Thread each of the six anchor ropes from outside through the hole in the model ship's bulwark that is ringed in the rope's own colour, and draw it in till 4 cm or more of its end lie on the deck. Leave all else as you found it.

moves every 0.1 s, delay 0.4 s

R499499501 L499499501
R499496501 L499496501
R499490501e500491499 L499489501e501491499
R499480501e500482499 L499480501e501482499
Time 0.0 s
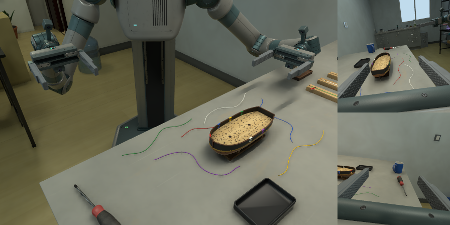C535 R436579405558507419419501442128e374639511 L590595452423507437437502577128e619617572

R499472501e500474498 L499472501e501474499
R499468501e500472497 L499468501e502472499
R499469501e500472497 L499469501e502472499
R499474501e500474501 L499474501e500474500
R499484501e501480506 L499483501e498480500
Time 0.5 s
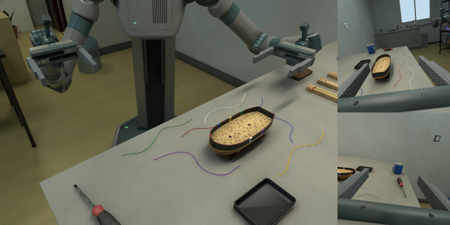C535 R436574405558507419419501442128e374634510 L590589452423507437437501577128e619612572

hold
hold
hold
hold
hold
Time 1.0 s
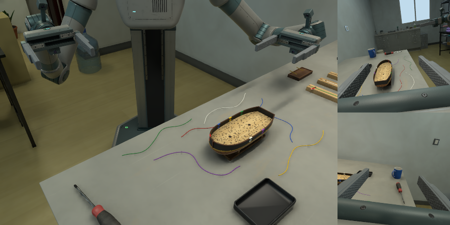C535 R436564405558507419419501442128e374624511 L590580452423507437437501577128e619602572

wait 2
L499499500499500499500
L498500497498500498500
L496501494497500496500
L494503491496500494500e505496495
L493504489495499492500e506495494
L492504487494499490500e508494493
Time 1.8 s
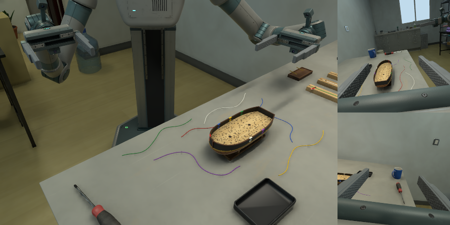C535 R436564405558507419419501442128e374624511 L590580452423507437437503577128e619602572

L490505484492499488500e507495490
L488506481491500486500e509494488
L487507479489500484500e509492487
L487507478488500482500e510491486
L485507477486500480500e511490485
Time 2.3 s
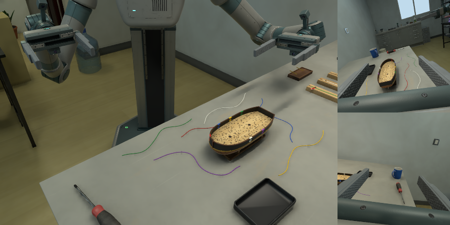C535 R436564405558507419419501442128e374624511 L587582446424511435437517576128e621601569

L484507476484501478500e512489484
L483508476482502476500e513488483
L483507475481502474500e513486482
L482506476479502472500e513485482
L481504476477503470500e514483481
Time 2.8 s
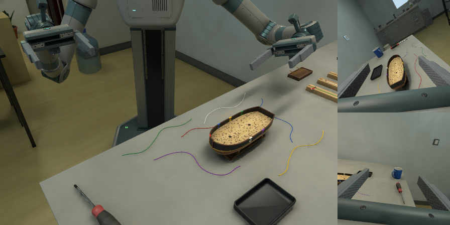C535 R436564405558507419419501442128e374624511 L581586436428519433447547570128e625597562

L480503476474504468500e514482480
L481501475471504465500e514481479
L484497474469504464500e514480479
L488492474467503464500e512482479
L492486474467502465500e509485480
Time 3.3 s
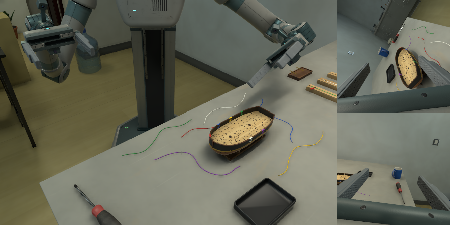C535 R436564405558507419419501442128e374624511 L573589425435526429478584550128e631591554

L496480474467500468500e506489482
L500474475467499471500e504492483
L503469476468497474500e502496484
L504464477468496476500e500500484
L504460479469496478500e498503484
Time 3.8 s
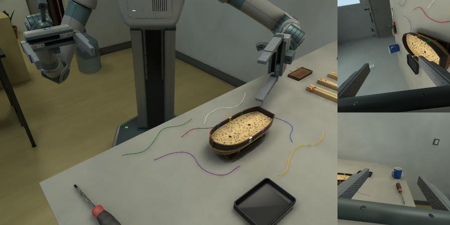C535 R436564405558507419419501442128e374624511 L568586413445521419529596505128e635584546

L502457482469496479500e496505483
L499456486469497480500e495506483
L495455490468498480500e495507483
L490455495468498479500e494507482
L486456499468499479500e494506482
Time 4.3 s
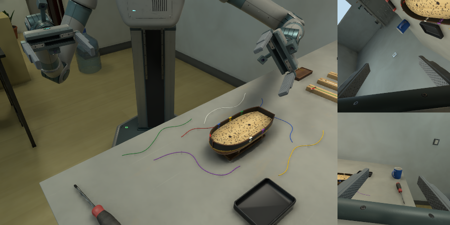C535 R436564405558507419419501442128e374624511 L570572403452502412559575469128e636582540

L480459504468500478500
L473462508467502476500
L467466512467503475500e495503478
L465474515469504475500e495503479
L463482517470505474500e494502479
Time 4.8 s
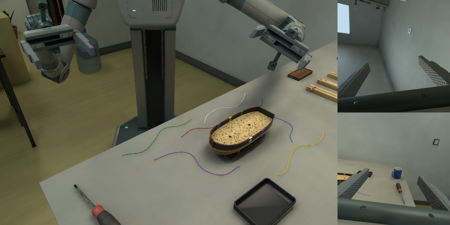C535 R436564405558507419419501442128e374623511 L566552399451474417578528444128e634585532

L460489518471506473500e495500479
L459497519472506472500e495498478
L458505519473507471500e495499478
L459514518474507470500e495498478
L462522515475508470500e495497478
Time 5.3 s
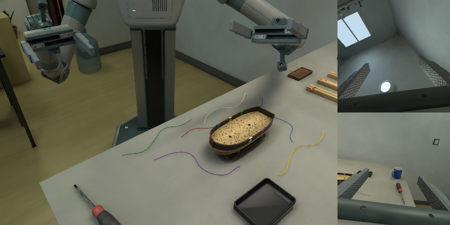C535 R436564405558507419419501442128e374623511 L551542405433461437574468440128e632586523

L465528513477508469500e495495478
L468534510478508468500e495494478
L473539508479507467500e495494479
L477544506480507467500e495493479
L482547504482507467500e496492479
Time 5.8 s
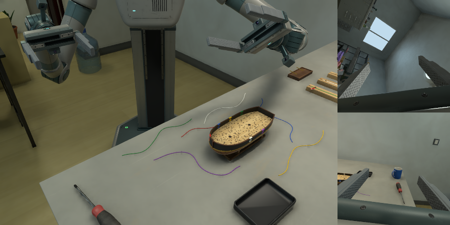C535 R436564405558507419419501442128e374624511 L534548412412475459543421456128e629585514

L487549503483508466500e496491479
L492550502483508465500e497489480
L497549502483509465500e497487480
L501548502484509465500e497487481
L507546502484509465500e497487482
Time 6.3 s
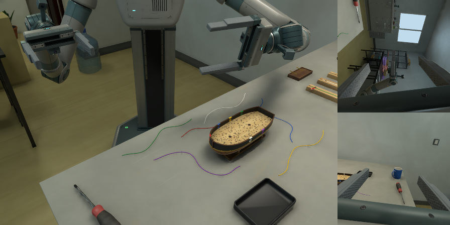C535 R436564405558507419419501442128e374624511 L524567414405511472494402482128e627582505

L512543501485509465500e498486483
L517539500485509465500e498486484
L521534498485508466500
L525529497486508467500
L528524495487507468500
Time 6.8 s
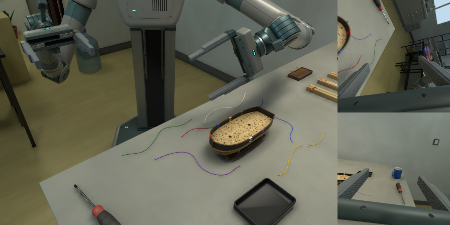C535 R436564405558507419419501442128e374624511 L525589414418552476445417509128e627577498

L530518494488507469500
L531513492488506471500
L532507491488505473500
L532503491489504474500
L530498491490503476500
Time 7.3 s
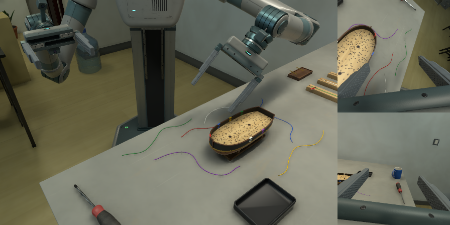C535 R436564405558507419419501442128e374624511 L535601413445578471417453530128e627572494

L529496491491503478500e499487491
L527493491491502480500e499487492
L525491491492502481500e500488493
L522490493492501483500
L520489493493501485500
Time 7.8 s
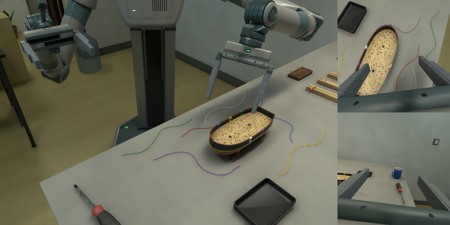C535 R436564405558507419419501442128e374624511 L550603408478588459409497541128e626566490

L518489494494500487500
L516490495495500489500
L512491497496500491500
L510491497496500493500
L508493498497500494500
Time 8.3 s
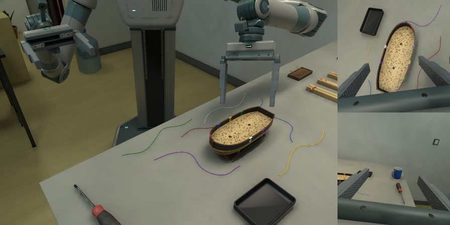C535 R436564405558507419419501442128e374624511 L559600405498586450412522542128e627562488

L505495499
L502497500499500498500
hold
hold
hold
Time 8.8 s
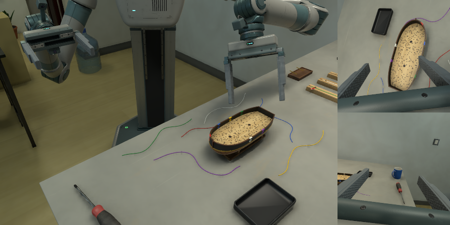C535 R436564405558507419419501442128e374624511 L564597403508583445416536541128e627560487

L500499501
L500498502
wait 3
L503502495502499500460
L508507487504499501460
L516516474507500501460
L522522463510500502460
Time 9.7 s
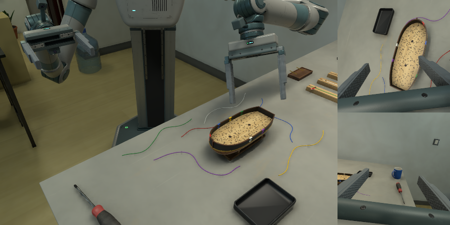C535 R436564405558507419419501442128e374624511 L564596403509583444416536540128e627560487

L527526456512500502460e485500480
L529527453513499502480e480499474
L528528453513499502500
L527529456513499502486
L522529465515500502500
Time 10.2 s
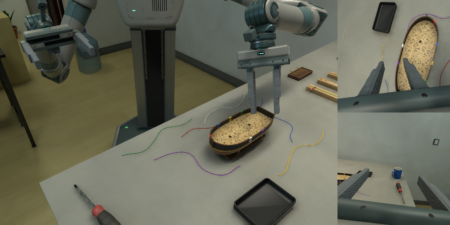C535 R436564405558507419419501442128e374624511 L571603391507589455415529544039e623560483

L515529476517500502500
L508530488519500503500
L503529496520500503500
L500526501517500502500
L498521501513500501500
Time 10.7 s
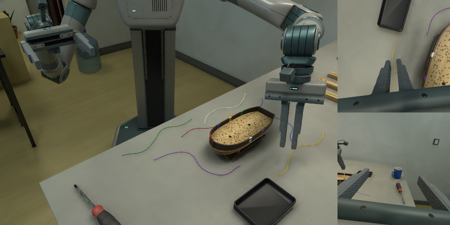C535 R436564405558507419419501442128e374624511 L582617374504597476414515548016e611560469

L499515502507500500500
L500509501
hold
L500501501
hold
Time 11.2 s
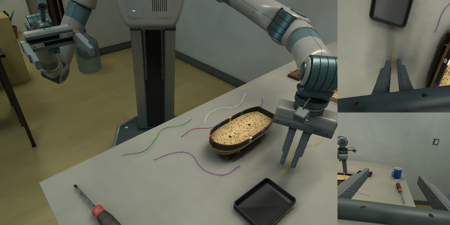C535 R436564405558507419419501442128e374624511 L583628372500600500414500550016e596560457

R500499501
hold
hold
hold
L500500501
hold
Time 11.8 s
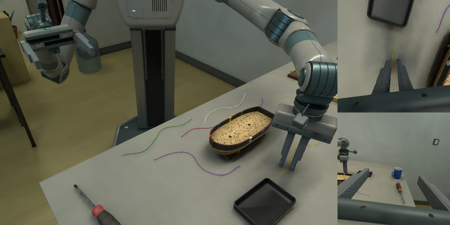C535 R436564405558507419419501442128e374624511 L583629372501600500414500550016e595560457

hold
hold
L500499502500500500484
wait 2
L499500501
hold
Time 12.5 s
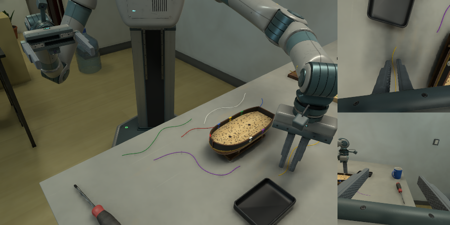C535 R436564405558507419419501442128e374624511 L583630372501600500414500550000e595560457

L499497501
L500493501
L500485501497498499500
L500476501493496499500
L499469502489495498500
L500465502486494498500
L500465501484493498500
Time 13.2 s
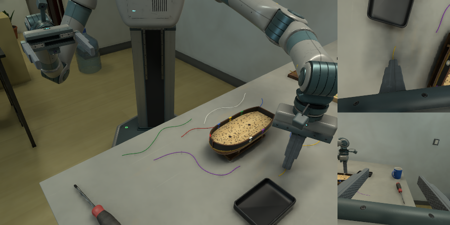C535 R436564405558507419419501442128e374624511 L583628372501600500414500550000e595560457

L500467501484493498500
L499473501487494499500
L499480501491496499500
L499489501495498500500
hold
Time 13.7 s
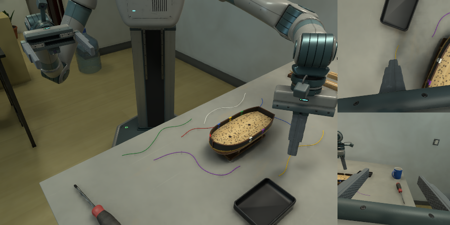C535 R436564405558507419419501442128e374624511 L583614372505598480409513540000e609558466

hold
L499498501
hold
hold
hold
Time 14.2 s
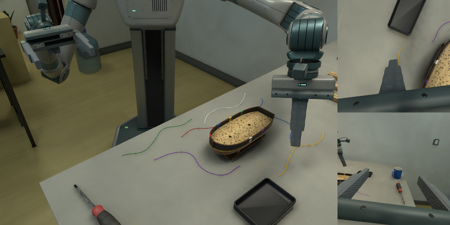C535 R436564405558507419419501442128e374624511 L583609372507596472408517535000e612557469

L500504501502501500516
L500511501505502501500
L500522502510504501500
L500530502514505502500
L499535502516507502500
L499536502516507503500
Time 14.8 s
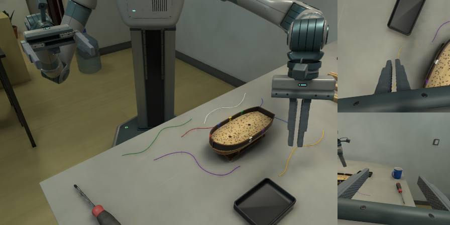C535 R436564405558507419419501442128e374624511 L583611372506596474408516537016e611557468

L499533502514506502500
L500526502510504502500
L500517502
L500509502502501500500
L500504501
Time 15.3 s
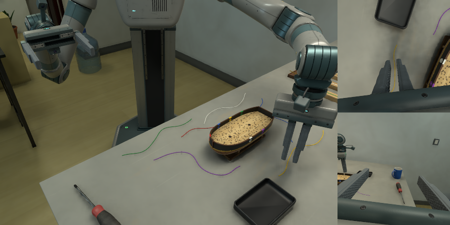C535 R436564405558507419419501442128e374624511 L583625373501600496412503547016e599559459

hold
hold
hold
L500501501500500500484
hold
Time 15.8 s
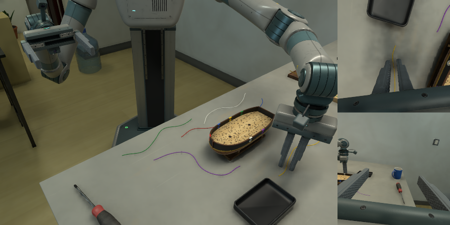C535 R436564406558507419419501442128e374624511 L583630373500600501413500549016e595560457

hold
hold
L499500501
L499497501
L499491501498499499500
L499482501495498499500
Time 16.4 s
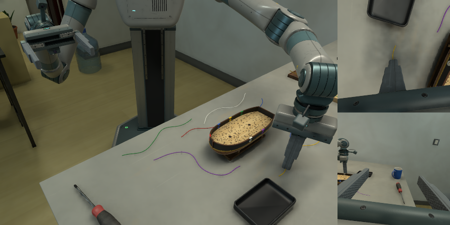C535 R436564405558507419419501442128e374624511 L583630373500600501413500549000e595560457

L500473502491496498500
L500467502487494498500
L500465502484493498500
L500466501483492498500
L500470501485493499500
L499477501489495499500
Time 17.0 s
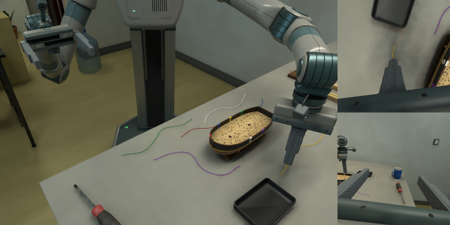C535 R436564405558507419419501442128e374624511 L583622373503600492411506545000e602559461

L499485501493497500500
L499492501497499500500
hold
hold
hold
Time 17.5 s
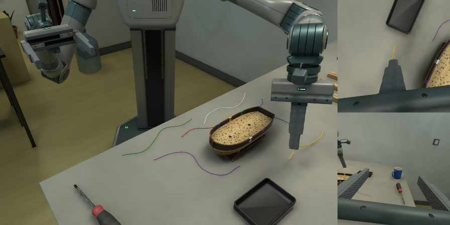C535 R436564405558507419419501442128e374624511 L583611373507596472408517535000e612557469

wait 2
L499493503498499500500
L499486505495497500500
L498473509491495500500
L497461512488493500500
L495450516485491500500
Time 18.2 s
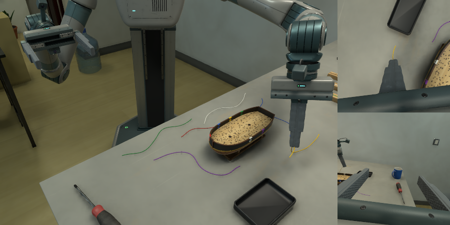C535 R436564405558507419419501442128e374624511 L583610373507596472408517534000e613557470

L495443518484489501500
L494439519485489502500
L494438519487489503500
L494438519489489505500
L494438519491489506500
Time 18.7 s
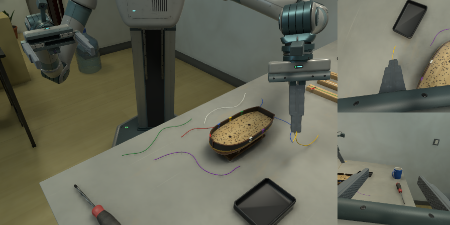C535 R436564405558507419419501442128e374624511 L582596377510590457405522522000e621554477

L494437520494489506500
L493440522497490507500
L491448528499490507500
L490458535500490508500e503472501
L487472545500489508500e511468511
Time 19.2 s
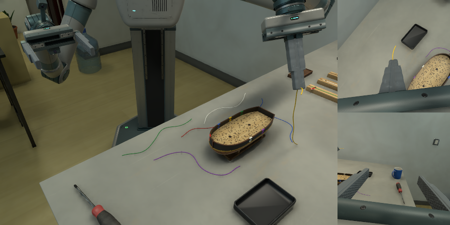C535 R436564405558507419419501442128e374624511 L579569385514581443402518502000e625547480

Re500501499 L485484553501489508500e516465519
L483494560502489508500e516468522
L483498562503490508500e515473522
L483503561504490508500e512475520
L484508557506490509500e509483516
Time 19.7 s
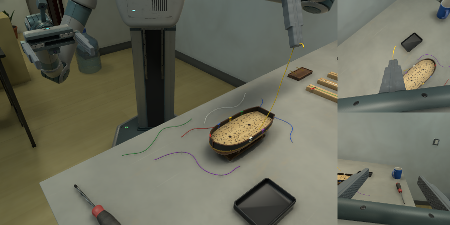C535 R436564405558507419419501442128e374624511 L575551399513581444401506486000e627534482

L486517550510490509500e505492509
L487525542513490509500e503497505
L488533533516491509500e501497503
L488538524517491508500
L485543515515490508500
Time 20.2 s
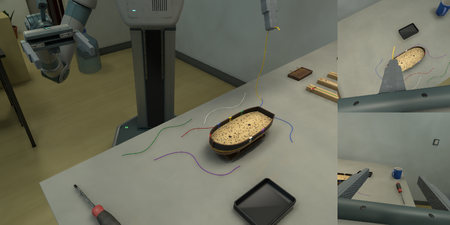C535 R436564405558507419419501442128e374623511 L569551422512584448404497472000e632525489

L480546505511490508500
L475549495506489507500
L470550488502489506500
L468552484501488505500
L467551482501488504500e478526471
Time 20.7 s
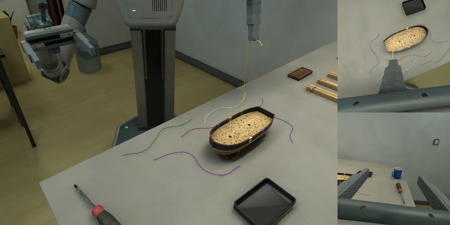C535 R436564405558507419419501442128e374624511 L563567436507595470411492455000e632527489

L467551481504487502500e470526465
L467551481507487500500e465525462
L470550483509488498500e461525462
L474547485509489497500
L481540490507492497500
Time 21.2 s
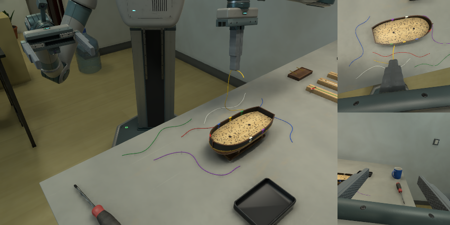C535 R436564405558507419419501442128e374623511 L550589429504597475421488440000e623538477

L487533494505495498500
L494524498
L497515499500499500500
hold
hold
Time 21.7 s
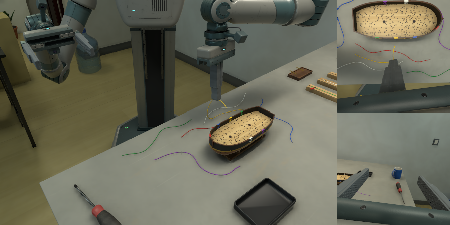C535 R436564405558507419419501442128e374624511 L539610423510599489432499427000e609548464

hold
hold
L501500499498499498500
L502500498497497496500
L504501496494494492500
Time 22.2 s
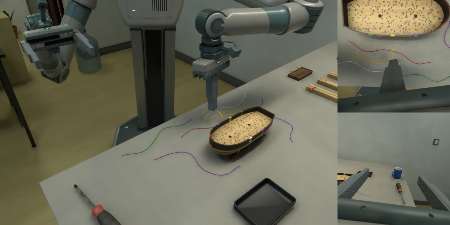C535 R436564405558507419419501442128e374624511 L537616422511599491433500426000e608551463

L505501495491492489500
L505502493491493489500
L505501493492495491500
L506500494495497495500
L506500495
L507500495500500500500
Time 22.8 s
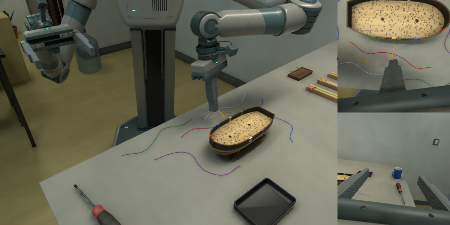C535 R436564405558507419419501442128e374624511 L539616420521597484438500421000e604551460

L506499494501502501500
L507499492503506502500
L509499491504511504500
L511499490505515505500
L512499490505517506500
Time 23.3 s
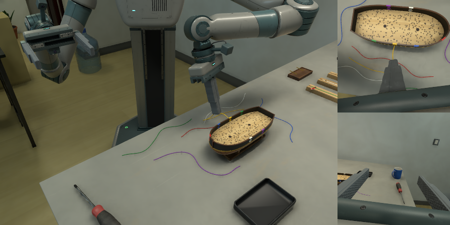C535 R436564405558507419419501442128e374624511 L541617417527594480441500419000e603551460

L509499492504515506500
L507499494503511505500
L503499497502507503500
hold
L500499501500501500500
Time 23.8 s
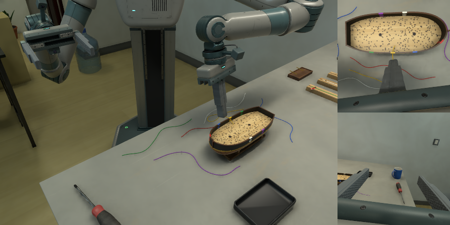C535 R436564405558507419419501442128e374623511 L545617413518597483427501432000e610549465

L500499501
hold
L500499501500500500513
hold
hold
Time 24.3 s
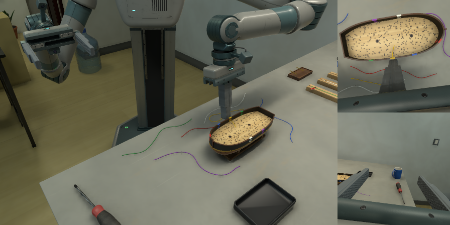C535 R436564405558507419419501442128e374623511 L547617412513598484422500438000e611549466

hold
L500499501499500500527
L500496501498500498500
L499491502496500497500e497492496
L499485501493500494500e495491494
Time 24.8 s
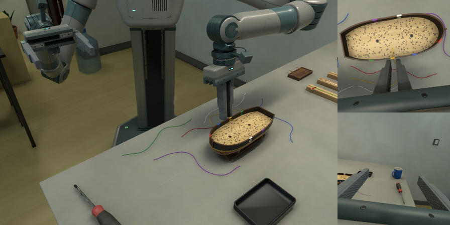C535 R436564405558507419419501442128e374624511 L547617412513598484422500438013e611549466

L501482499489500491500e494490493
L506485494487500489500
L510490489486500488500
L512495485485499488500
L513497484485500488500
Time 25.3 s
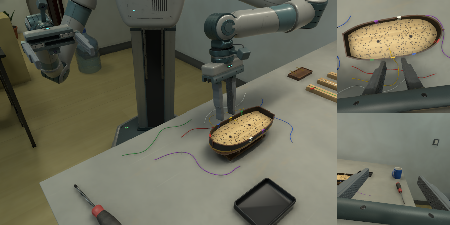C535 R436564405558507419419501442128e374624511 L547614412517596478422500438040e610546465

L511498487487500490500
L509498491491500493500
L505499495495500496500
L502498498
hold
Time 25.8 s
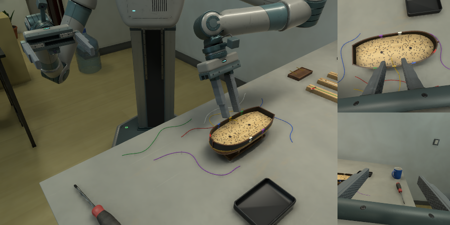C535 R436564405558507419419501442128e374624511 L551611406533585459422500438040e608546463

hold
L501500502
L502503503499500500482
L503507503
L503511503
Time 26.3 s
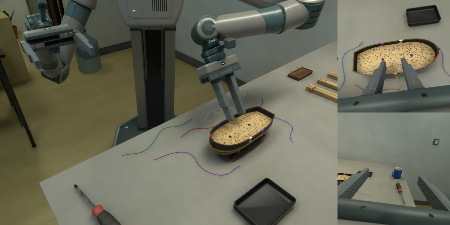C535 R436564405558507419419501442128e374624511 L553610404537580454422500438040e607547462

L503511502
L501509502
L500505501
hold
hold
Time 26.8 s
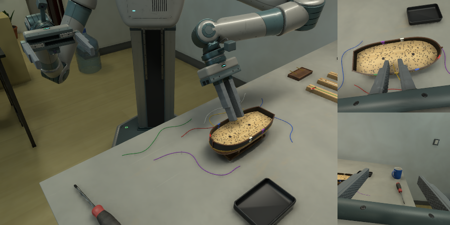C535 R436564405558507419419501442128e374624511 L554614405537580453422500438022e608549463

hold
L500499501500500500478
hold
hold
hold
L499498498500501500500
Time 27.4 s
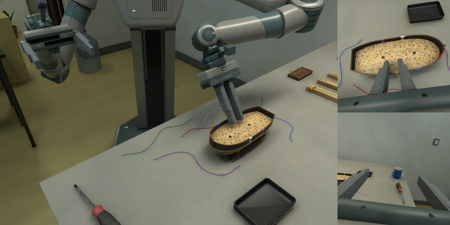C535 R436564405558507419419501442128e374624511 L554615405537580453422500437022e608550464

L498497493501502501500
L495497485502504501500
L492496476503507502500
L488497470504510502500e493492493
L485498468504511503500e491493492
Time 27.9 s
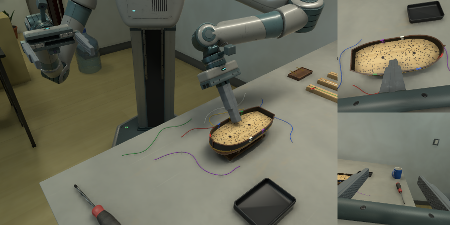C535 R436564405558507419419501442128e374624511 L554615404537580453421500438000e608550463

L483499467504512503500e488493490
L482500468504512503500
L484500472503511503500
L486500478503508502500
L491500486501506502500
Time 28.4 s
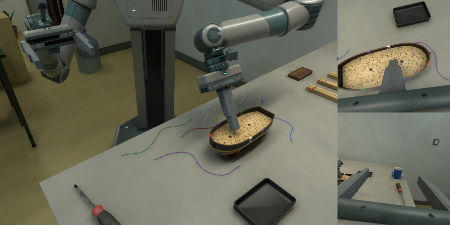C535 R436564405558507419419501442128e374624511 L549615393529584454415501448000e606547461

L495499493500503501500
L499499498500501501512
hold
L500499501500500500500
hold
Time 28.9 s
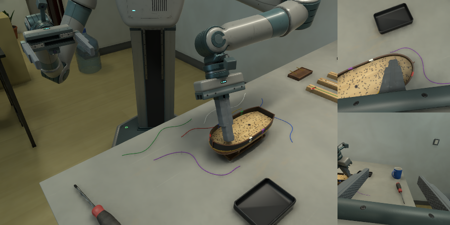C535 R436564405558507419419501442128e374624511 L543615382520587455409500460000e601546458

hold
hold
L500495501499502501524
L499489501498505501500
L498481501496509502500
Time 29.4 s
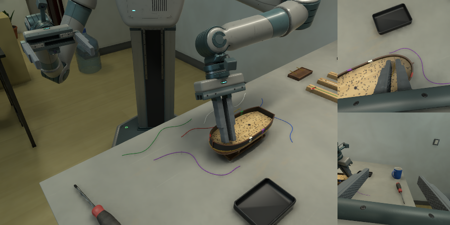C535 R436564405558507419419501442128e374623511 L543615382520587455408500460012e601546458

L494476502495513502500
L486476504495517502500
L475479505495520502500
L464486507495522501500e502495501
L455493508495522500500e494497495
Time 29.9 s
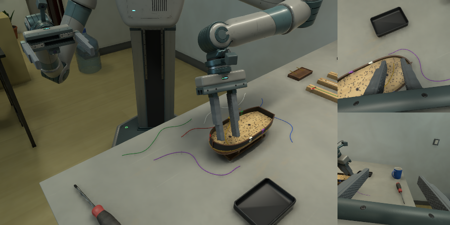C535 R436564405558507419419501442128e374623511 L543611382516586451406498466036e603545459

L450501509496522498500
L449507509498521496500
L451513508500521494500
L453519508502521493500
L458523508504519492500
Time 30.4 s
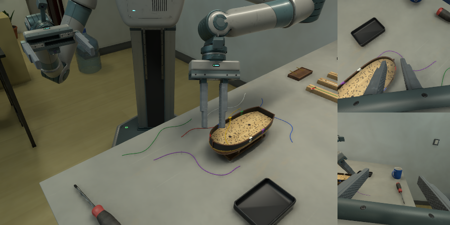C535 R436564405558507419419501442128e374624511 L527605385497582442400496500036e606542460

L464524507504517493500e472505484
L473519506503513495500e478503488
L482513504501512495500e485501492
L490506503498523488500e491490494
L496502502495537479500
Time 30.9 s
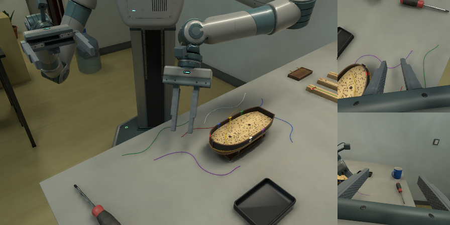C535 R436564405558507419419501442128e374624511 L507613387489584447404505529036e594545453

L499499501493547472500
L500499501493548472500
L500499501495535480500
L501499501
L501499501499506496500
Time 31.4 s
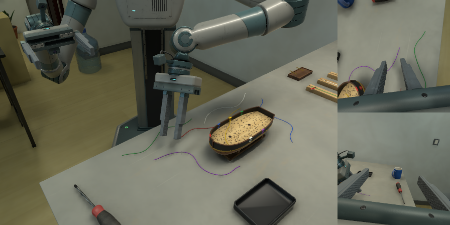C535 R436564405558507419419501442128e374624511 L503617388487585449427527563036e589540450

hold
hold
L500501500503500499480
L500504499507500499500e490494495
L500508497513500497500
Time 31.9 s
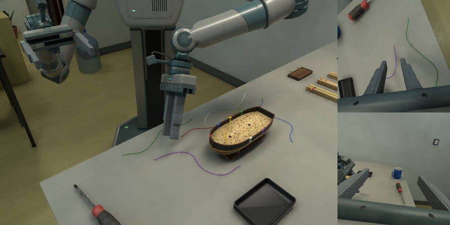C535 R436564405558507419419501442128e374624511 L502617388487585450456541580036e588535449

L500512496518500495500
L499513495521500494500
L499514495522500494500
L499514495523500494500
L499515495522500494500
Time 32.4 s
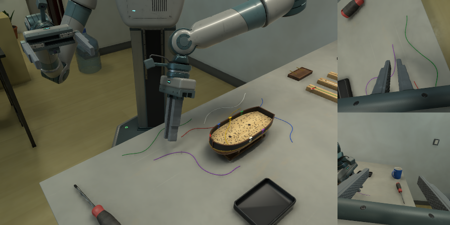C535 R436564405558507419419501442128e374624511 L503620387490592461458532585016e583533447

L499514496518500495500
L499514498514500496500
L500510499508500498500
L500507501
hold
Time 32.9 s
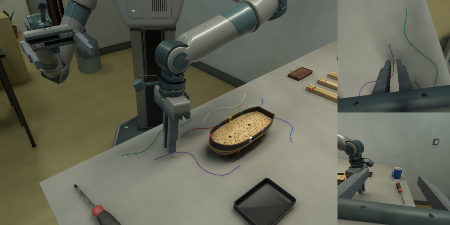C535 R435564405558507419419501442128e374624511 L502627384499600493459506591016e567536441

hold
hold
hold
L500501501500500500484
hold
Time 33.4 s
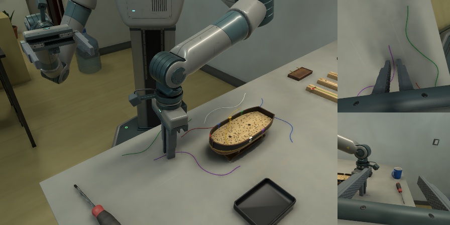C535 R435564405558507419419501442128e374624511 L502630384501600500459500591016e561539440

hold
hold
L501499501
L501497501
L501491501498501501500
L500482501495502501500
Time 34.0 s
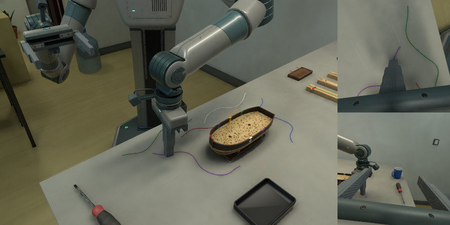C535 R435564405558507419419501442128e374624511 L502630384501600500459500591000e561539440

L501473501491504502500
L501468501488506503500
L501465501485507503500
L501466502484508503500
L500470502486507503500
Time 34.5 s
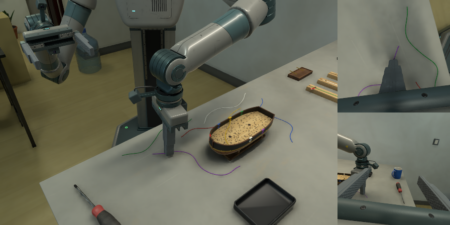C535 R435564405558507419419501442128e374624511 L502626384500600497461503592000e565536441

L500477502490505502500
L500485501494503502500
hold
hold
hold
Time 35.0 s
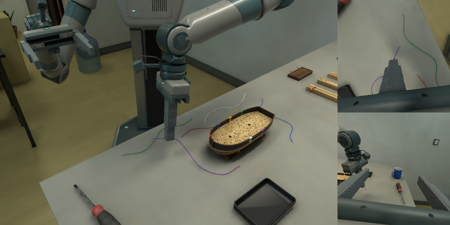C535 R435564405558507419419501442128e374624511 L502613384495597476470521593000e577527444

hold
hold
L501499501
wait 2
L503493500497501500500e502495501
L506484499495502500500e508489504
L512470497490503500500
L516458497486504500500
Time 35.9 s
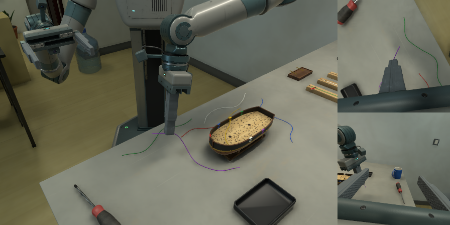C535 R435564405558507419419501442128e374624511 L502610384493596473471524593000e578526445

L520447495483505500500
L522440494483505499500
L523437493484506498500e527470520
L523435492486506496500
L523436492489505495500
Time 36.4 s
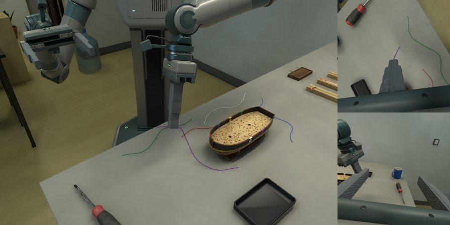C535 R435564405558507419419501442128e374624511 L505602383492593463474534591000e584521448

L523436492492505495500
L524438492495505494500
R500499501 L527441492497505493500e509472516
L534451489498504492500e509477515
L541463486498504492500e512485515
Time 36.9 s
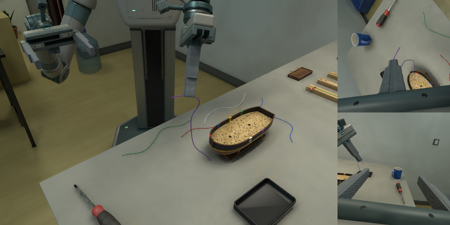C535 R436564405558507419419501442128e374624511 L516573379492582443484555582000e597505458

L550479483498504491500
L557492480498503490500
L561503479499503489500
L562510478499503489500
L562514478500504490500e514512507
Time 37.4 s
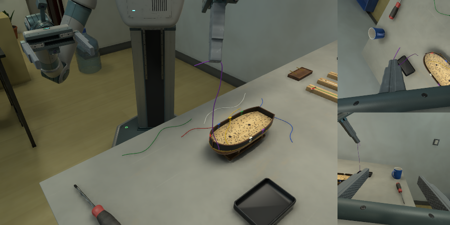C535 R435564405558507419419501442128e374624511 L530551374496580440496560580000e603497465

L561517479501504490500
L561519479503504491500
L560520479504504491500
L560521479507504493500
L557521482510504494500
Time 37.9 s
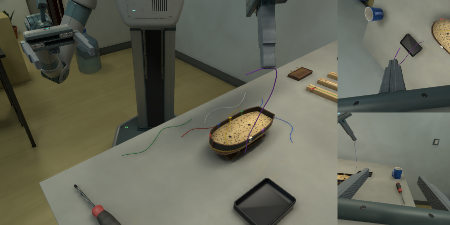C535 R436564405558507419419501442128e374624511 L553553365504579439509560579000e609501469

L547526490513505497500
L535531500516506499500
L518540515518507502500
L505545526519507504500
L495550534520508505500e495519492
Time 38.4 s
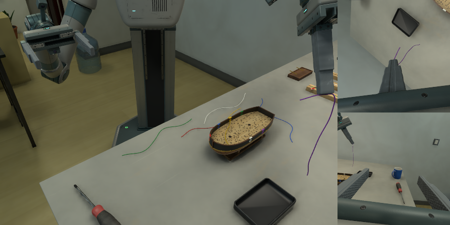C535 R436564405558507419419501442128e374624511 L580563356509584446521551583000e611507469

L491552538520508506500
L489554539520508506500
L489554539519508507500
L490553537518507507500
L491550534516506506500
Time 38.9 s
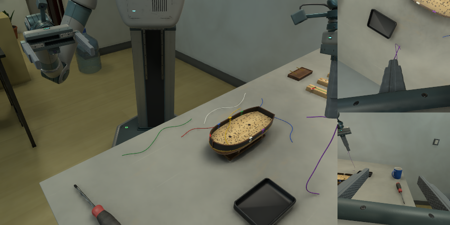C535 R436564405558507419419501442128e374624511 L588583363501596472530526592000e609516464

L493544526513505505500
L495536518509504504500
L497526510
L498516505
L499507502
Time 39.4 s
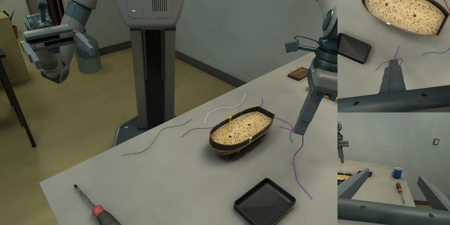C535 R436564405558507419419501442128e374624511 L584606378490599499539505592000e608528462

hold
hold
hold
hold
hold
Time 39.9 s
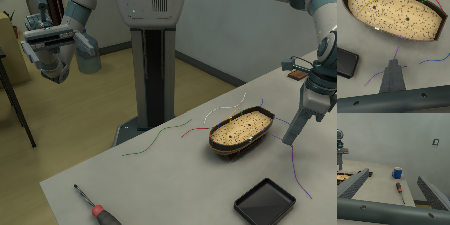C535 R436564405558507419419501442128e374624511 L583615381487599505541500591000e607532461

L498499502
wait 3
L498499502501500501500
L496500503502500503500
L493501504503500506500
L491502505503500507500
L491501506502500506500
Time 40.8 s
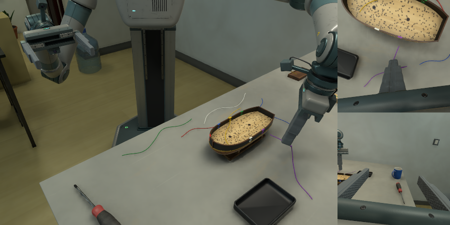C535 R436564405558507419419501442128e374624511 L582616382487599505541500591000e607532461

L492500507
L493499508
L494499508
L493499509500501500500
L493499509500503500500
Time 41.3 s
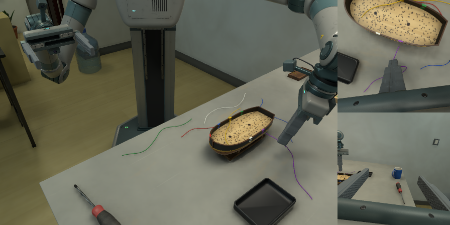C535 R436564405558507419419501442128e374624511 L579616383480597509541500591000e606534460

L492499509500507500500e499496499
L493499509500512499500
L493499509499517499500
L493499509499521499500
L494499508499522499500
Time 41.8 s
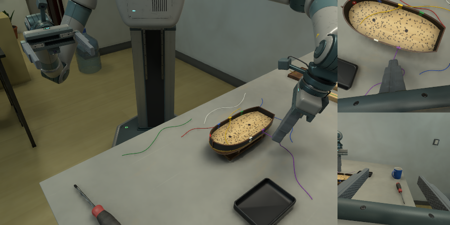C535 R436564405558507419419501442128e374624511 L577617386479597509542500591000e608534462

L494499507500522499500
L495499506500518499500
L496499505500513500500
L498499504500507500500
L499499503
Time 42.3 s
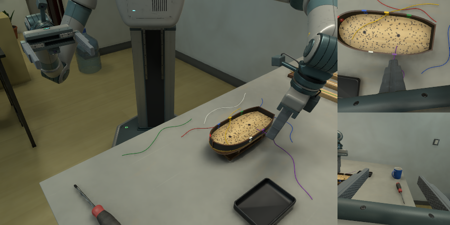C535 R436564405558507419419501442128e374624511 L574617390484598513566500576000e607533461

hold
hold
L499499501500500500513
hold
hold
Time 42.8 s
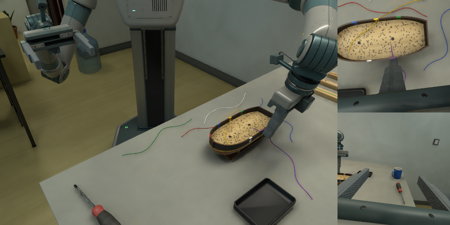C535 R436564405558507419419501442128e374624511 L573617391487598516576500565000e606533460

hold
L500498501499500499527
L500497501497500498500
L501494500495500495500
L501490500491500492500
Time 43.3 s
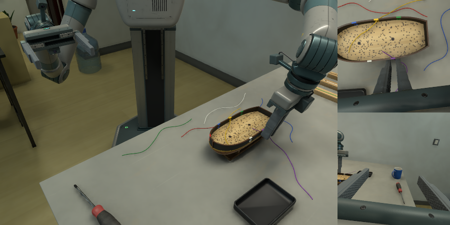C535 R436564405558507419419501442128e374624511 L573617391487598516576500565013e606533460

L500487500487500489500
L500486501484500487500
L499488502483500486500
L497491504484500486500
L495494506484500487500
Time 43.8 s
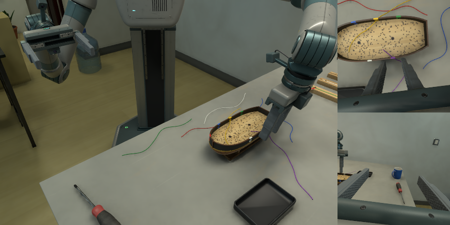C535 R436564405558507419419501442128e374624511 L573615391493599509576499565040e610529463

L494497507484500487500e502490503
L494497508483500487500e500492501
L493498508484500486500e496494497
L493497508484500486500e493497494
L493498508484500486500
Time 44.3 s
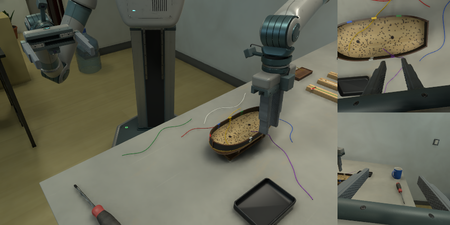C535 R436564405558507419419501442128e374624511 L572611392514598484576500565040e614523467

L494497507484500487500
L495498507487501489500
L496498505490501492500
L497499503494500495500
hold
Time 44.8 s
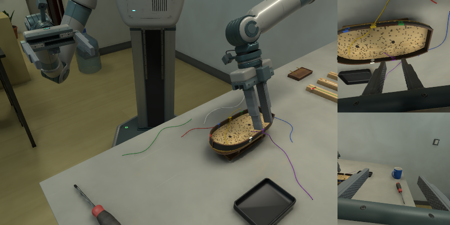C535 R436564405558507419419501442128e374624511 L569611395533586461576500565040e612521466

L500499501
hold
hold
hold
L497499499498500499500
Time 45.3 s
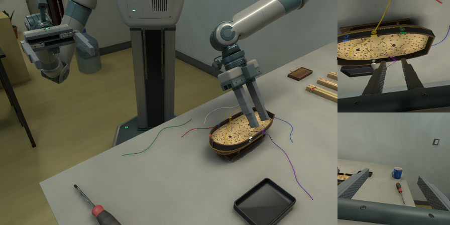C535 R436564405558507419419501442128e374624511 L568610396541577452576500565040e609522463

L494500497497500497490
L492505495495500495500
L493509495493500494500
L495512497493500494500
L497512499494501496500
hold
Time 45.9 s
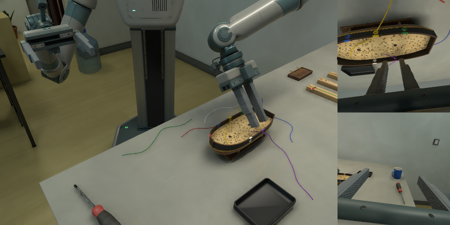C535 R436564405558507419419501442128e374624511 L567611395543575449576500565030e607523461

L500504501498500499500
L500500501
hold
hold
L500499501500500500470
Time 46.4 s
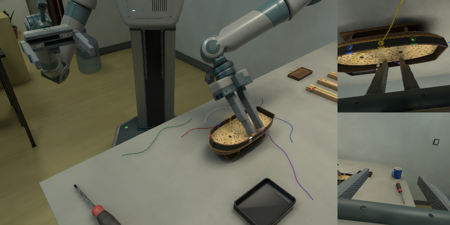C535 R436564405558507419419501442128e374624511 L565615394547568444577500564030e603528458

hold
hold
hold
L499499501
L495497500501498501500
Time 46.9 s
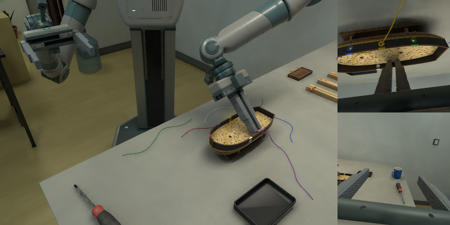C535 R436564405558507419419501442128e374624511 L565616394547568444576500565000e603528458

L488495498502496502500
L478494494505492505500
L470495490506489507500
L465497486508486508500
L465500485508485509500
L470501486507487508500
L478501489504491506500
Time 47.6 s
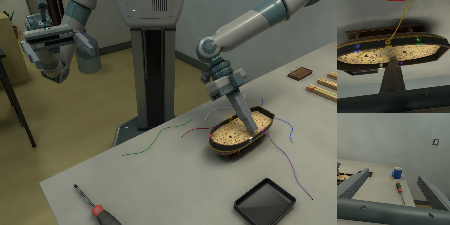C535 R436564405558507419419501442128e374624511 L561614392548572449572500569000e597527454

L488500494502495503500
L495500498501498501512
hold
L500499501
hold
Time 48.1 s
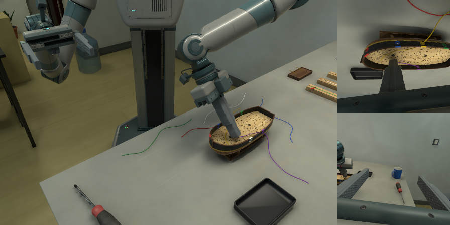C535 R435564405558507419419501442128e374624511 L548615386548581466558500581000e585529448

hold
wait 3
L502499501
hold
hold
hold
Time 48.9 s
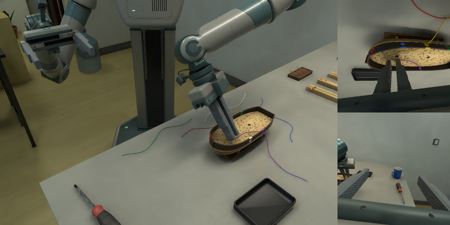C535 R435564405558507419419501442128e374624511 L547615386548581467557500582012e584529447

L500495501500502501524
L500490501500504502500
L501482503500509504500
L503477506499513506500
L505476512499517507500e537481522
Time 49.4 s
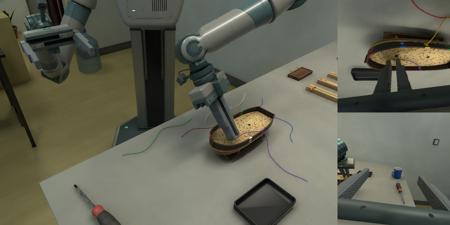C535 R435564405558507419419501442128e374624511 L548615386547582467558500582033e585529448

L508480520499519507500
L510487529498521507500
L512493536498522507500
L513498541498521505500
L514499543499521504500
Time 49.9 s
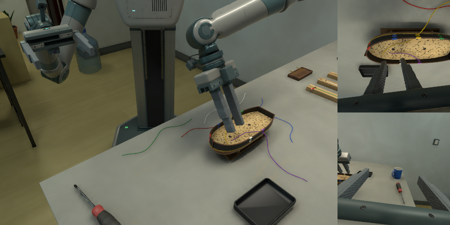C535 R435564405558507419419501441128e374624511 L548607388536584459570505571036e594524453

L514500544502520501500
L515499544505520498500
L515499543508519496500
L514500542511518495500e520491528
L513500539514516495500
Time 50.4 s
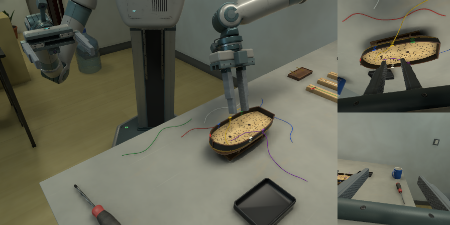C535 R436564405558507419419501441128e374624511 L555605406512585449590512542036e620523474

L512500537516515495500
L511501535517515496500
L511504535516515496500
L512508536515516496500
L513511538513518496500
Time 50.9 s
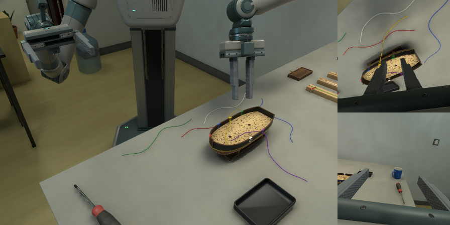C535 R436564405558507419419501442128e374624511 L561605423506592461598501518036e630520487

L513513540512519497500e510502517
L513515541512519497500
L513515540511519498500
L513515540511519499500
L512514537510518501500
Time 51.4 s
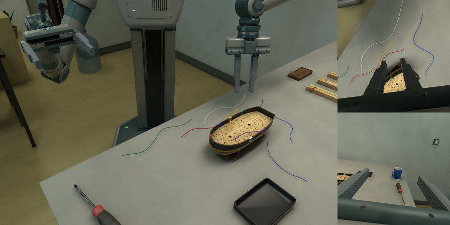C535 R436564405558507419419501442128e374624511 L566609439504598480600495492036e634520494

L510513533510517501500
L508509525508513501500
L505506517505509501500
L503503510
hold
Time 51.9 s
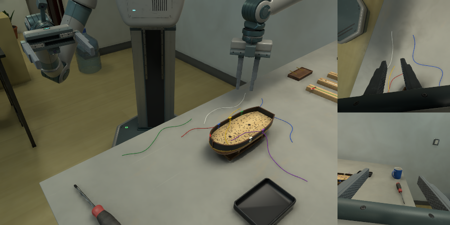C535 R436564405558507419419501442128e374623511 L571615454501600493594497466036e638522502

L500499502
hold
hold
hold
L499499501
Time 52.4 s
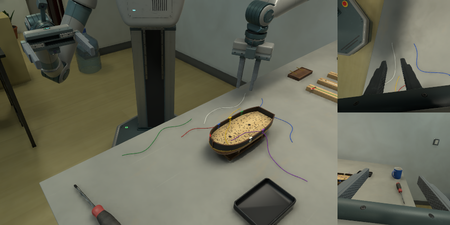C535 R436564405558507419419501442128e374623511 L573617460500600499590500456036e641525506

L498499501
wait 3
L500504500500500500480
L500510500
L501519500
L502526500
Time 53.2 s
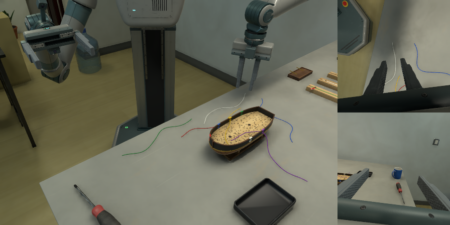C535 R436564405558507419419501442128e374623511 L573617460500600499590500456036e640525506

L502526500
L502523500e499514496
L501515500e500512498
L500509500e500510499
Le500507500
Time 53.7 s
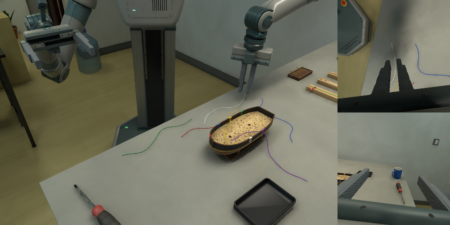C535 R436564405558507419419501442128e374623511 L573623459500600500590500456016e640527504

hold
hold
hold
hold
L499500501500500500484
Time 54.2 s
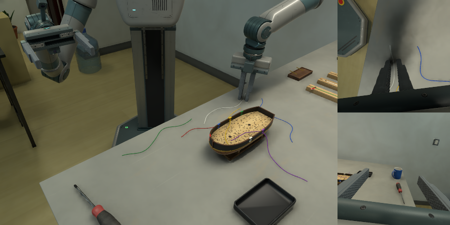C535 R436564405558507419419501442128e374624511 L574630459500600500590500456016e640532504

hold
hold
hold
L500499501
L500496501
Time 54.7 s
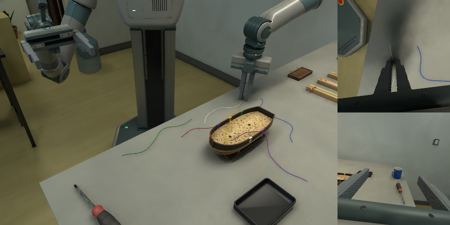C535 R436564405558507419419501442128e374624511 L574630459500600500590500456000e640532504

L500488501500499500500
L499476501500497500500
L499465501500494500500
L499457501500491500500
L500458501500491500500e501484506
Re500500500 L499466501501492500500e500487503
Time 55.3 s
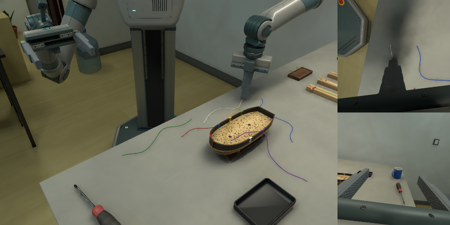C535 R436564405558507419419501442128e374624511 L574627459500600500591500458000e640531505

L499478501
L499489501
L500495501500499500500
L500498501
hold
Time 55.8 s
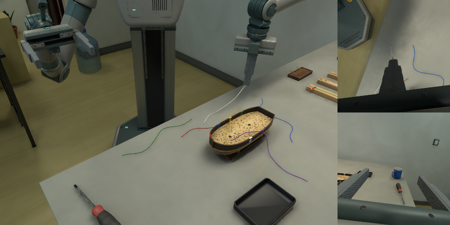C535 R436564405558507419419501442128e374623511 L574611459500600500595500468000e641526508

hold
hold
hold
hold
hold
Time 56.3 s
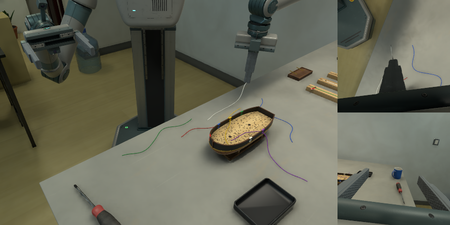C535 R436564405558507419419501442128e374623511 L574610459500600500595500469000e641525508

L500493497499499499500
L502486493497498499500
L504473485495495498500
L506462478492493497500
L508451472489491496500
L509445468487490496500e498481500
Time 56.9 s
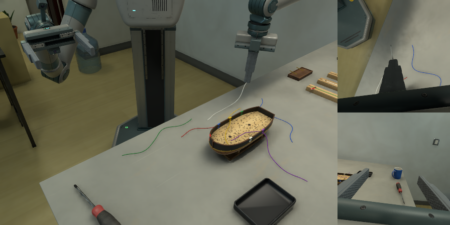C535 R436564405558507419419501442128e374623511 L574609458500600499595499470000e641525508

L510442467484490496500e498481502
L510442466482490495500e497481500
L510442466481490495500e497484499
L510441466481489496500e497483499
L510441465482490498500e496484498
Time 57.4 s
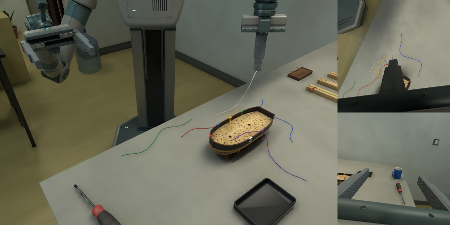C535 R436564405558507419419501442128e374623511 L578589446506598483598491483000e641519509

L510442466483490499500e495483497
L510447463485490500500
L512454460486490500500
L514468453489491501500
L516482447491491503500
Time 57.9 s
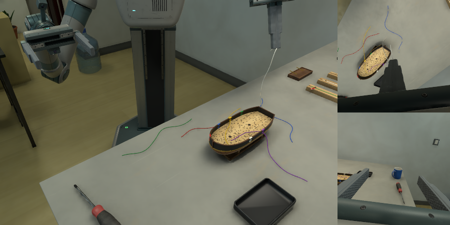C535 R436564405558507419419501442128e374624511 L583564431515590459599485502000e640512510

L517498442493491504500e490498478
L518509440494491505500e489500476
L518518440496492505500
L518523441498492506500
L518526443501492507500
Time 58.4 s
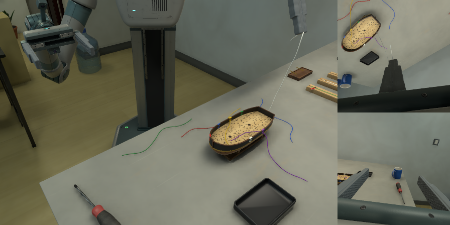C535 R436564405558507419419501442128e374624511 L589551409519583448598489518000e636508503

L515528445505491509500
L507532453510491510500
L497536462514491512500
L484543475516491512500
L473548486517491512500e464513456
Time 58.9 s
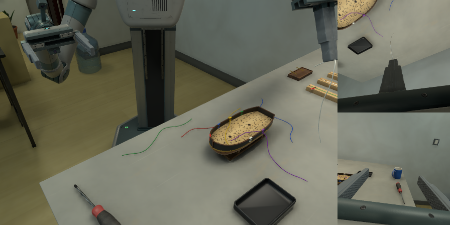C535 R436564405558507419419501442128e374624511 L597561384517586451595499531000e630510490

L464552494518490512500
L461553497518490511500
L459554499519490510500
L460554499519490509500
L462553500518491507500
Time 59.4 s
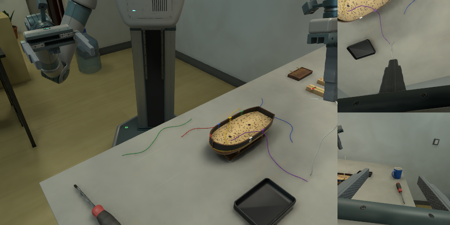C535 R436564405558507419419501442128e374624511 L592578372507596472590506543000e618513473

L466550500517491506500
L473544500513493504500
L481537501509495502500
L490527501504498501500
L497517502
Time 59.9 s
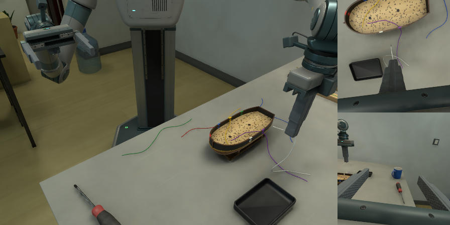C535 R436564405558507419419501442128e374623511 L574604371494600503581503559000e595527453

hold
hold
L500500501
hold
hold
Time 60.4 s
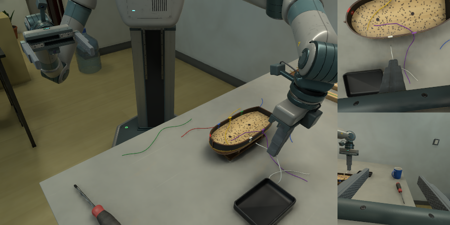C535 R436564405558507419419501442128e374623511 L569615371491599511578500562000e585535448

hold
hold
L500498502
L501498502
hold
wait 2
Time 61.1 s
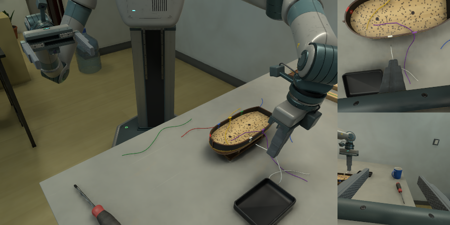C535 R435564405558507419419501442128e374623511 L569616371492599511578500562000e585536448

L498500504501500501500
L497500506502500502500
L495501508504500503500
L494501509504500503500
L494501509503500503500
L494501509
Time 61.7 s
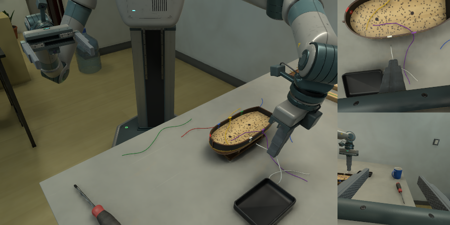C535 R436564405558507419419501442128e374623511 L569616371491599512578500562000e585536448

L494500510
L494499510
L493499511
L491499512
L490499514
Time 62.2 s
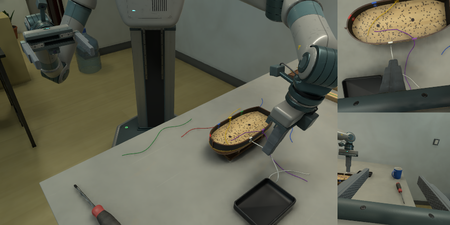C535 R436564405558507419419501442128e374623511 L567617375487598516578500562000e586537448

L489499515
L491499513
L493499510
hold
hold
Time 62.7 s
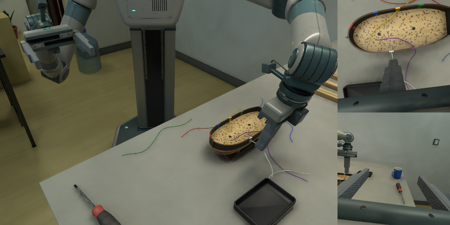C535 R436564405558507419419501442128e374623511 L563617380488598516578500562000e592536451

hold
hold
L500499502500500500513
hold
hold
hold
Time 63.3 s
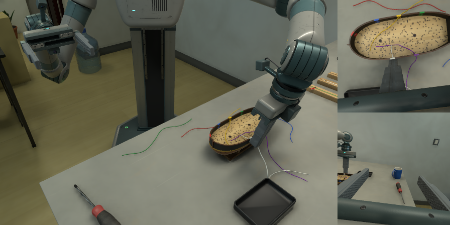C535 R436564405558507419419501442128e374623511 L561617382487598516578500562000e594535452

L500497501499500499527
L500495500496500497500e502491500
L500491500492500493500
L501488500488500490500
L501486500485500488500
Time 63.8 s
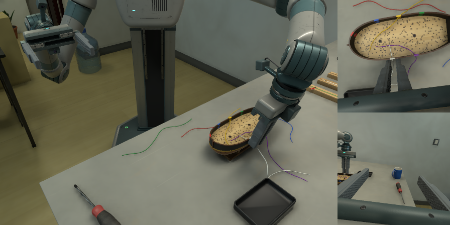C535 R436564405558507419419501442128e374623511 L561617382488598516578500562040e594535452

L500486501484500487500
L498489503483500487500
L496493505483500487500
L495496507483500487500
L493497508483500487500
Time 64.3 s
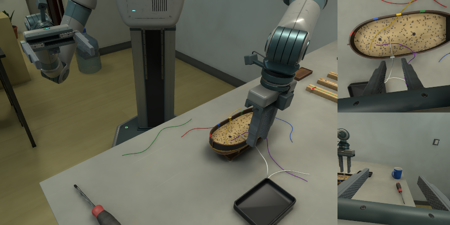C535 R436564405558507419419501442128e374624511 L562613381502600498578499562040e600527456

L494497508483500487500
L493497509483500487500
L494497509484500487500
L494497508484500487500
L494497507485500488500
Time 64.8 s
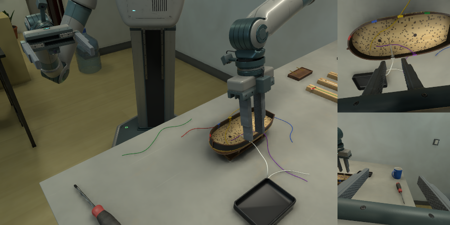C535 R436564405558507419419501442128e374624511 L560611384522594473578500562040e603521459

L495498506488500490500
L497498504492500493500
hold
L500499501498500499500
hold
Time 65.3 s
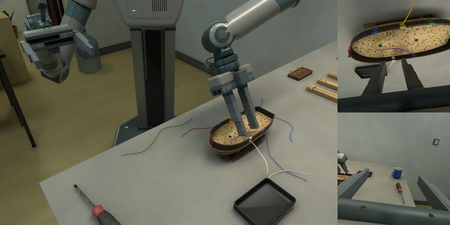C535 R435564405558507419419501442128e374624511 L557610387538580453578500562040e599521456

hold
hold
hold
hold
hold
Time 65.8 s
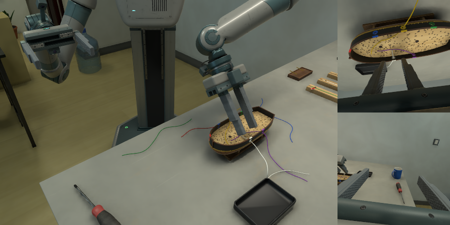C535 R435564405558507419419501442128e374624511 L557610387540577450578500562040e598521455

hold
L500500501503500502500
L499501502506500504500
L499501503510500508500
L499501503514500511474
L499502503516500513500
L498503503517500514500e507499505
L498506503517500515500
L498509502518500515500
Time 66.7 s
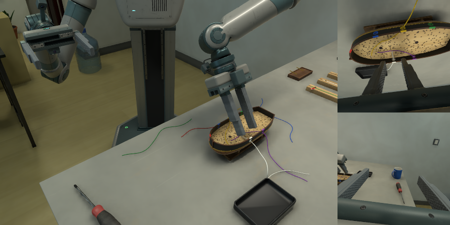C535 R435564405558507419419501442128e374624511 L556611388534584458578499562040e600520457

L500512501518500514500
L500513500517500514500
L500511500514500512500
L500508501510500509500
hold
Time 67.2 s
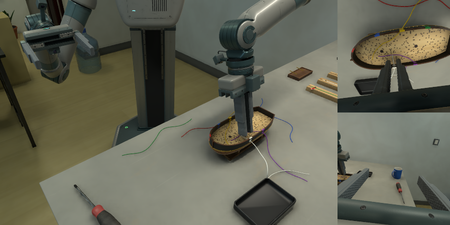C535 R435564405558507419419501442128e374624511 L556614388515597483578499562014e603522458

L499501501502500502500
hold
L500499501
hold
L500499501500500500486
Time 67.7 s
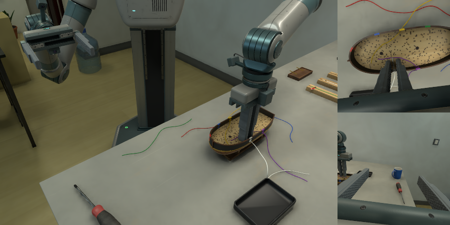C535 R436564405558507419419501442128e374624511 L556618388502600497578500562014e602527457

L500499501
hold
hold
hold
L500497503499501500500
L500495506498502499500
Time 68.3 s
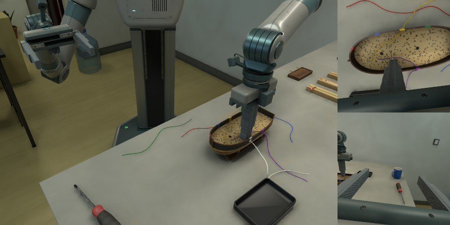C535 R436564405558507419419501442128e374624511 L556618388502600498578500562000e602527457

L503493512496506497500
L506492517493511495500
L510493521490515495500
L512495523488517495500
L514498524488518495500e529494526
L514499523487518495500
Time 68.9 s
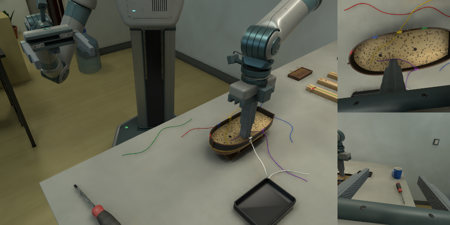C535 R436564405558507419419501442128e374624511 L557616391505600493582500557000e605525460

L514499523487518495500
L513499522487517495500
L511499519489515496500
L508499514492511497500
L505499509495507498500
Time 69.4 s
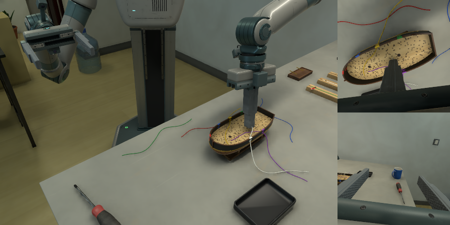C535 R436564405558507419419501442128e374624511 L563615401508596472594502534000e618523472

L502499504498503498512
L500499502499501499500
hold
hold
L500499501
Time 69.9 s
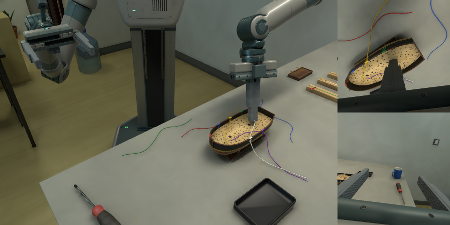C535 R436564405558507419419501442128e374624511 L566615406507592460598500518000e626525480

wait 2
L500495501498498501524
L499490501496496501500
L498481501492493502500
L495475502490490504500
L487474504489487507500
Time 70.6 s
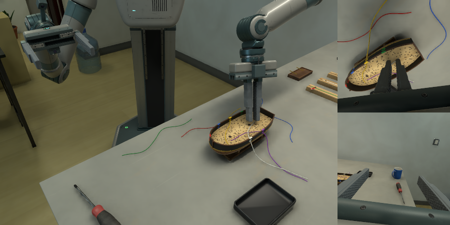C535 R436564405558507419419501442128e374624511 L566615406508591460598500518012e626525481

L478478505490485510500
L467486508492484513500e492502489
L458493509494483515500
L452497511497483516500
L450500512498484517500
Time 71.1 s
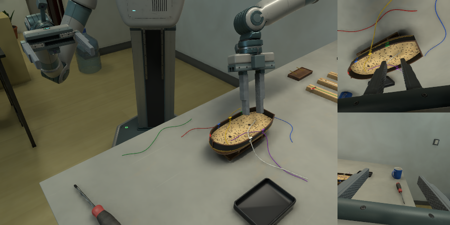C535 R436564405558507419419501442128e374624511 L564607407508586450595509531036e628525483

L451502511499484517500
L453505511501484517500e479514476
L455512511503483517500e477517475
L457518510505483517500e477518477
L462524509506484515500
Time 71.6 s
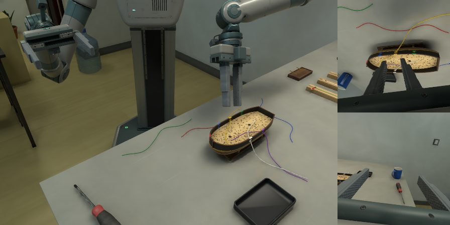C535 R436564405558507419419501442128e374623511 L545605411502584446580532552036e621528474

L467524508506486513500
L475520507505489510500
L483514505503490509500
L491507503503479514500
L496503502504464520500
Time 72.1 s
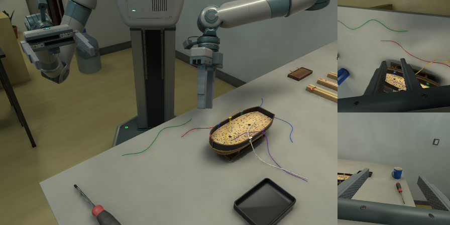C535 R435564405558507419419501442128e374624511 L527612414495586450554544571036e611537464

L499500501504453525500
L500500501504449527500e501525505
L501499501504448528500
L501499501504451527500
L500499501503465519500
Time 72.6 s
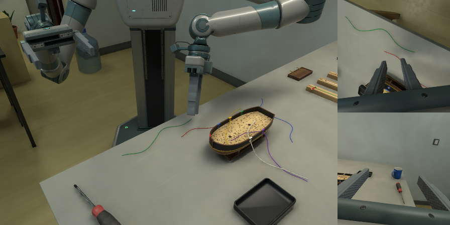C535 R435564405558507419419501442128e374624511 L521617416492588453517547586036e608546463

hold
hold
hold
hold
L500502500503500500480
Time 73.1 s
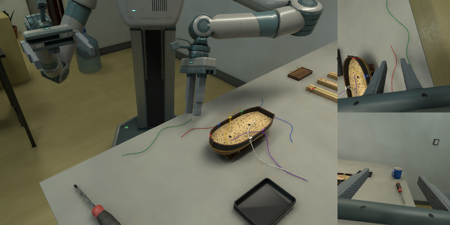C535 R436564405558507419419501442128e374623511 L521617416492588453444535575036e609555465

L500504499506500499500
L500508497512499498500
L499512496516499497500
L499514495520499497500
L499516495522499496500
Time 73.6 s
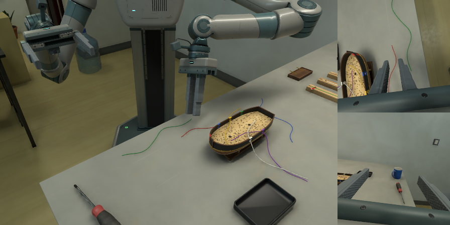C535 R436564405558507419419501442128e374623511 L521618416492589456442532575016e608555465

L499515495522499496500e474496481
L499515495521498496500e472498481
L499514496517499497500
L499513498512499498500
L500510500
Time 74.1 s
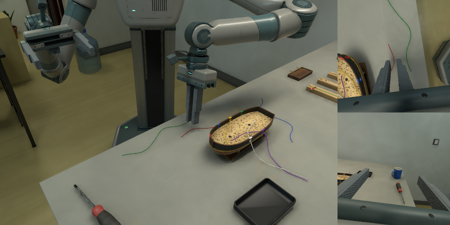C535 R436564405558507419419501442128e374623511 L521624413498599483442513581016e600553458

L500507501
L501503501501500500500
L500501501500500500500
hold
hold
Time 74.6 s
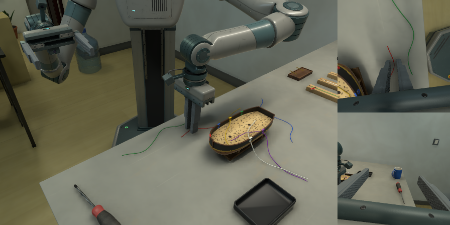C535 R435564405558507419419501442128e374624511 L520630412501600500441500581016e593554454

hold
L500501501500500500484
hold
hold
hold
L500499500
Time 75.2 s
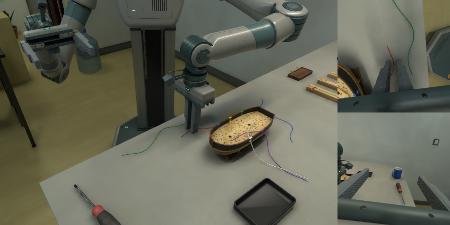C535 R435564405558507419419501442128e374624511 L520630412501600500441500581016e593554454

L500495500499500500500
L500485499496498500500
L499473497492496501500
L499463495487493503500
L498459494484491504500
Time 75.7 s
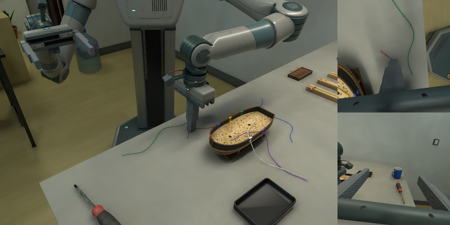C535 R435564405558507419419501442128e374624511 L520630412501600500441500581000e593554454

L498460493483492505500
L498468495486493504500
L499479497491496503500
hold
hold
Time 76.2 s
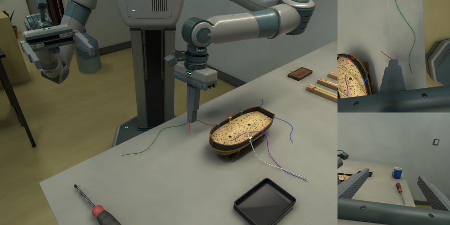C535 R435564405558507419419501442128e374624511 L519615409498598482433512574000e599548456

hold
hold
hold
L500499501500499500500
L499497500498498501500
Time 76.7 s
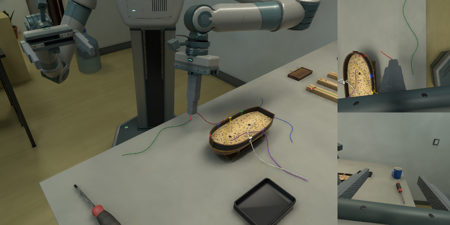C535 R435564405558507419419501442128e374624511 L519610408496596474430516570000e601547458

L499495499496496502500
L499491497493493504500
L499487495490489505500
L498483494488486507500
L498481493487485509500
L498479492487484510500e506502505
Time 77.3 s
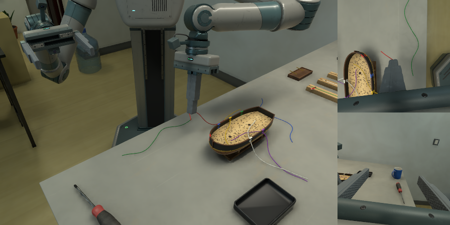C535 R435564405558507419419501442128e374624511 L519609408495595470427517566000e602547458

L498478491489483511500e503501503
L497476490491482512500
L497475490493481513500
L497474490495481513500
L497475490497481513500
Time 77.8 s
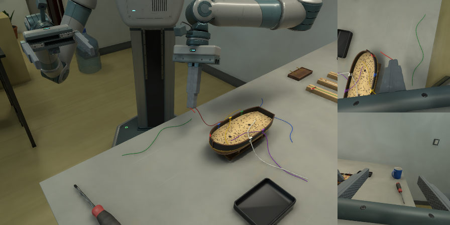C535 R436564405558507419419501442128e374624511 L518601404492587452412517545000e605548460

L497478489500481513500
L497483489502480513500
L497493490504480512500
L497503491505480511500
L498513492508481509500
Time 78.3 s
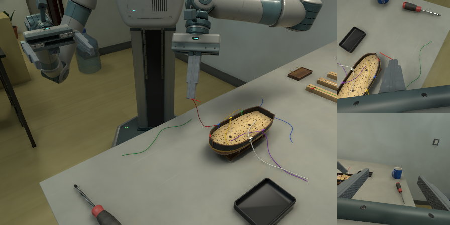C535 R436564405558507419419501442128e374624511 L517591399491582444401500517000e604548460

L498519493510481508500e483509491
L499521494512481505500
L498521494514482503500
L498520494515482502500
L498519494516482501500
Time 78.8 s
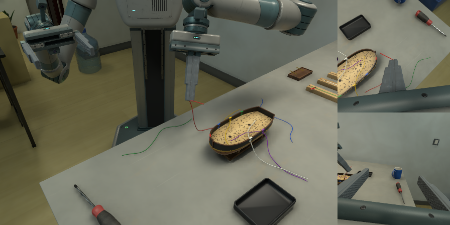C535 R435564405558507419419501442128e374624511 L516592395493586449402485489000e600551457

L498519495516482500500
L498520495515482499500
L498521496514483499500
L499521496512485498500
L500522497509488498500
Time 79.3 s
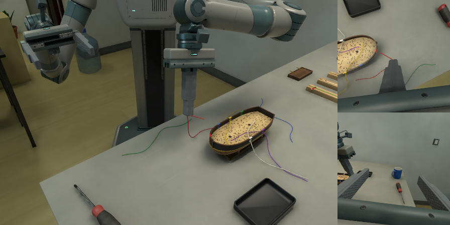C535 R435564405558507419419501442128e374624511 L515602392502595470411488457000e587554451

L500522498505492498500
L500518500502496499500
L500512500
L500506501
L501503501500500500500
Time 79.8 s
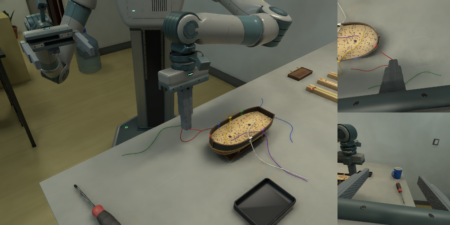C535 R435564405558507419419501442128e374624511 L514612390508599488422499438000e577557447

hold
hold
hold
L502499500
L504499499
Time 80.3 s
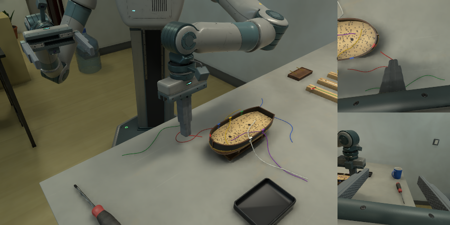C535 R435564405558507419419501442128e374624511 L514615390509599489422500437000e576558447

L508500498
L510500497
L511500498
L510500499
L509499500
L509499500
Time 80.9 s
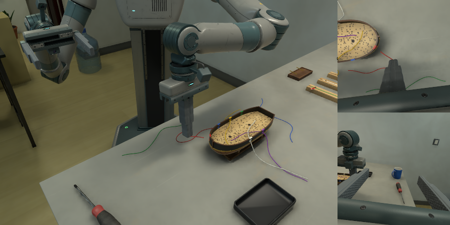C535 R435564405558507419419501442128e374624511 L516616389509599489422500437000e577558448

L510499500500498500500
L511499500500495500500
L510499500500489501500
L508500499500484501500
L506500499500480501500
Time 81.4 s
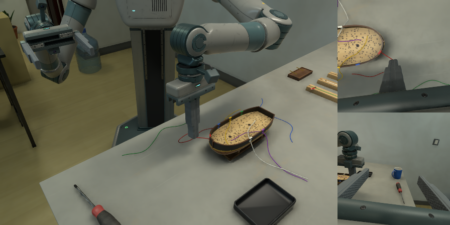C535 R435564405558507419419501442128e374624511 L520616388509599489423500437000e580558449

L505500499501478500500
L505500499500477500500
L505500499500476500500
L505500499500476500500
L505499499500476500500e494495496
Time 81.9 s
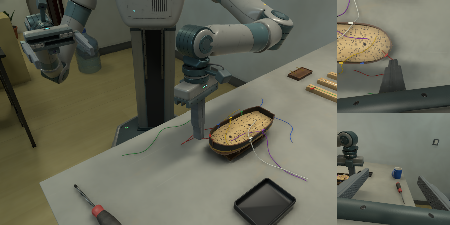C535 R435564405558507419419501442128e374624511 L524616387510599492440500420000e580559449

L505500499500477499500e495491496
L505499499500478499500e496490496
L503500500500482499500
L503499500500487499500
hold
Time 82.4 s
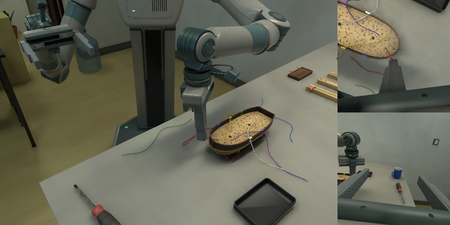C535 R435564405558507419419501442128e374624511 L526617386512599496472500404000e578558448

L501499501499497500500
hold
hold
hold
L500499501500500500513
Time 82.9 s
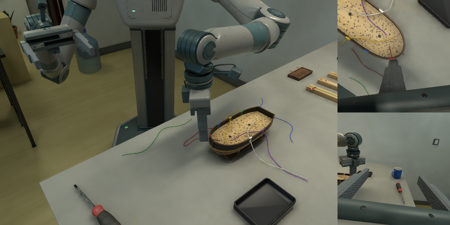C535 R435564405558507419419501442128e374624511 L527617386514599499490500401000e577557447

hold
hold
hold
L501498501500500499527
L500493501500500497500
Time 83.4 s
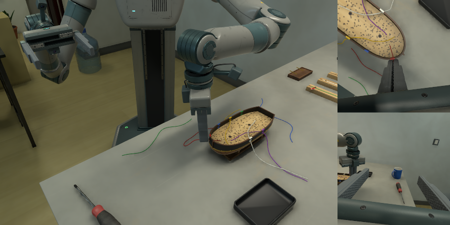C535 R435564405558507419419501442128e374624511 L527617386514599498490500401013e577557447

L500488501499500493500e489486493
L501482501499500488500e483474489
L504479501498500483500e479465487
L512482500498500479500e476464487
L520488499498500477500e478464490
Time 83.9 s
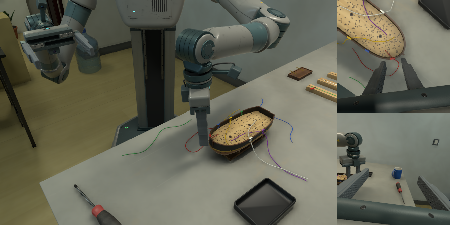C535 R435564405558507419419501442128e374624511 L526615386517598498490500401040e576556446

L527494498498500477500e478467491
L530496498498500478500e478471492
L526498499498500481500e480479494
L520498499498500485500e483487496
L512498500
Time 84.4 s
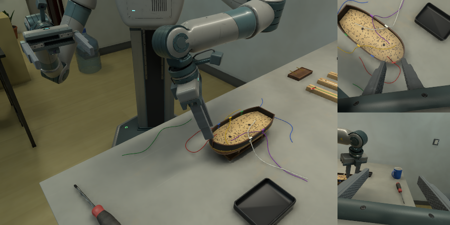C535 R435564405558507419419501442128e374624511 L532609385546589495490500401040e568540442

hold
L503499501500500499500
hold
hold
L499500503500500503500e502497500
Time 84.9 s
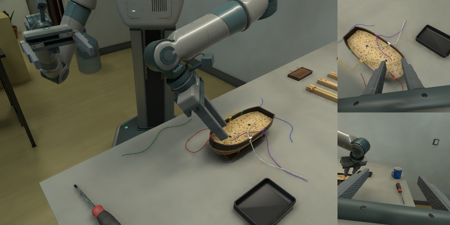C535 R435564405558507419419501442128e374623511 L540609385562578494490500401040e563534440

L497500505501500507500e510494502
L496501508501500513500e519489505
L495502510502500518474e526491506
L495505510502500521500
L496508508502500522500
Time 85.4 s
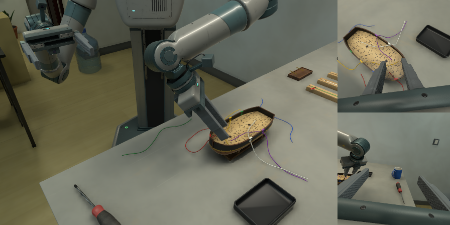C535 R435564405558507419419501442128e374624511 L539609385560580494490500401040e564533441

L498512505502500522500
L500514503502500521500
L500513501502500518500
L500509501501500513500
L500505501501500508500
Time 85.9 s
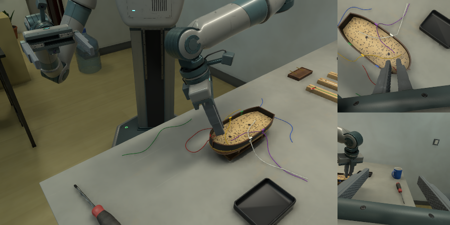C535 R435564405558507419419501442128e374623511 L537611388538592496489500401014e575531444

hold
hold
L500499501
hold
L500499501500500500486
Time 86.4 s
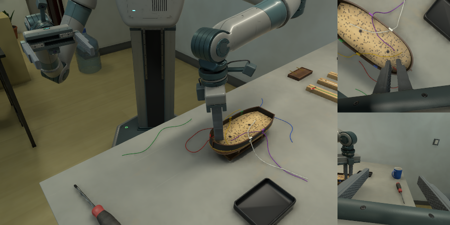C535 R435564405558507419419501442128e374623511 L538616388517598498489500401014e586536448

hold
L500499501
hold
L503499502500499499500
L508498503499497497500
L516496506499495493500
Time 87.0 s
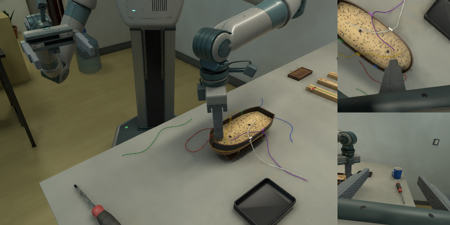C535 R435564405558507419419501442128e374623511 L537616388517599499489500401000e586536448

L524495509500493489500
L528496512500491486500
L529497513501489484500
L528498514501488483500
L527499514501488483500
L524499513501490484500
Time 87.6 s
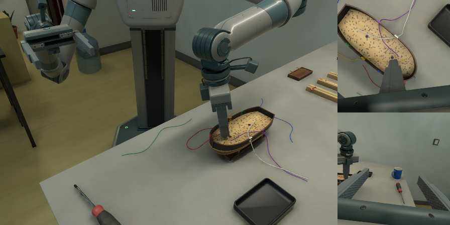C535 R435564405558507419419501442128e374623511 L545615391528596500497501400000e587534448

L519499511501492487500
L512499508500495491500
hold
L503499502500499498512
hold
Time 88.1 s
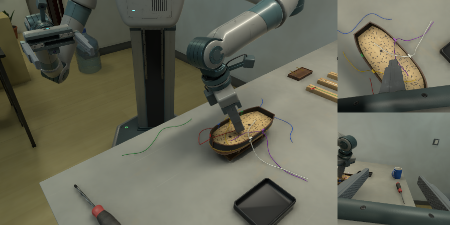C535 R435564405558507419419501442128e374623511 L555615396549587507514501401000e583534447

hold
hold
hold
hold
L500495501499502502524
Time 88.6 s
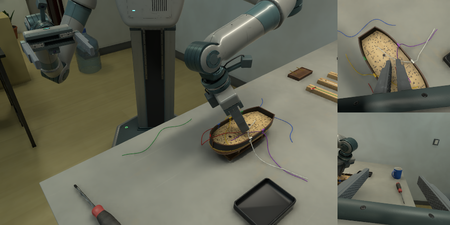C535 R435564405558507419419501442128e374623511 L557615397552585509516500401012e582534446

L500490501499505503500
L498482501498509505500
L495477501497512507500
L488475500496516509500
L480479500495518509500
L470486498495519509500
L462493498495520509500e503495502
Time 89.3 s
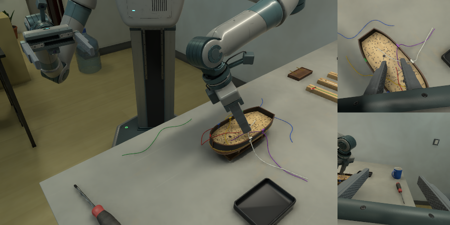C535 R435564405558507419419501442128e374623511 L557611397550587504509499400036e587531449

L458497497494520509500e500498500
L457499497494520509500
L457499497493520509500
L457499498493520508500
L457499498492521508500
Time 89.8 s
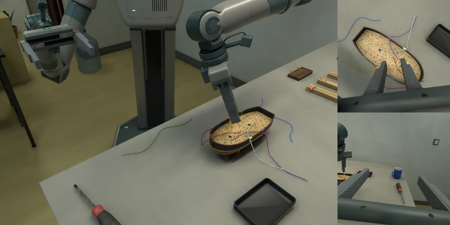C535 R435564405558507419419501442128e374624511 L545605396536592485482491402036e592527451

L457500497492521507500e499506499
L458503497491520507500e499508499
L458505497491520507500e496508498
Re500502497 L458509498490520506500
L458510498490520506500
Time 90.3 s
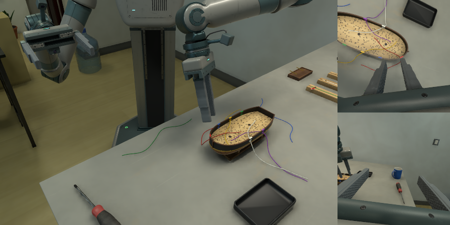C535 R435564405558507419419501442128e374623511 L527605394517593467455478413036e591529451

L458511498490520505500
L458513498490520504500
L456513497492520501500
L454514497495520499500e475511489
L455513497498519497500
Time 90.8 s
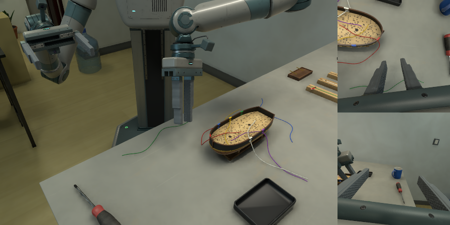C535 R435564405558507419419501442128e374623511 L508608392497588452435462435036e589533450

L458512498500517496500
L468509499501514496500
L478506499501512495500
L488503500497521489500e486490495
L495500500493533482500e488480495
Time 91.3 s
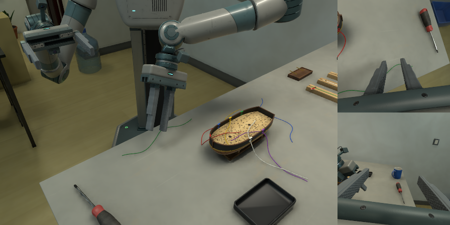C535 R435564405558507419419501442128e374624511 L489615391483584448419458460036e579538445

L499499501490542477500e491473497
L501499501489545475500
L501499501489546474500e489470498
L501499501489546473500
L501498501489547473500
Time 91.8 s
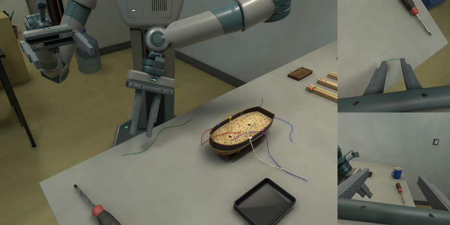C535 R435564405558507419419501442128e374623511 L481617390480585451404473491036e572532443

L501499501490546473500e483470499
L501499502490546473500
L501499501490544475500
L501499501493531483500
L501499501496516491500
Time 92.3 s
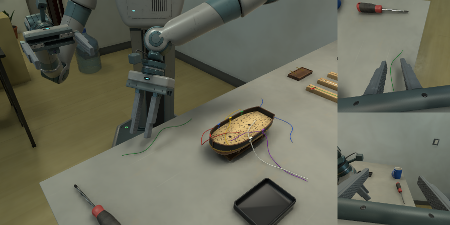C535 R435564405558507419419501442128e374624511 L481617390480585451419514557036e567520442

L501499501499505497500
hold
hold
L500501500503500499480e499504499
L500504499506500497500e496507498
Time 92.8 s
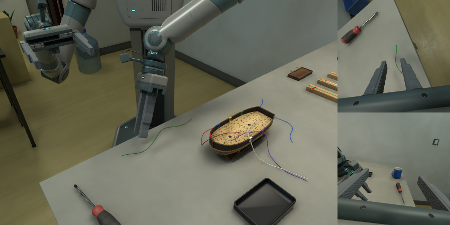C535 R435564405558507419419501442128e374623511 L481617390480585451462539584036e563513442

L500509497512501494500e489511496
L499512495517501492500e478512494
L499514494520501491500
L498514494522501491500
L498515495522501491500
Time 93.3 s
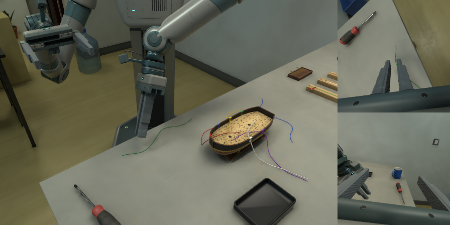C535 R435564405558507419419501442128e374624511 L481618389482588455463536586016e561514442

L498515496521502491500
L498514497518502493500
L499513498514501495500
L500510500508501497500
L501507501
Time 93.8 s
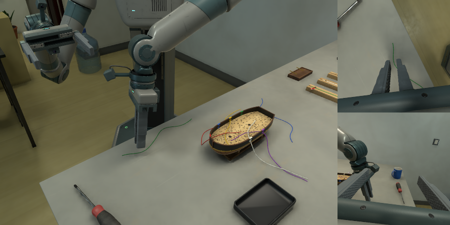C535 R435564405558507419419501442128e374624511 L480625386495599484468513594016e548523439

L501504501
L501501501
hold
hold
L501501501500500500484
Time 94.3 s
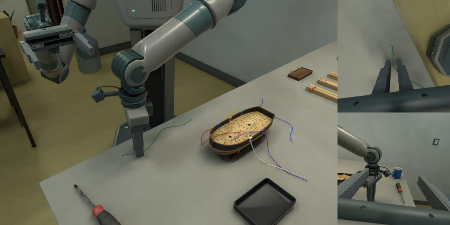C535 R435564405558507419419501442128e374624511 L480630385500600501470499595016e539531438

hold
hold
hold
L501499501
L501497501
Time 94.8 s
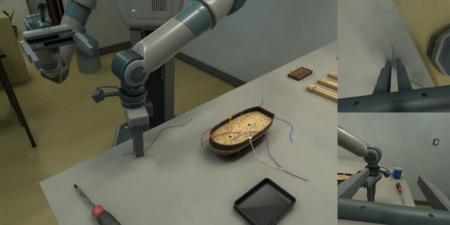C535 R435564405558507419419501442128e374624511 L480630385501600500470500595000e539531438

L501491502498499501500
L502482502495497502500
L504473503491495504500
L507468504488494505500
L507465505486493506500
L507466505486493507500
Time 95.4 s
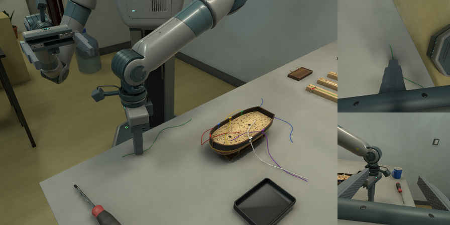C535 R435564405558507419419501442128e374624511 L480627385500600498469502595000e541529438

L506470505488493507500
L505477504491495506500
L503485503495497504500e510484505
Le503493502
L501497502
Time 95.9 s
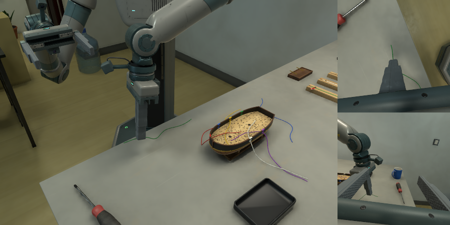C535 R435564405558507419419501442128e374624511 L482614387492597478459517590000e555513441

L501499502500500500500
hold
hold
L504497503498498501500
L507495505496496502500
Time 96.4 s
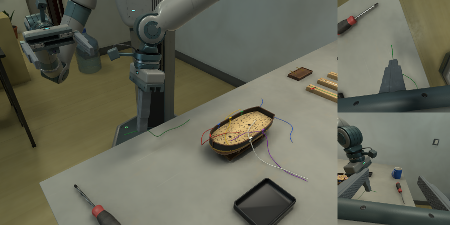C535 R435564405558507419419501442128e374623511 L483610387490596474456519588000e558509442

L513492509493492504500
L518489512491489506500
L524486516490486509500
L527483519489485510500
L530482521490483511500
L531480522491482511500
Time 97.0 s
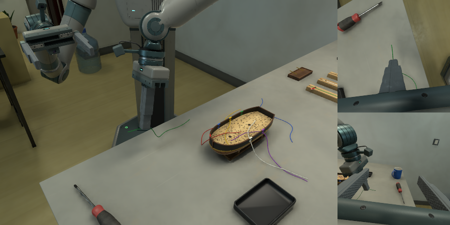C535 R435564405558507419419501442128e374623511 L487608390489593466448524582000e563505444

L533479523493480511500
L535479524495479511500e541500518
L537479524498479510500e539498520
L537479525500479510500e536497521
L539481526502479509500e537497523
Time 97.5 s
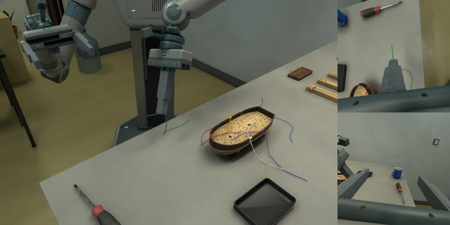C535 R435564405558507419419501441128e374623511 L499601398485585449426524562000e581502451

L540484527503478509500e537497524
L541487527504478509500e535499525
L540489527505478509500e535500526
L539490527507479508500e531499526
L538491526509479507500e529498526
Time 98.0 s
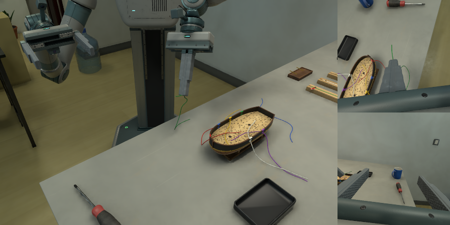C535 R435564405558507419419501441128e374624511 L516592409490583445407512535000e599501461

L537492525511480505500e526496525
L535495524512481505500e523497524
L531500521513481505500
L528508519513480505500
L523518516513480504500
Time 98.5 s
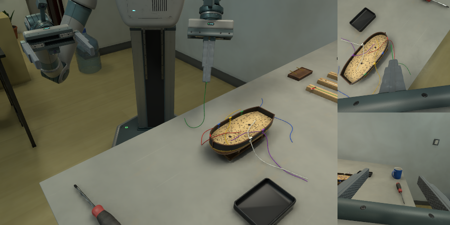C535 R436564405558507419419501442128e374624511 L533588420496587452400498504000e613500473

L518527513513480504500
L515534511513480503500e499516492
L514537510512480501500e495515488
L513536509511481500500e492514486
L511535509510483499500
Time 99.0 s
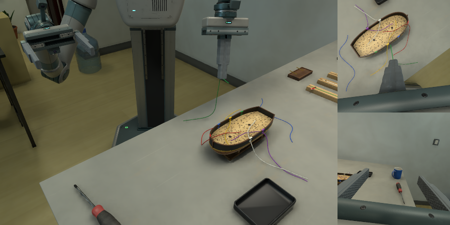C535 R436564405558507419419501442128e374623511 L544593427501595469404492474000e619503478

L508533507508487499500
L505530505505491499500
L503522503
L501515502
hold
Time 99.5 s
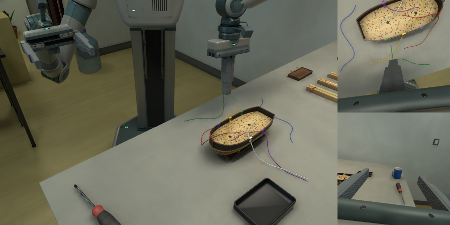C535 R436564405558507419419501442128e374623511 L550609431506599486414498449000e617510473

L500503501
hold
hold
hold
L501499499
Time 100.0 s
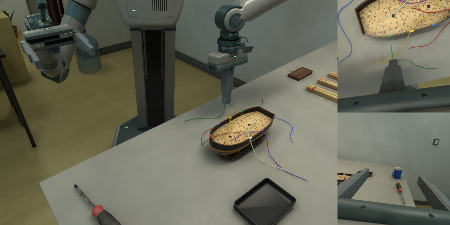C535 R436564405558507419419501442128e374623511 L550616431507599488416500445000e616514471

L502499497
L504500494
L505500493
L506500492
L505499493
L505499493
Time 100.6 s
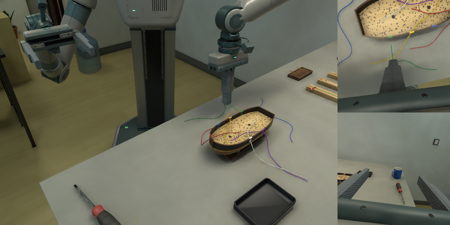C535 R436564405558507419419501442128e374623511 L551616430507599488416500445000e616514471

L505499493e498498499
L506500491
L507500489
L508500487
L509500487
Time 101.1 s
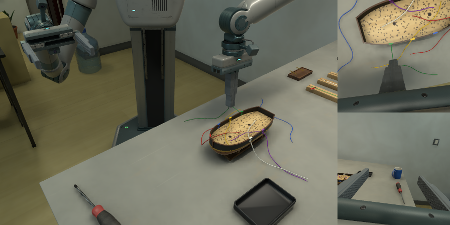C535 R436564405558507419419501442128e374623511 L554616427507599488416500445000e617514472

L508500489
L505500492
hold
L501499499
hold
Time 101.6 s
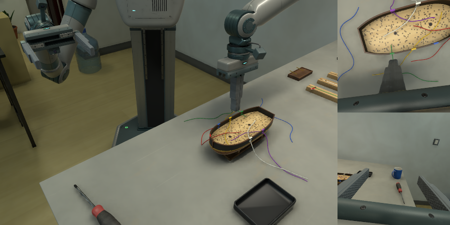C535 R436564405558507419419501442128e374624511 L557617421507599488416500445000e617514472

hold
hold
L500499501500500499513
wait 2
L499499500500500500500
L499498501500500500527
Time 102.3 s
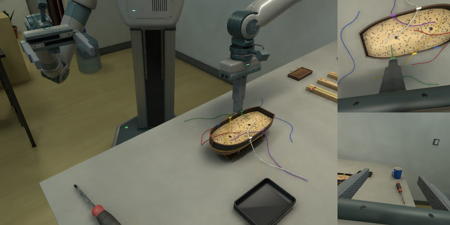C535 R436564405558507419419501442128e374624511 L558617420507599488416500445000e617515472

L499495501497500499500
L499490501494500497500e501500501
L500485500490500493500e501502500
L502483498487500490500
L506486492484500489500
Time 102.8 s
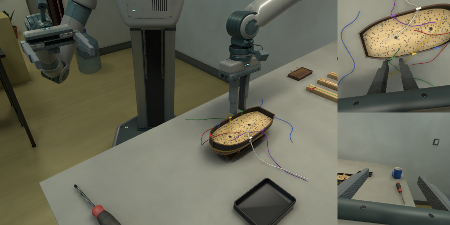C535 R436564405558507419419501442128e374624511 L558617420508599488416500445040e617514472

L509491487483500489500
L511496483482500489500
L511498482483500489500
L509498485485500490500
L507498489489500493500
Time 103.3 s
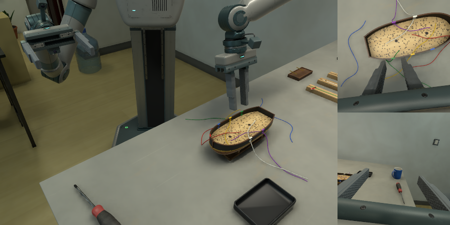C535 R436564405558507419419501442128e374623511 L559611418519594471416500445040e616514471

L504498494493500496500e497509496
L502499498497500498500
hold
hold
hold
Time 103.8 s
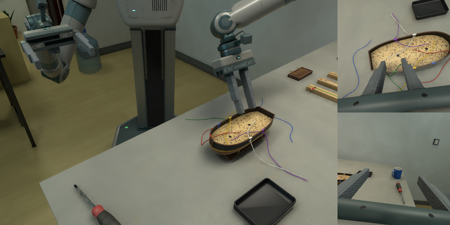C535 R436564405558507419419501442128e374623511 L563610411532582452417500445040e614517468

L497499500
L495500499500500500490
L492504498
L491507497
L493510498
L496510499
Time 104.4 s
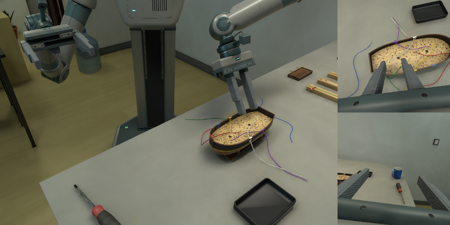C535 R436564405558507419419501442128e374623511 L563610411533581451416500445037e613518467

L499507501
hold
hold
hold
L500499501500500500470
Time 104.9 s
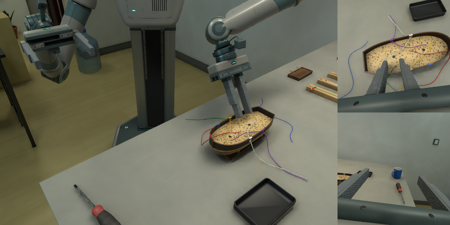C535 R435564405558507419419501442128e374623511 L560614410533581451417500445030e611521465

hold
hold
hold
L499499497500501500500
L498498491501503501500
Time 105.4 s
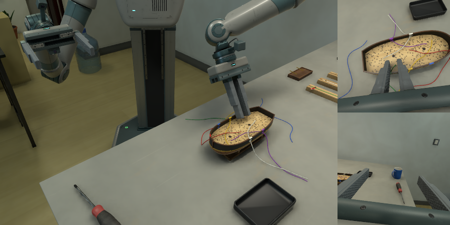C535 R436564405558507419419501442128e374623511 L560615410533581451417500445000e611521465

L496498482502507502500
L493497472504510502500e498493499
L489498466505513503500e495492497
L486499462506514503500e490492493
L485501466505514503500
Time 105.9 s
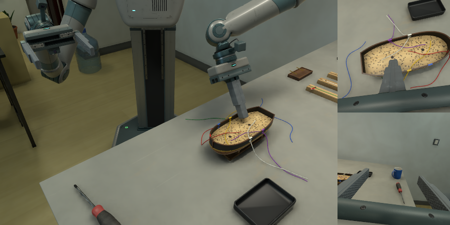C535 R436564405558507419419501442128e374623511 L560615408531582451415500447000e611521465

L488501473504512502500
L492500483503508502500
L496499491
L498499497500502501512
L499499500
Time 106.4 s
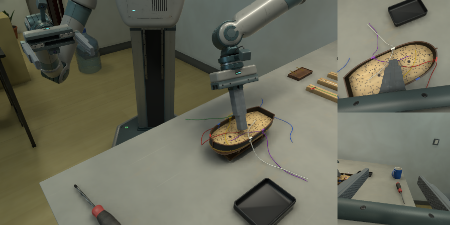C535 R435564405558507419419501442128e374624511 L555615392518587454406501465000e608518463

hold
hold
hold
hold
L500494501499502500524
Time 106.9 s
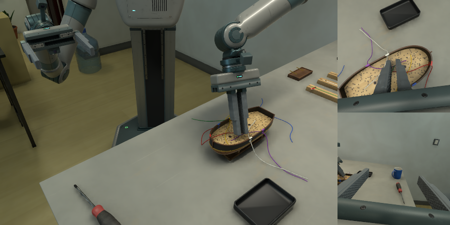C535 R436564405558507419419501442128e374624511 L553615390515588454405500469012e607518463

L501488502498504500500
L504480503496508499500
L509476506495511498500
L519476511495515495500
L529481516496517492500e533500533
L539488521498517489500e535503537
L546494525500516486500e536509540
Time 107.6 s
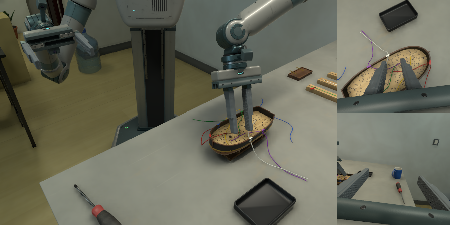C535 R435564405558507419419501442128e374624511 L554611390513586451403500475036e612516466

L550497526502516485500e535512542
L551499527503516484500e531511541
L550499527504515484500e527513540
L548501526505515484500e524512539
L544507524507515485500e520514534
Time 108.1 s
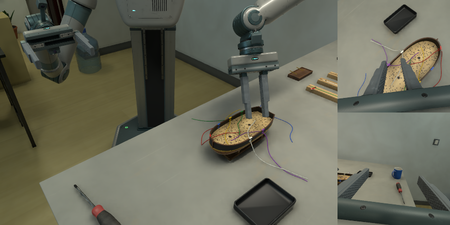C535 R436564405558507419419501442128e374624511 L569605398512582445401514499036e627518483

L540514521508515486500e514516526
L532522517509514488500e511514519
L524527513509513491500
L515525509508510494500
L509519506506507496500
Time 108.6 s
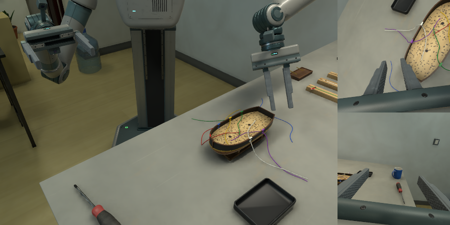C535 R436564405558507419419501442128e374624511 L590606409518583447409535524036e638524500

L504510504503504498500
hold
hold
hold
hold
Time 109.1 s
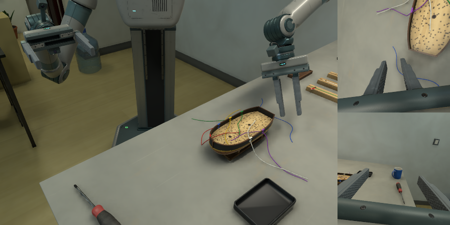C535 R436564405558507419419501442128e374624511 L599616413519586454418541541036e639527503

hold
hold
L499498500
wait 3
L499501500503500501480
L500504499506500502500
L501508497512500504500
L501512496516500506500
L501514494520501508500
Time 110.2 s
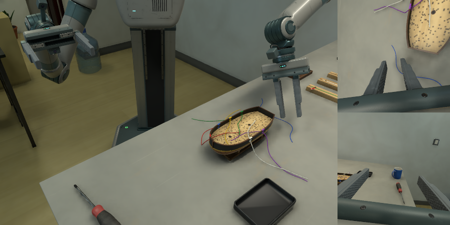C535 R436564405558507419419501442128e374624511 L599617413519587454419541543036e639527503

L502515494521501509500
L502514494521501509500
L502514495520500508500e478502464
L501514496517500507500e479502468
L500513497512500505500e482505473
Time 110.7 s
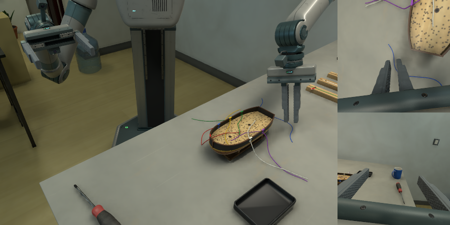C535 R436564405558507419419501442128e374624511 L600622411512596474417524550016e634525494

L499510499507500503500e489507484
L499506500
hold
hold
hold
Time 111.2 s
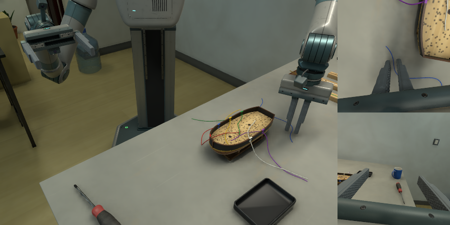C535 R436564405558507419419501442128e374624511 L601629409501600500416501554016e627527482

hold
L500501501500500500484
hold
hold
hold
L499498502
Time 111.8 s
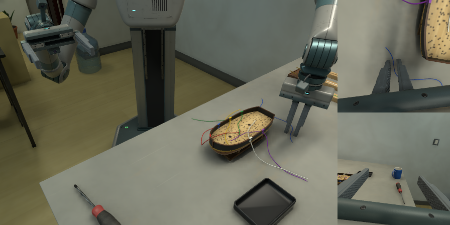C535 R436564405558507419419501442128e374623511 L601630409500600501416500554016e627527481

L499494502499500499500
L499485501496499498500
L499473501492496497500
L499463501487493496500
L499458501484491495500
L499460501483492495500
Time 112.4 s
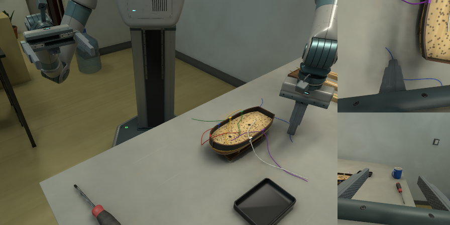C535 R436564405558507419419501442128e374624511 L601628409501600500416501554000e628526482

L499468501486493496500e510488520
L499479501491495497500e505491511
L499489500e501495503
hold
hold
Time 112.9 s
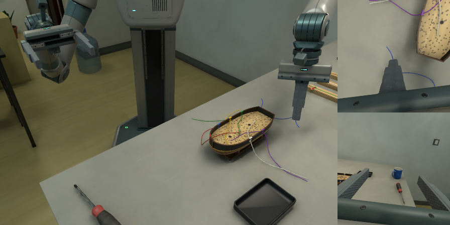C535 R436564406558507419419501442128e374624511 L600613409509597479411517542000e634521494

hold
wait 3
L500499502
hold
hold
hold
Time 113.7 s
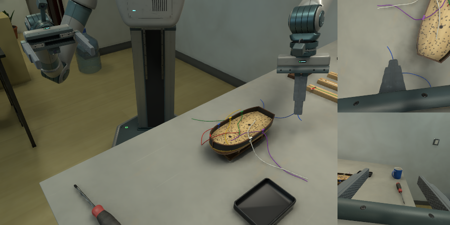C535 R436564405558507419419501442128e374624511 L600610409511596476410520539000e635520495

hold
L499492501498499499500
L497484502495498499500
L495470503490496498500
L493458505487494497500
L491446505484492497500
L490440506484491498500e506489518
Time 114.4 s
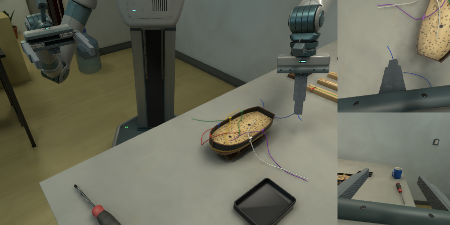C535 R436564405558507419419501442128e374624511 L601609409511596475410521539000e635519496

L490436506485490500500e505487517
L489434506487490501500e502484512
L489434506490490503500e500484508
L489435506492491504500e498482505
L488438507494491505500e496480502
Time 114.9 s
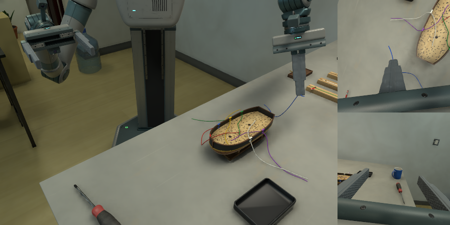C535 R436564405558507419419501442128e374624511 L597589411518588457408530524000e639516505

L484442509496491506500e494478499
L476452513497491507500e493478496
L467464518498492509500
L456479524499492510500
L448490528500492511500
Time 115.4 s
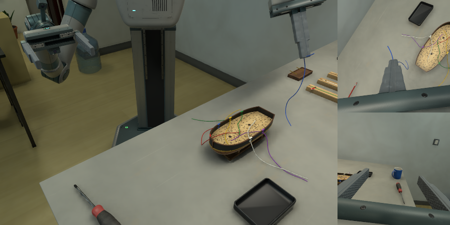C535 R436564405558507419419501442128e374624511 L593562413520583448404527506000e639508509

L445500530501492511500e487482483
L445506529503492512500e485482481
L449515527507492512500e484485478
L454522525511492512500e483489475
L458531521515492511500e481494470
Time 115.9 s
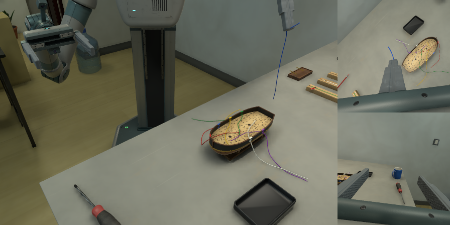C535 R436564405558507419419501442128e374623511 L576550422515584448401513493000e635500505

L460537517516492510500e481499467
L463543509514491509500e479504464
L466546500510491508500e478509463
L469549489504490507500e479515463
L471551481500490506500e478519462
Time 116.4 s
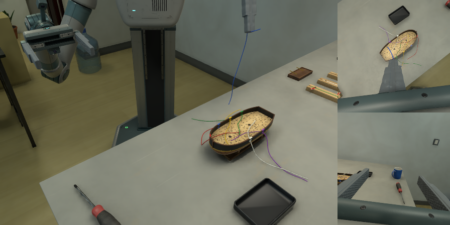C535 R436564405558507419419501442128e374624511 L555559432506592461402499481000e627496493

L473552475498490505500e476521462
L474552473499490503500
L475552472502489502500
L475552473506489500500
L477550475510490499500
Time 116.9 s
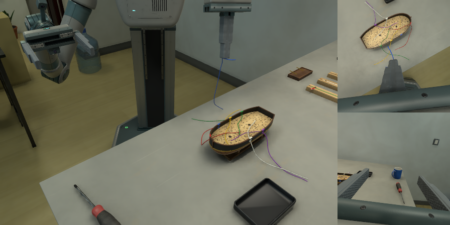C535 R436564405558507419419501442128e374623511 L541580429501596471406491466000e617501477

L479547478511491498500e457524462
L485541483509493498500
L490534489506495498500
L495524495
L498515499
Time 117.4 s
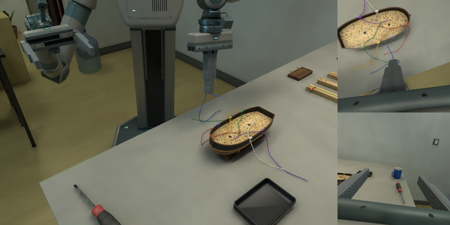C535 R435564405558507419419501442128e374624511 L531603417505598480413494451000e601512459

L500507500500500500500
hold
hold
hold
hold
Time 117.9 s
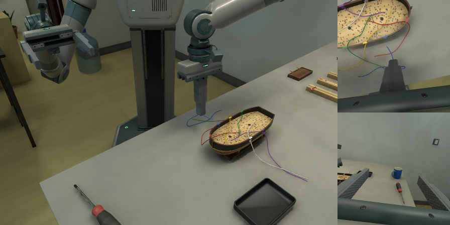C535 R435564405558507419419501442128e374623511 L527615413508599488416500446000e594518454

hold
L501499501
hold
hold
L501499501
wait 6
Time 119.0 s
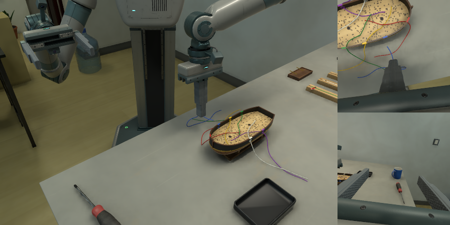C535 R435564405558507419419501442128e374623511 L527616413508599488416500446000e595518454

hold
hold
hold
hold
hold
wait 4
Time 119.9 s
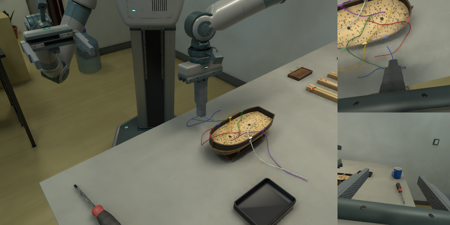C535 R435564405558507419419501442128e374623511 L527616413508599488416500446000e595518454

hold
hold
hold
hold
hold
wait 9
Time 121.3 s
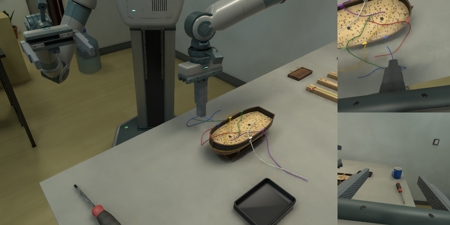C535 R435564405558507419419501442128e374623511 L527616413508599488416500446000e595518454

hold
hold
hold
hold
hold
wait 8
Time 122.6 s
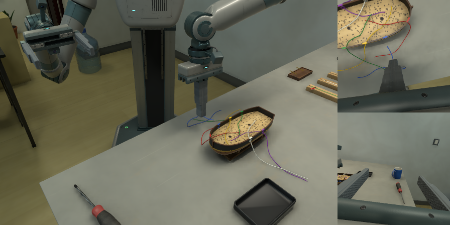C535 R435564405558507419419501442128e374623511 L527616413508599488416500446000e595518454

hold
hold
hold
hold
hold
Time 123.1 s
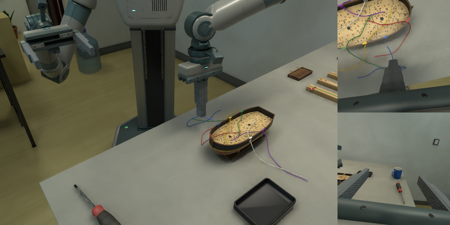C535 R435564405558507419419501442128e374623511 L527616413508599488416500446000e595518454

hold
hold
hold
hold
hold
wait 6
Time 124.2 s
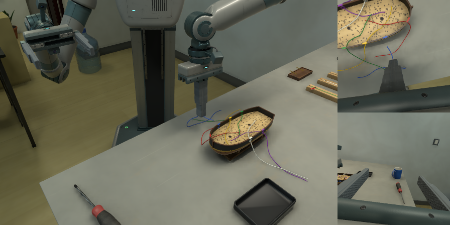C535 R435564405558507419419501442128e374623511 L527616413508599488416500446000e595518454

hold
hold
hold
hold
hold
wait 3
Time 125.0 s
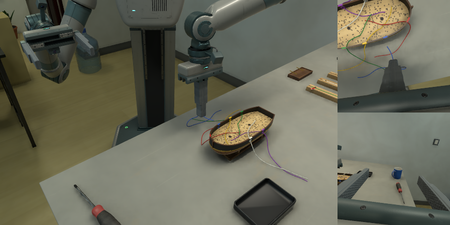C535 R435564405558507419419501442128e374623511 L527616413508599488416500446000e595518454

hold
hold
hold
hold
hold
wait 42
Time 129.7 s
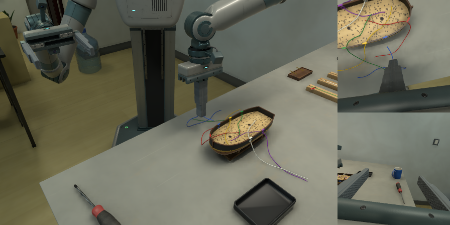C535 R435564405558507419419501442128e374623511 L527616413508599488416500446000e595518454

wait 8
L501500499502501501500
L503501497504502502500
L505502495506503504500
L507503494506504504500
L507502493504503503500
L506501494502502502500
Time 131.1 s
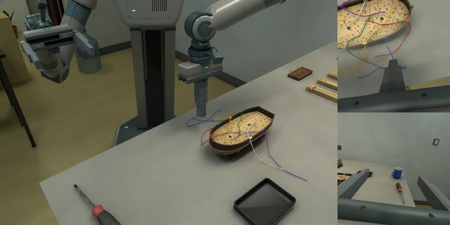C535 R435564405558507419419501442128e374623511 L527616413507599489415500447000e595518454

L506499494
L506499494500499500500
L508499492500495500500
L510499491500491500500
L511498489500487500500
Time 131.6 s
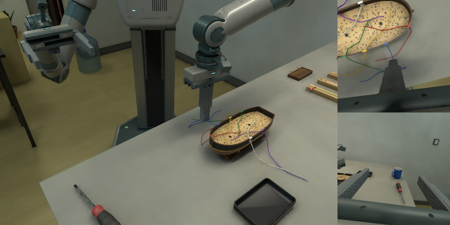C535 R436564405558507419419501442128e374623511 L530617410502600496413500450000e597521455

L511498488500485500500
L510498490500486500500
L507499493500489500500
L504499497e498498499
L502499499
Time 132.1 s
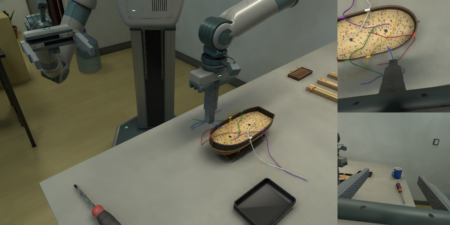C535 R435564405558507419419501442128e374623511 L534617405503600496419500441000e598521455

hold
hold
hold
hold
hold
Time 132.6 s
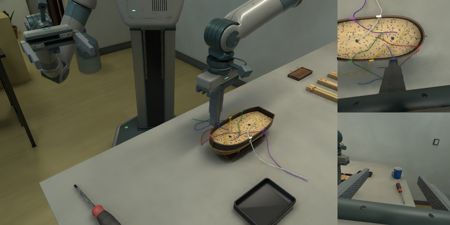C535 R436564405558507419419501442128e374623511 L536617403503600497427500432000e598521455

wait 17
L500499501500500500513
hold
hold
hold
L500497501498500499527
L499494501496499497500
L499489501493499494500
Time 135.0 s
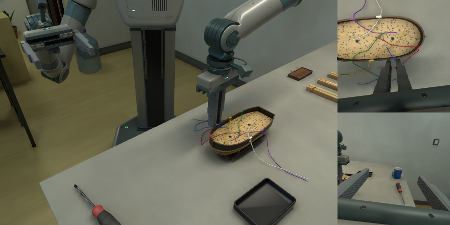C535 R435564405558507419419501442128e374623511 L536617403503600497427500432013e597521455

L499484501489500490500
L501483499487500487500
L504487496485500486500
L509492492485500485500
L512496489485500486500
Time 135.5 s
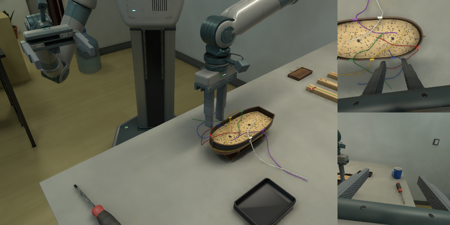C535 R436564405558507419419501442128e374623511 L536614403509599490428500431040e596517455

L513497487485500486500
L513498487485500486500e478497490
L511498488486500487500
L509498491489500489500
L506498494493500493500
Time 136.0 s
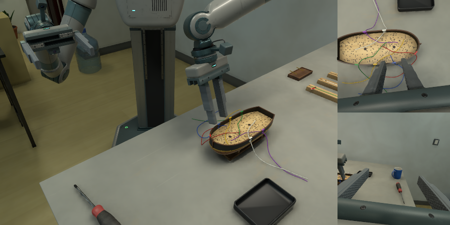C535 R435564405558507419419501442128e374623511 L540610399530590469427500431040e590513452

L504498498496500496500
hold
L501499501
hold
hold
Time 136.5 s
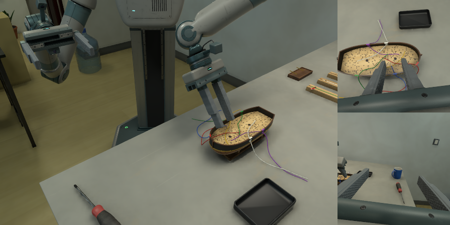C535 R435564405558507419419501442128e374624511 L543610395542580456427500431040e584512449

L500500503
L501501505500500501478
L501505506
L501508506
L500510504
L500508502
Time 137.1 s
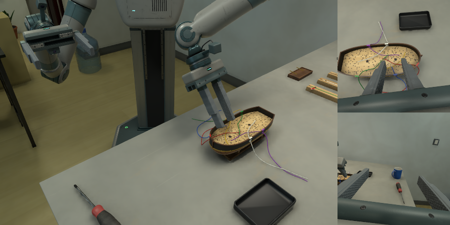C535 R435564405558507419419501442128e374624511 L543610395542579456427500431025e584512449

L500505501
hold
hold
hold
L500499501500500500482
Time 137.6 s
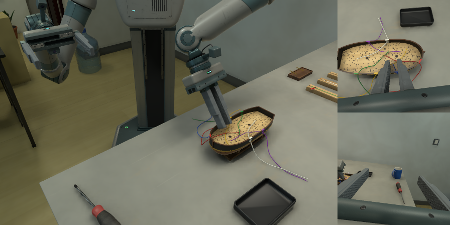C535 R435564405558507419419501442128e374624511 L543614397542579456427500431018e584515449

hold
hold
hold
L504499501500499500500
L511498502501497501500e512509504
L522498505502493502500e524514509
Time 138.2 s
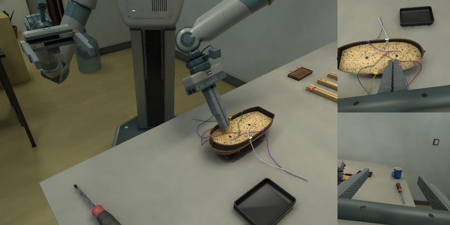C535 R435564405558507419419501442128e374624511 L543614397542579456427500431000e584515449

L533499508503490504500e529511513
L540501511504487505500
L542502513504486505500
L538503513504486505500
L532503511503489504500
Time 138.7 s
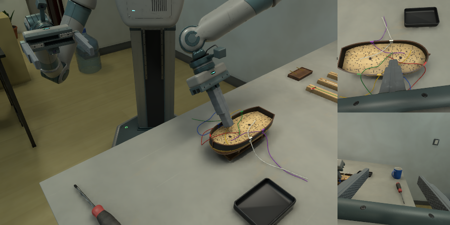C535 R435564405558507419419501442128e374623511 L549614398543581460432500426000e590518451

L522502507502492503500
hold
L504499502500498500512
L500499501500500500500
L500499501
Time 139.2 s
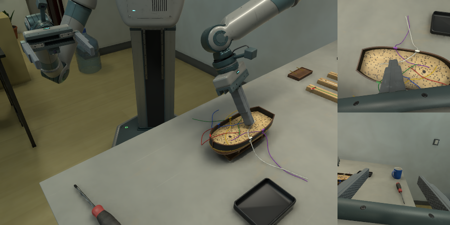C535 R436564405558507419419501442128e374624511 L564615402543586472446500416000e601519457

hold
hold
hold
L500492501499500501540
L500483502497501503540
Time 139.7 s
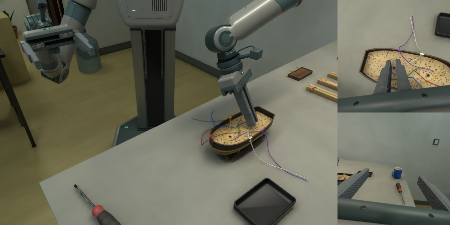C535 R436564405558507419419501442128e374624511 L566615403543586473448500415012e603520459

L499469505493503507540e522484520
L498458510490504511540e534481532
L497449519488505515537e543481544
L496446527487505516500e548486552
L495447530487505516500e545491554
L495452530489505515500e540495553
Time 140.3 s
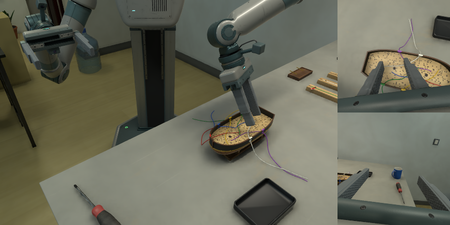C535 R435564405558507419419501442128e374623511 L566609403538587468446493416068e610515465

L495463524492504512500
L497474517494503508500
L497486509
hold
L499498502
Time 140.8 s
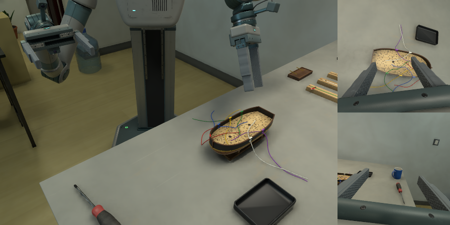C535 R436564406558507419419501441128e374624511 L564587414515585450445465424090e629511488

hold
hold
hold
hold
hold
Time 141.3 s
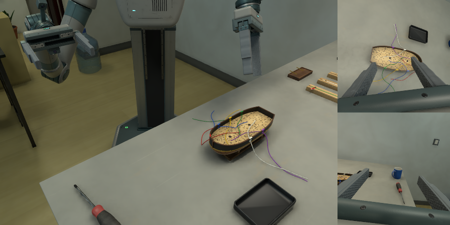C535 R436564405558507419419501442128e374624511 L563582417510584446445459427090e631511492

hold
hold
hold
hold
hold
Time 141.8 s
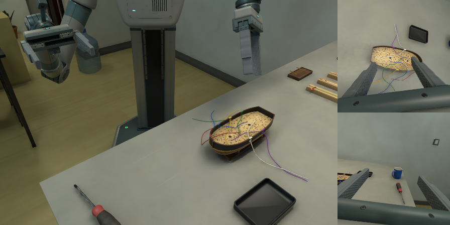C535 R436564405558507419419501442128e374624511 L563582417510584446445460427090e631511492

hold
hold
hold
hold
hold
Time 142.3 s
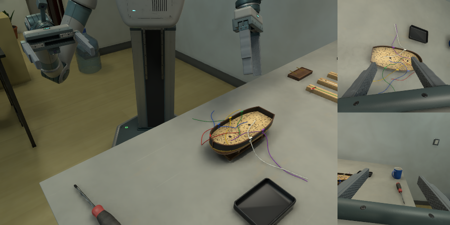C535 R436564405558507419419501442128e374624511 L563582417510584446445460427090e631511492

done
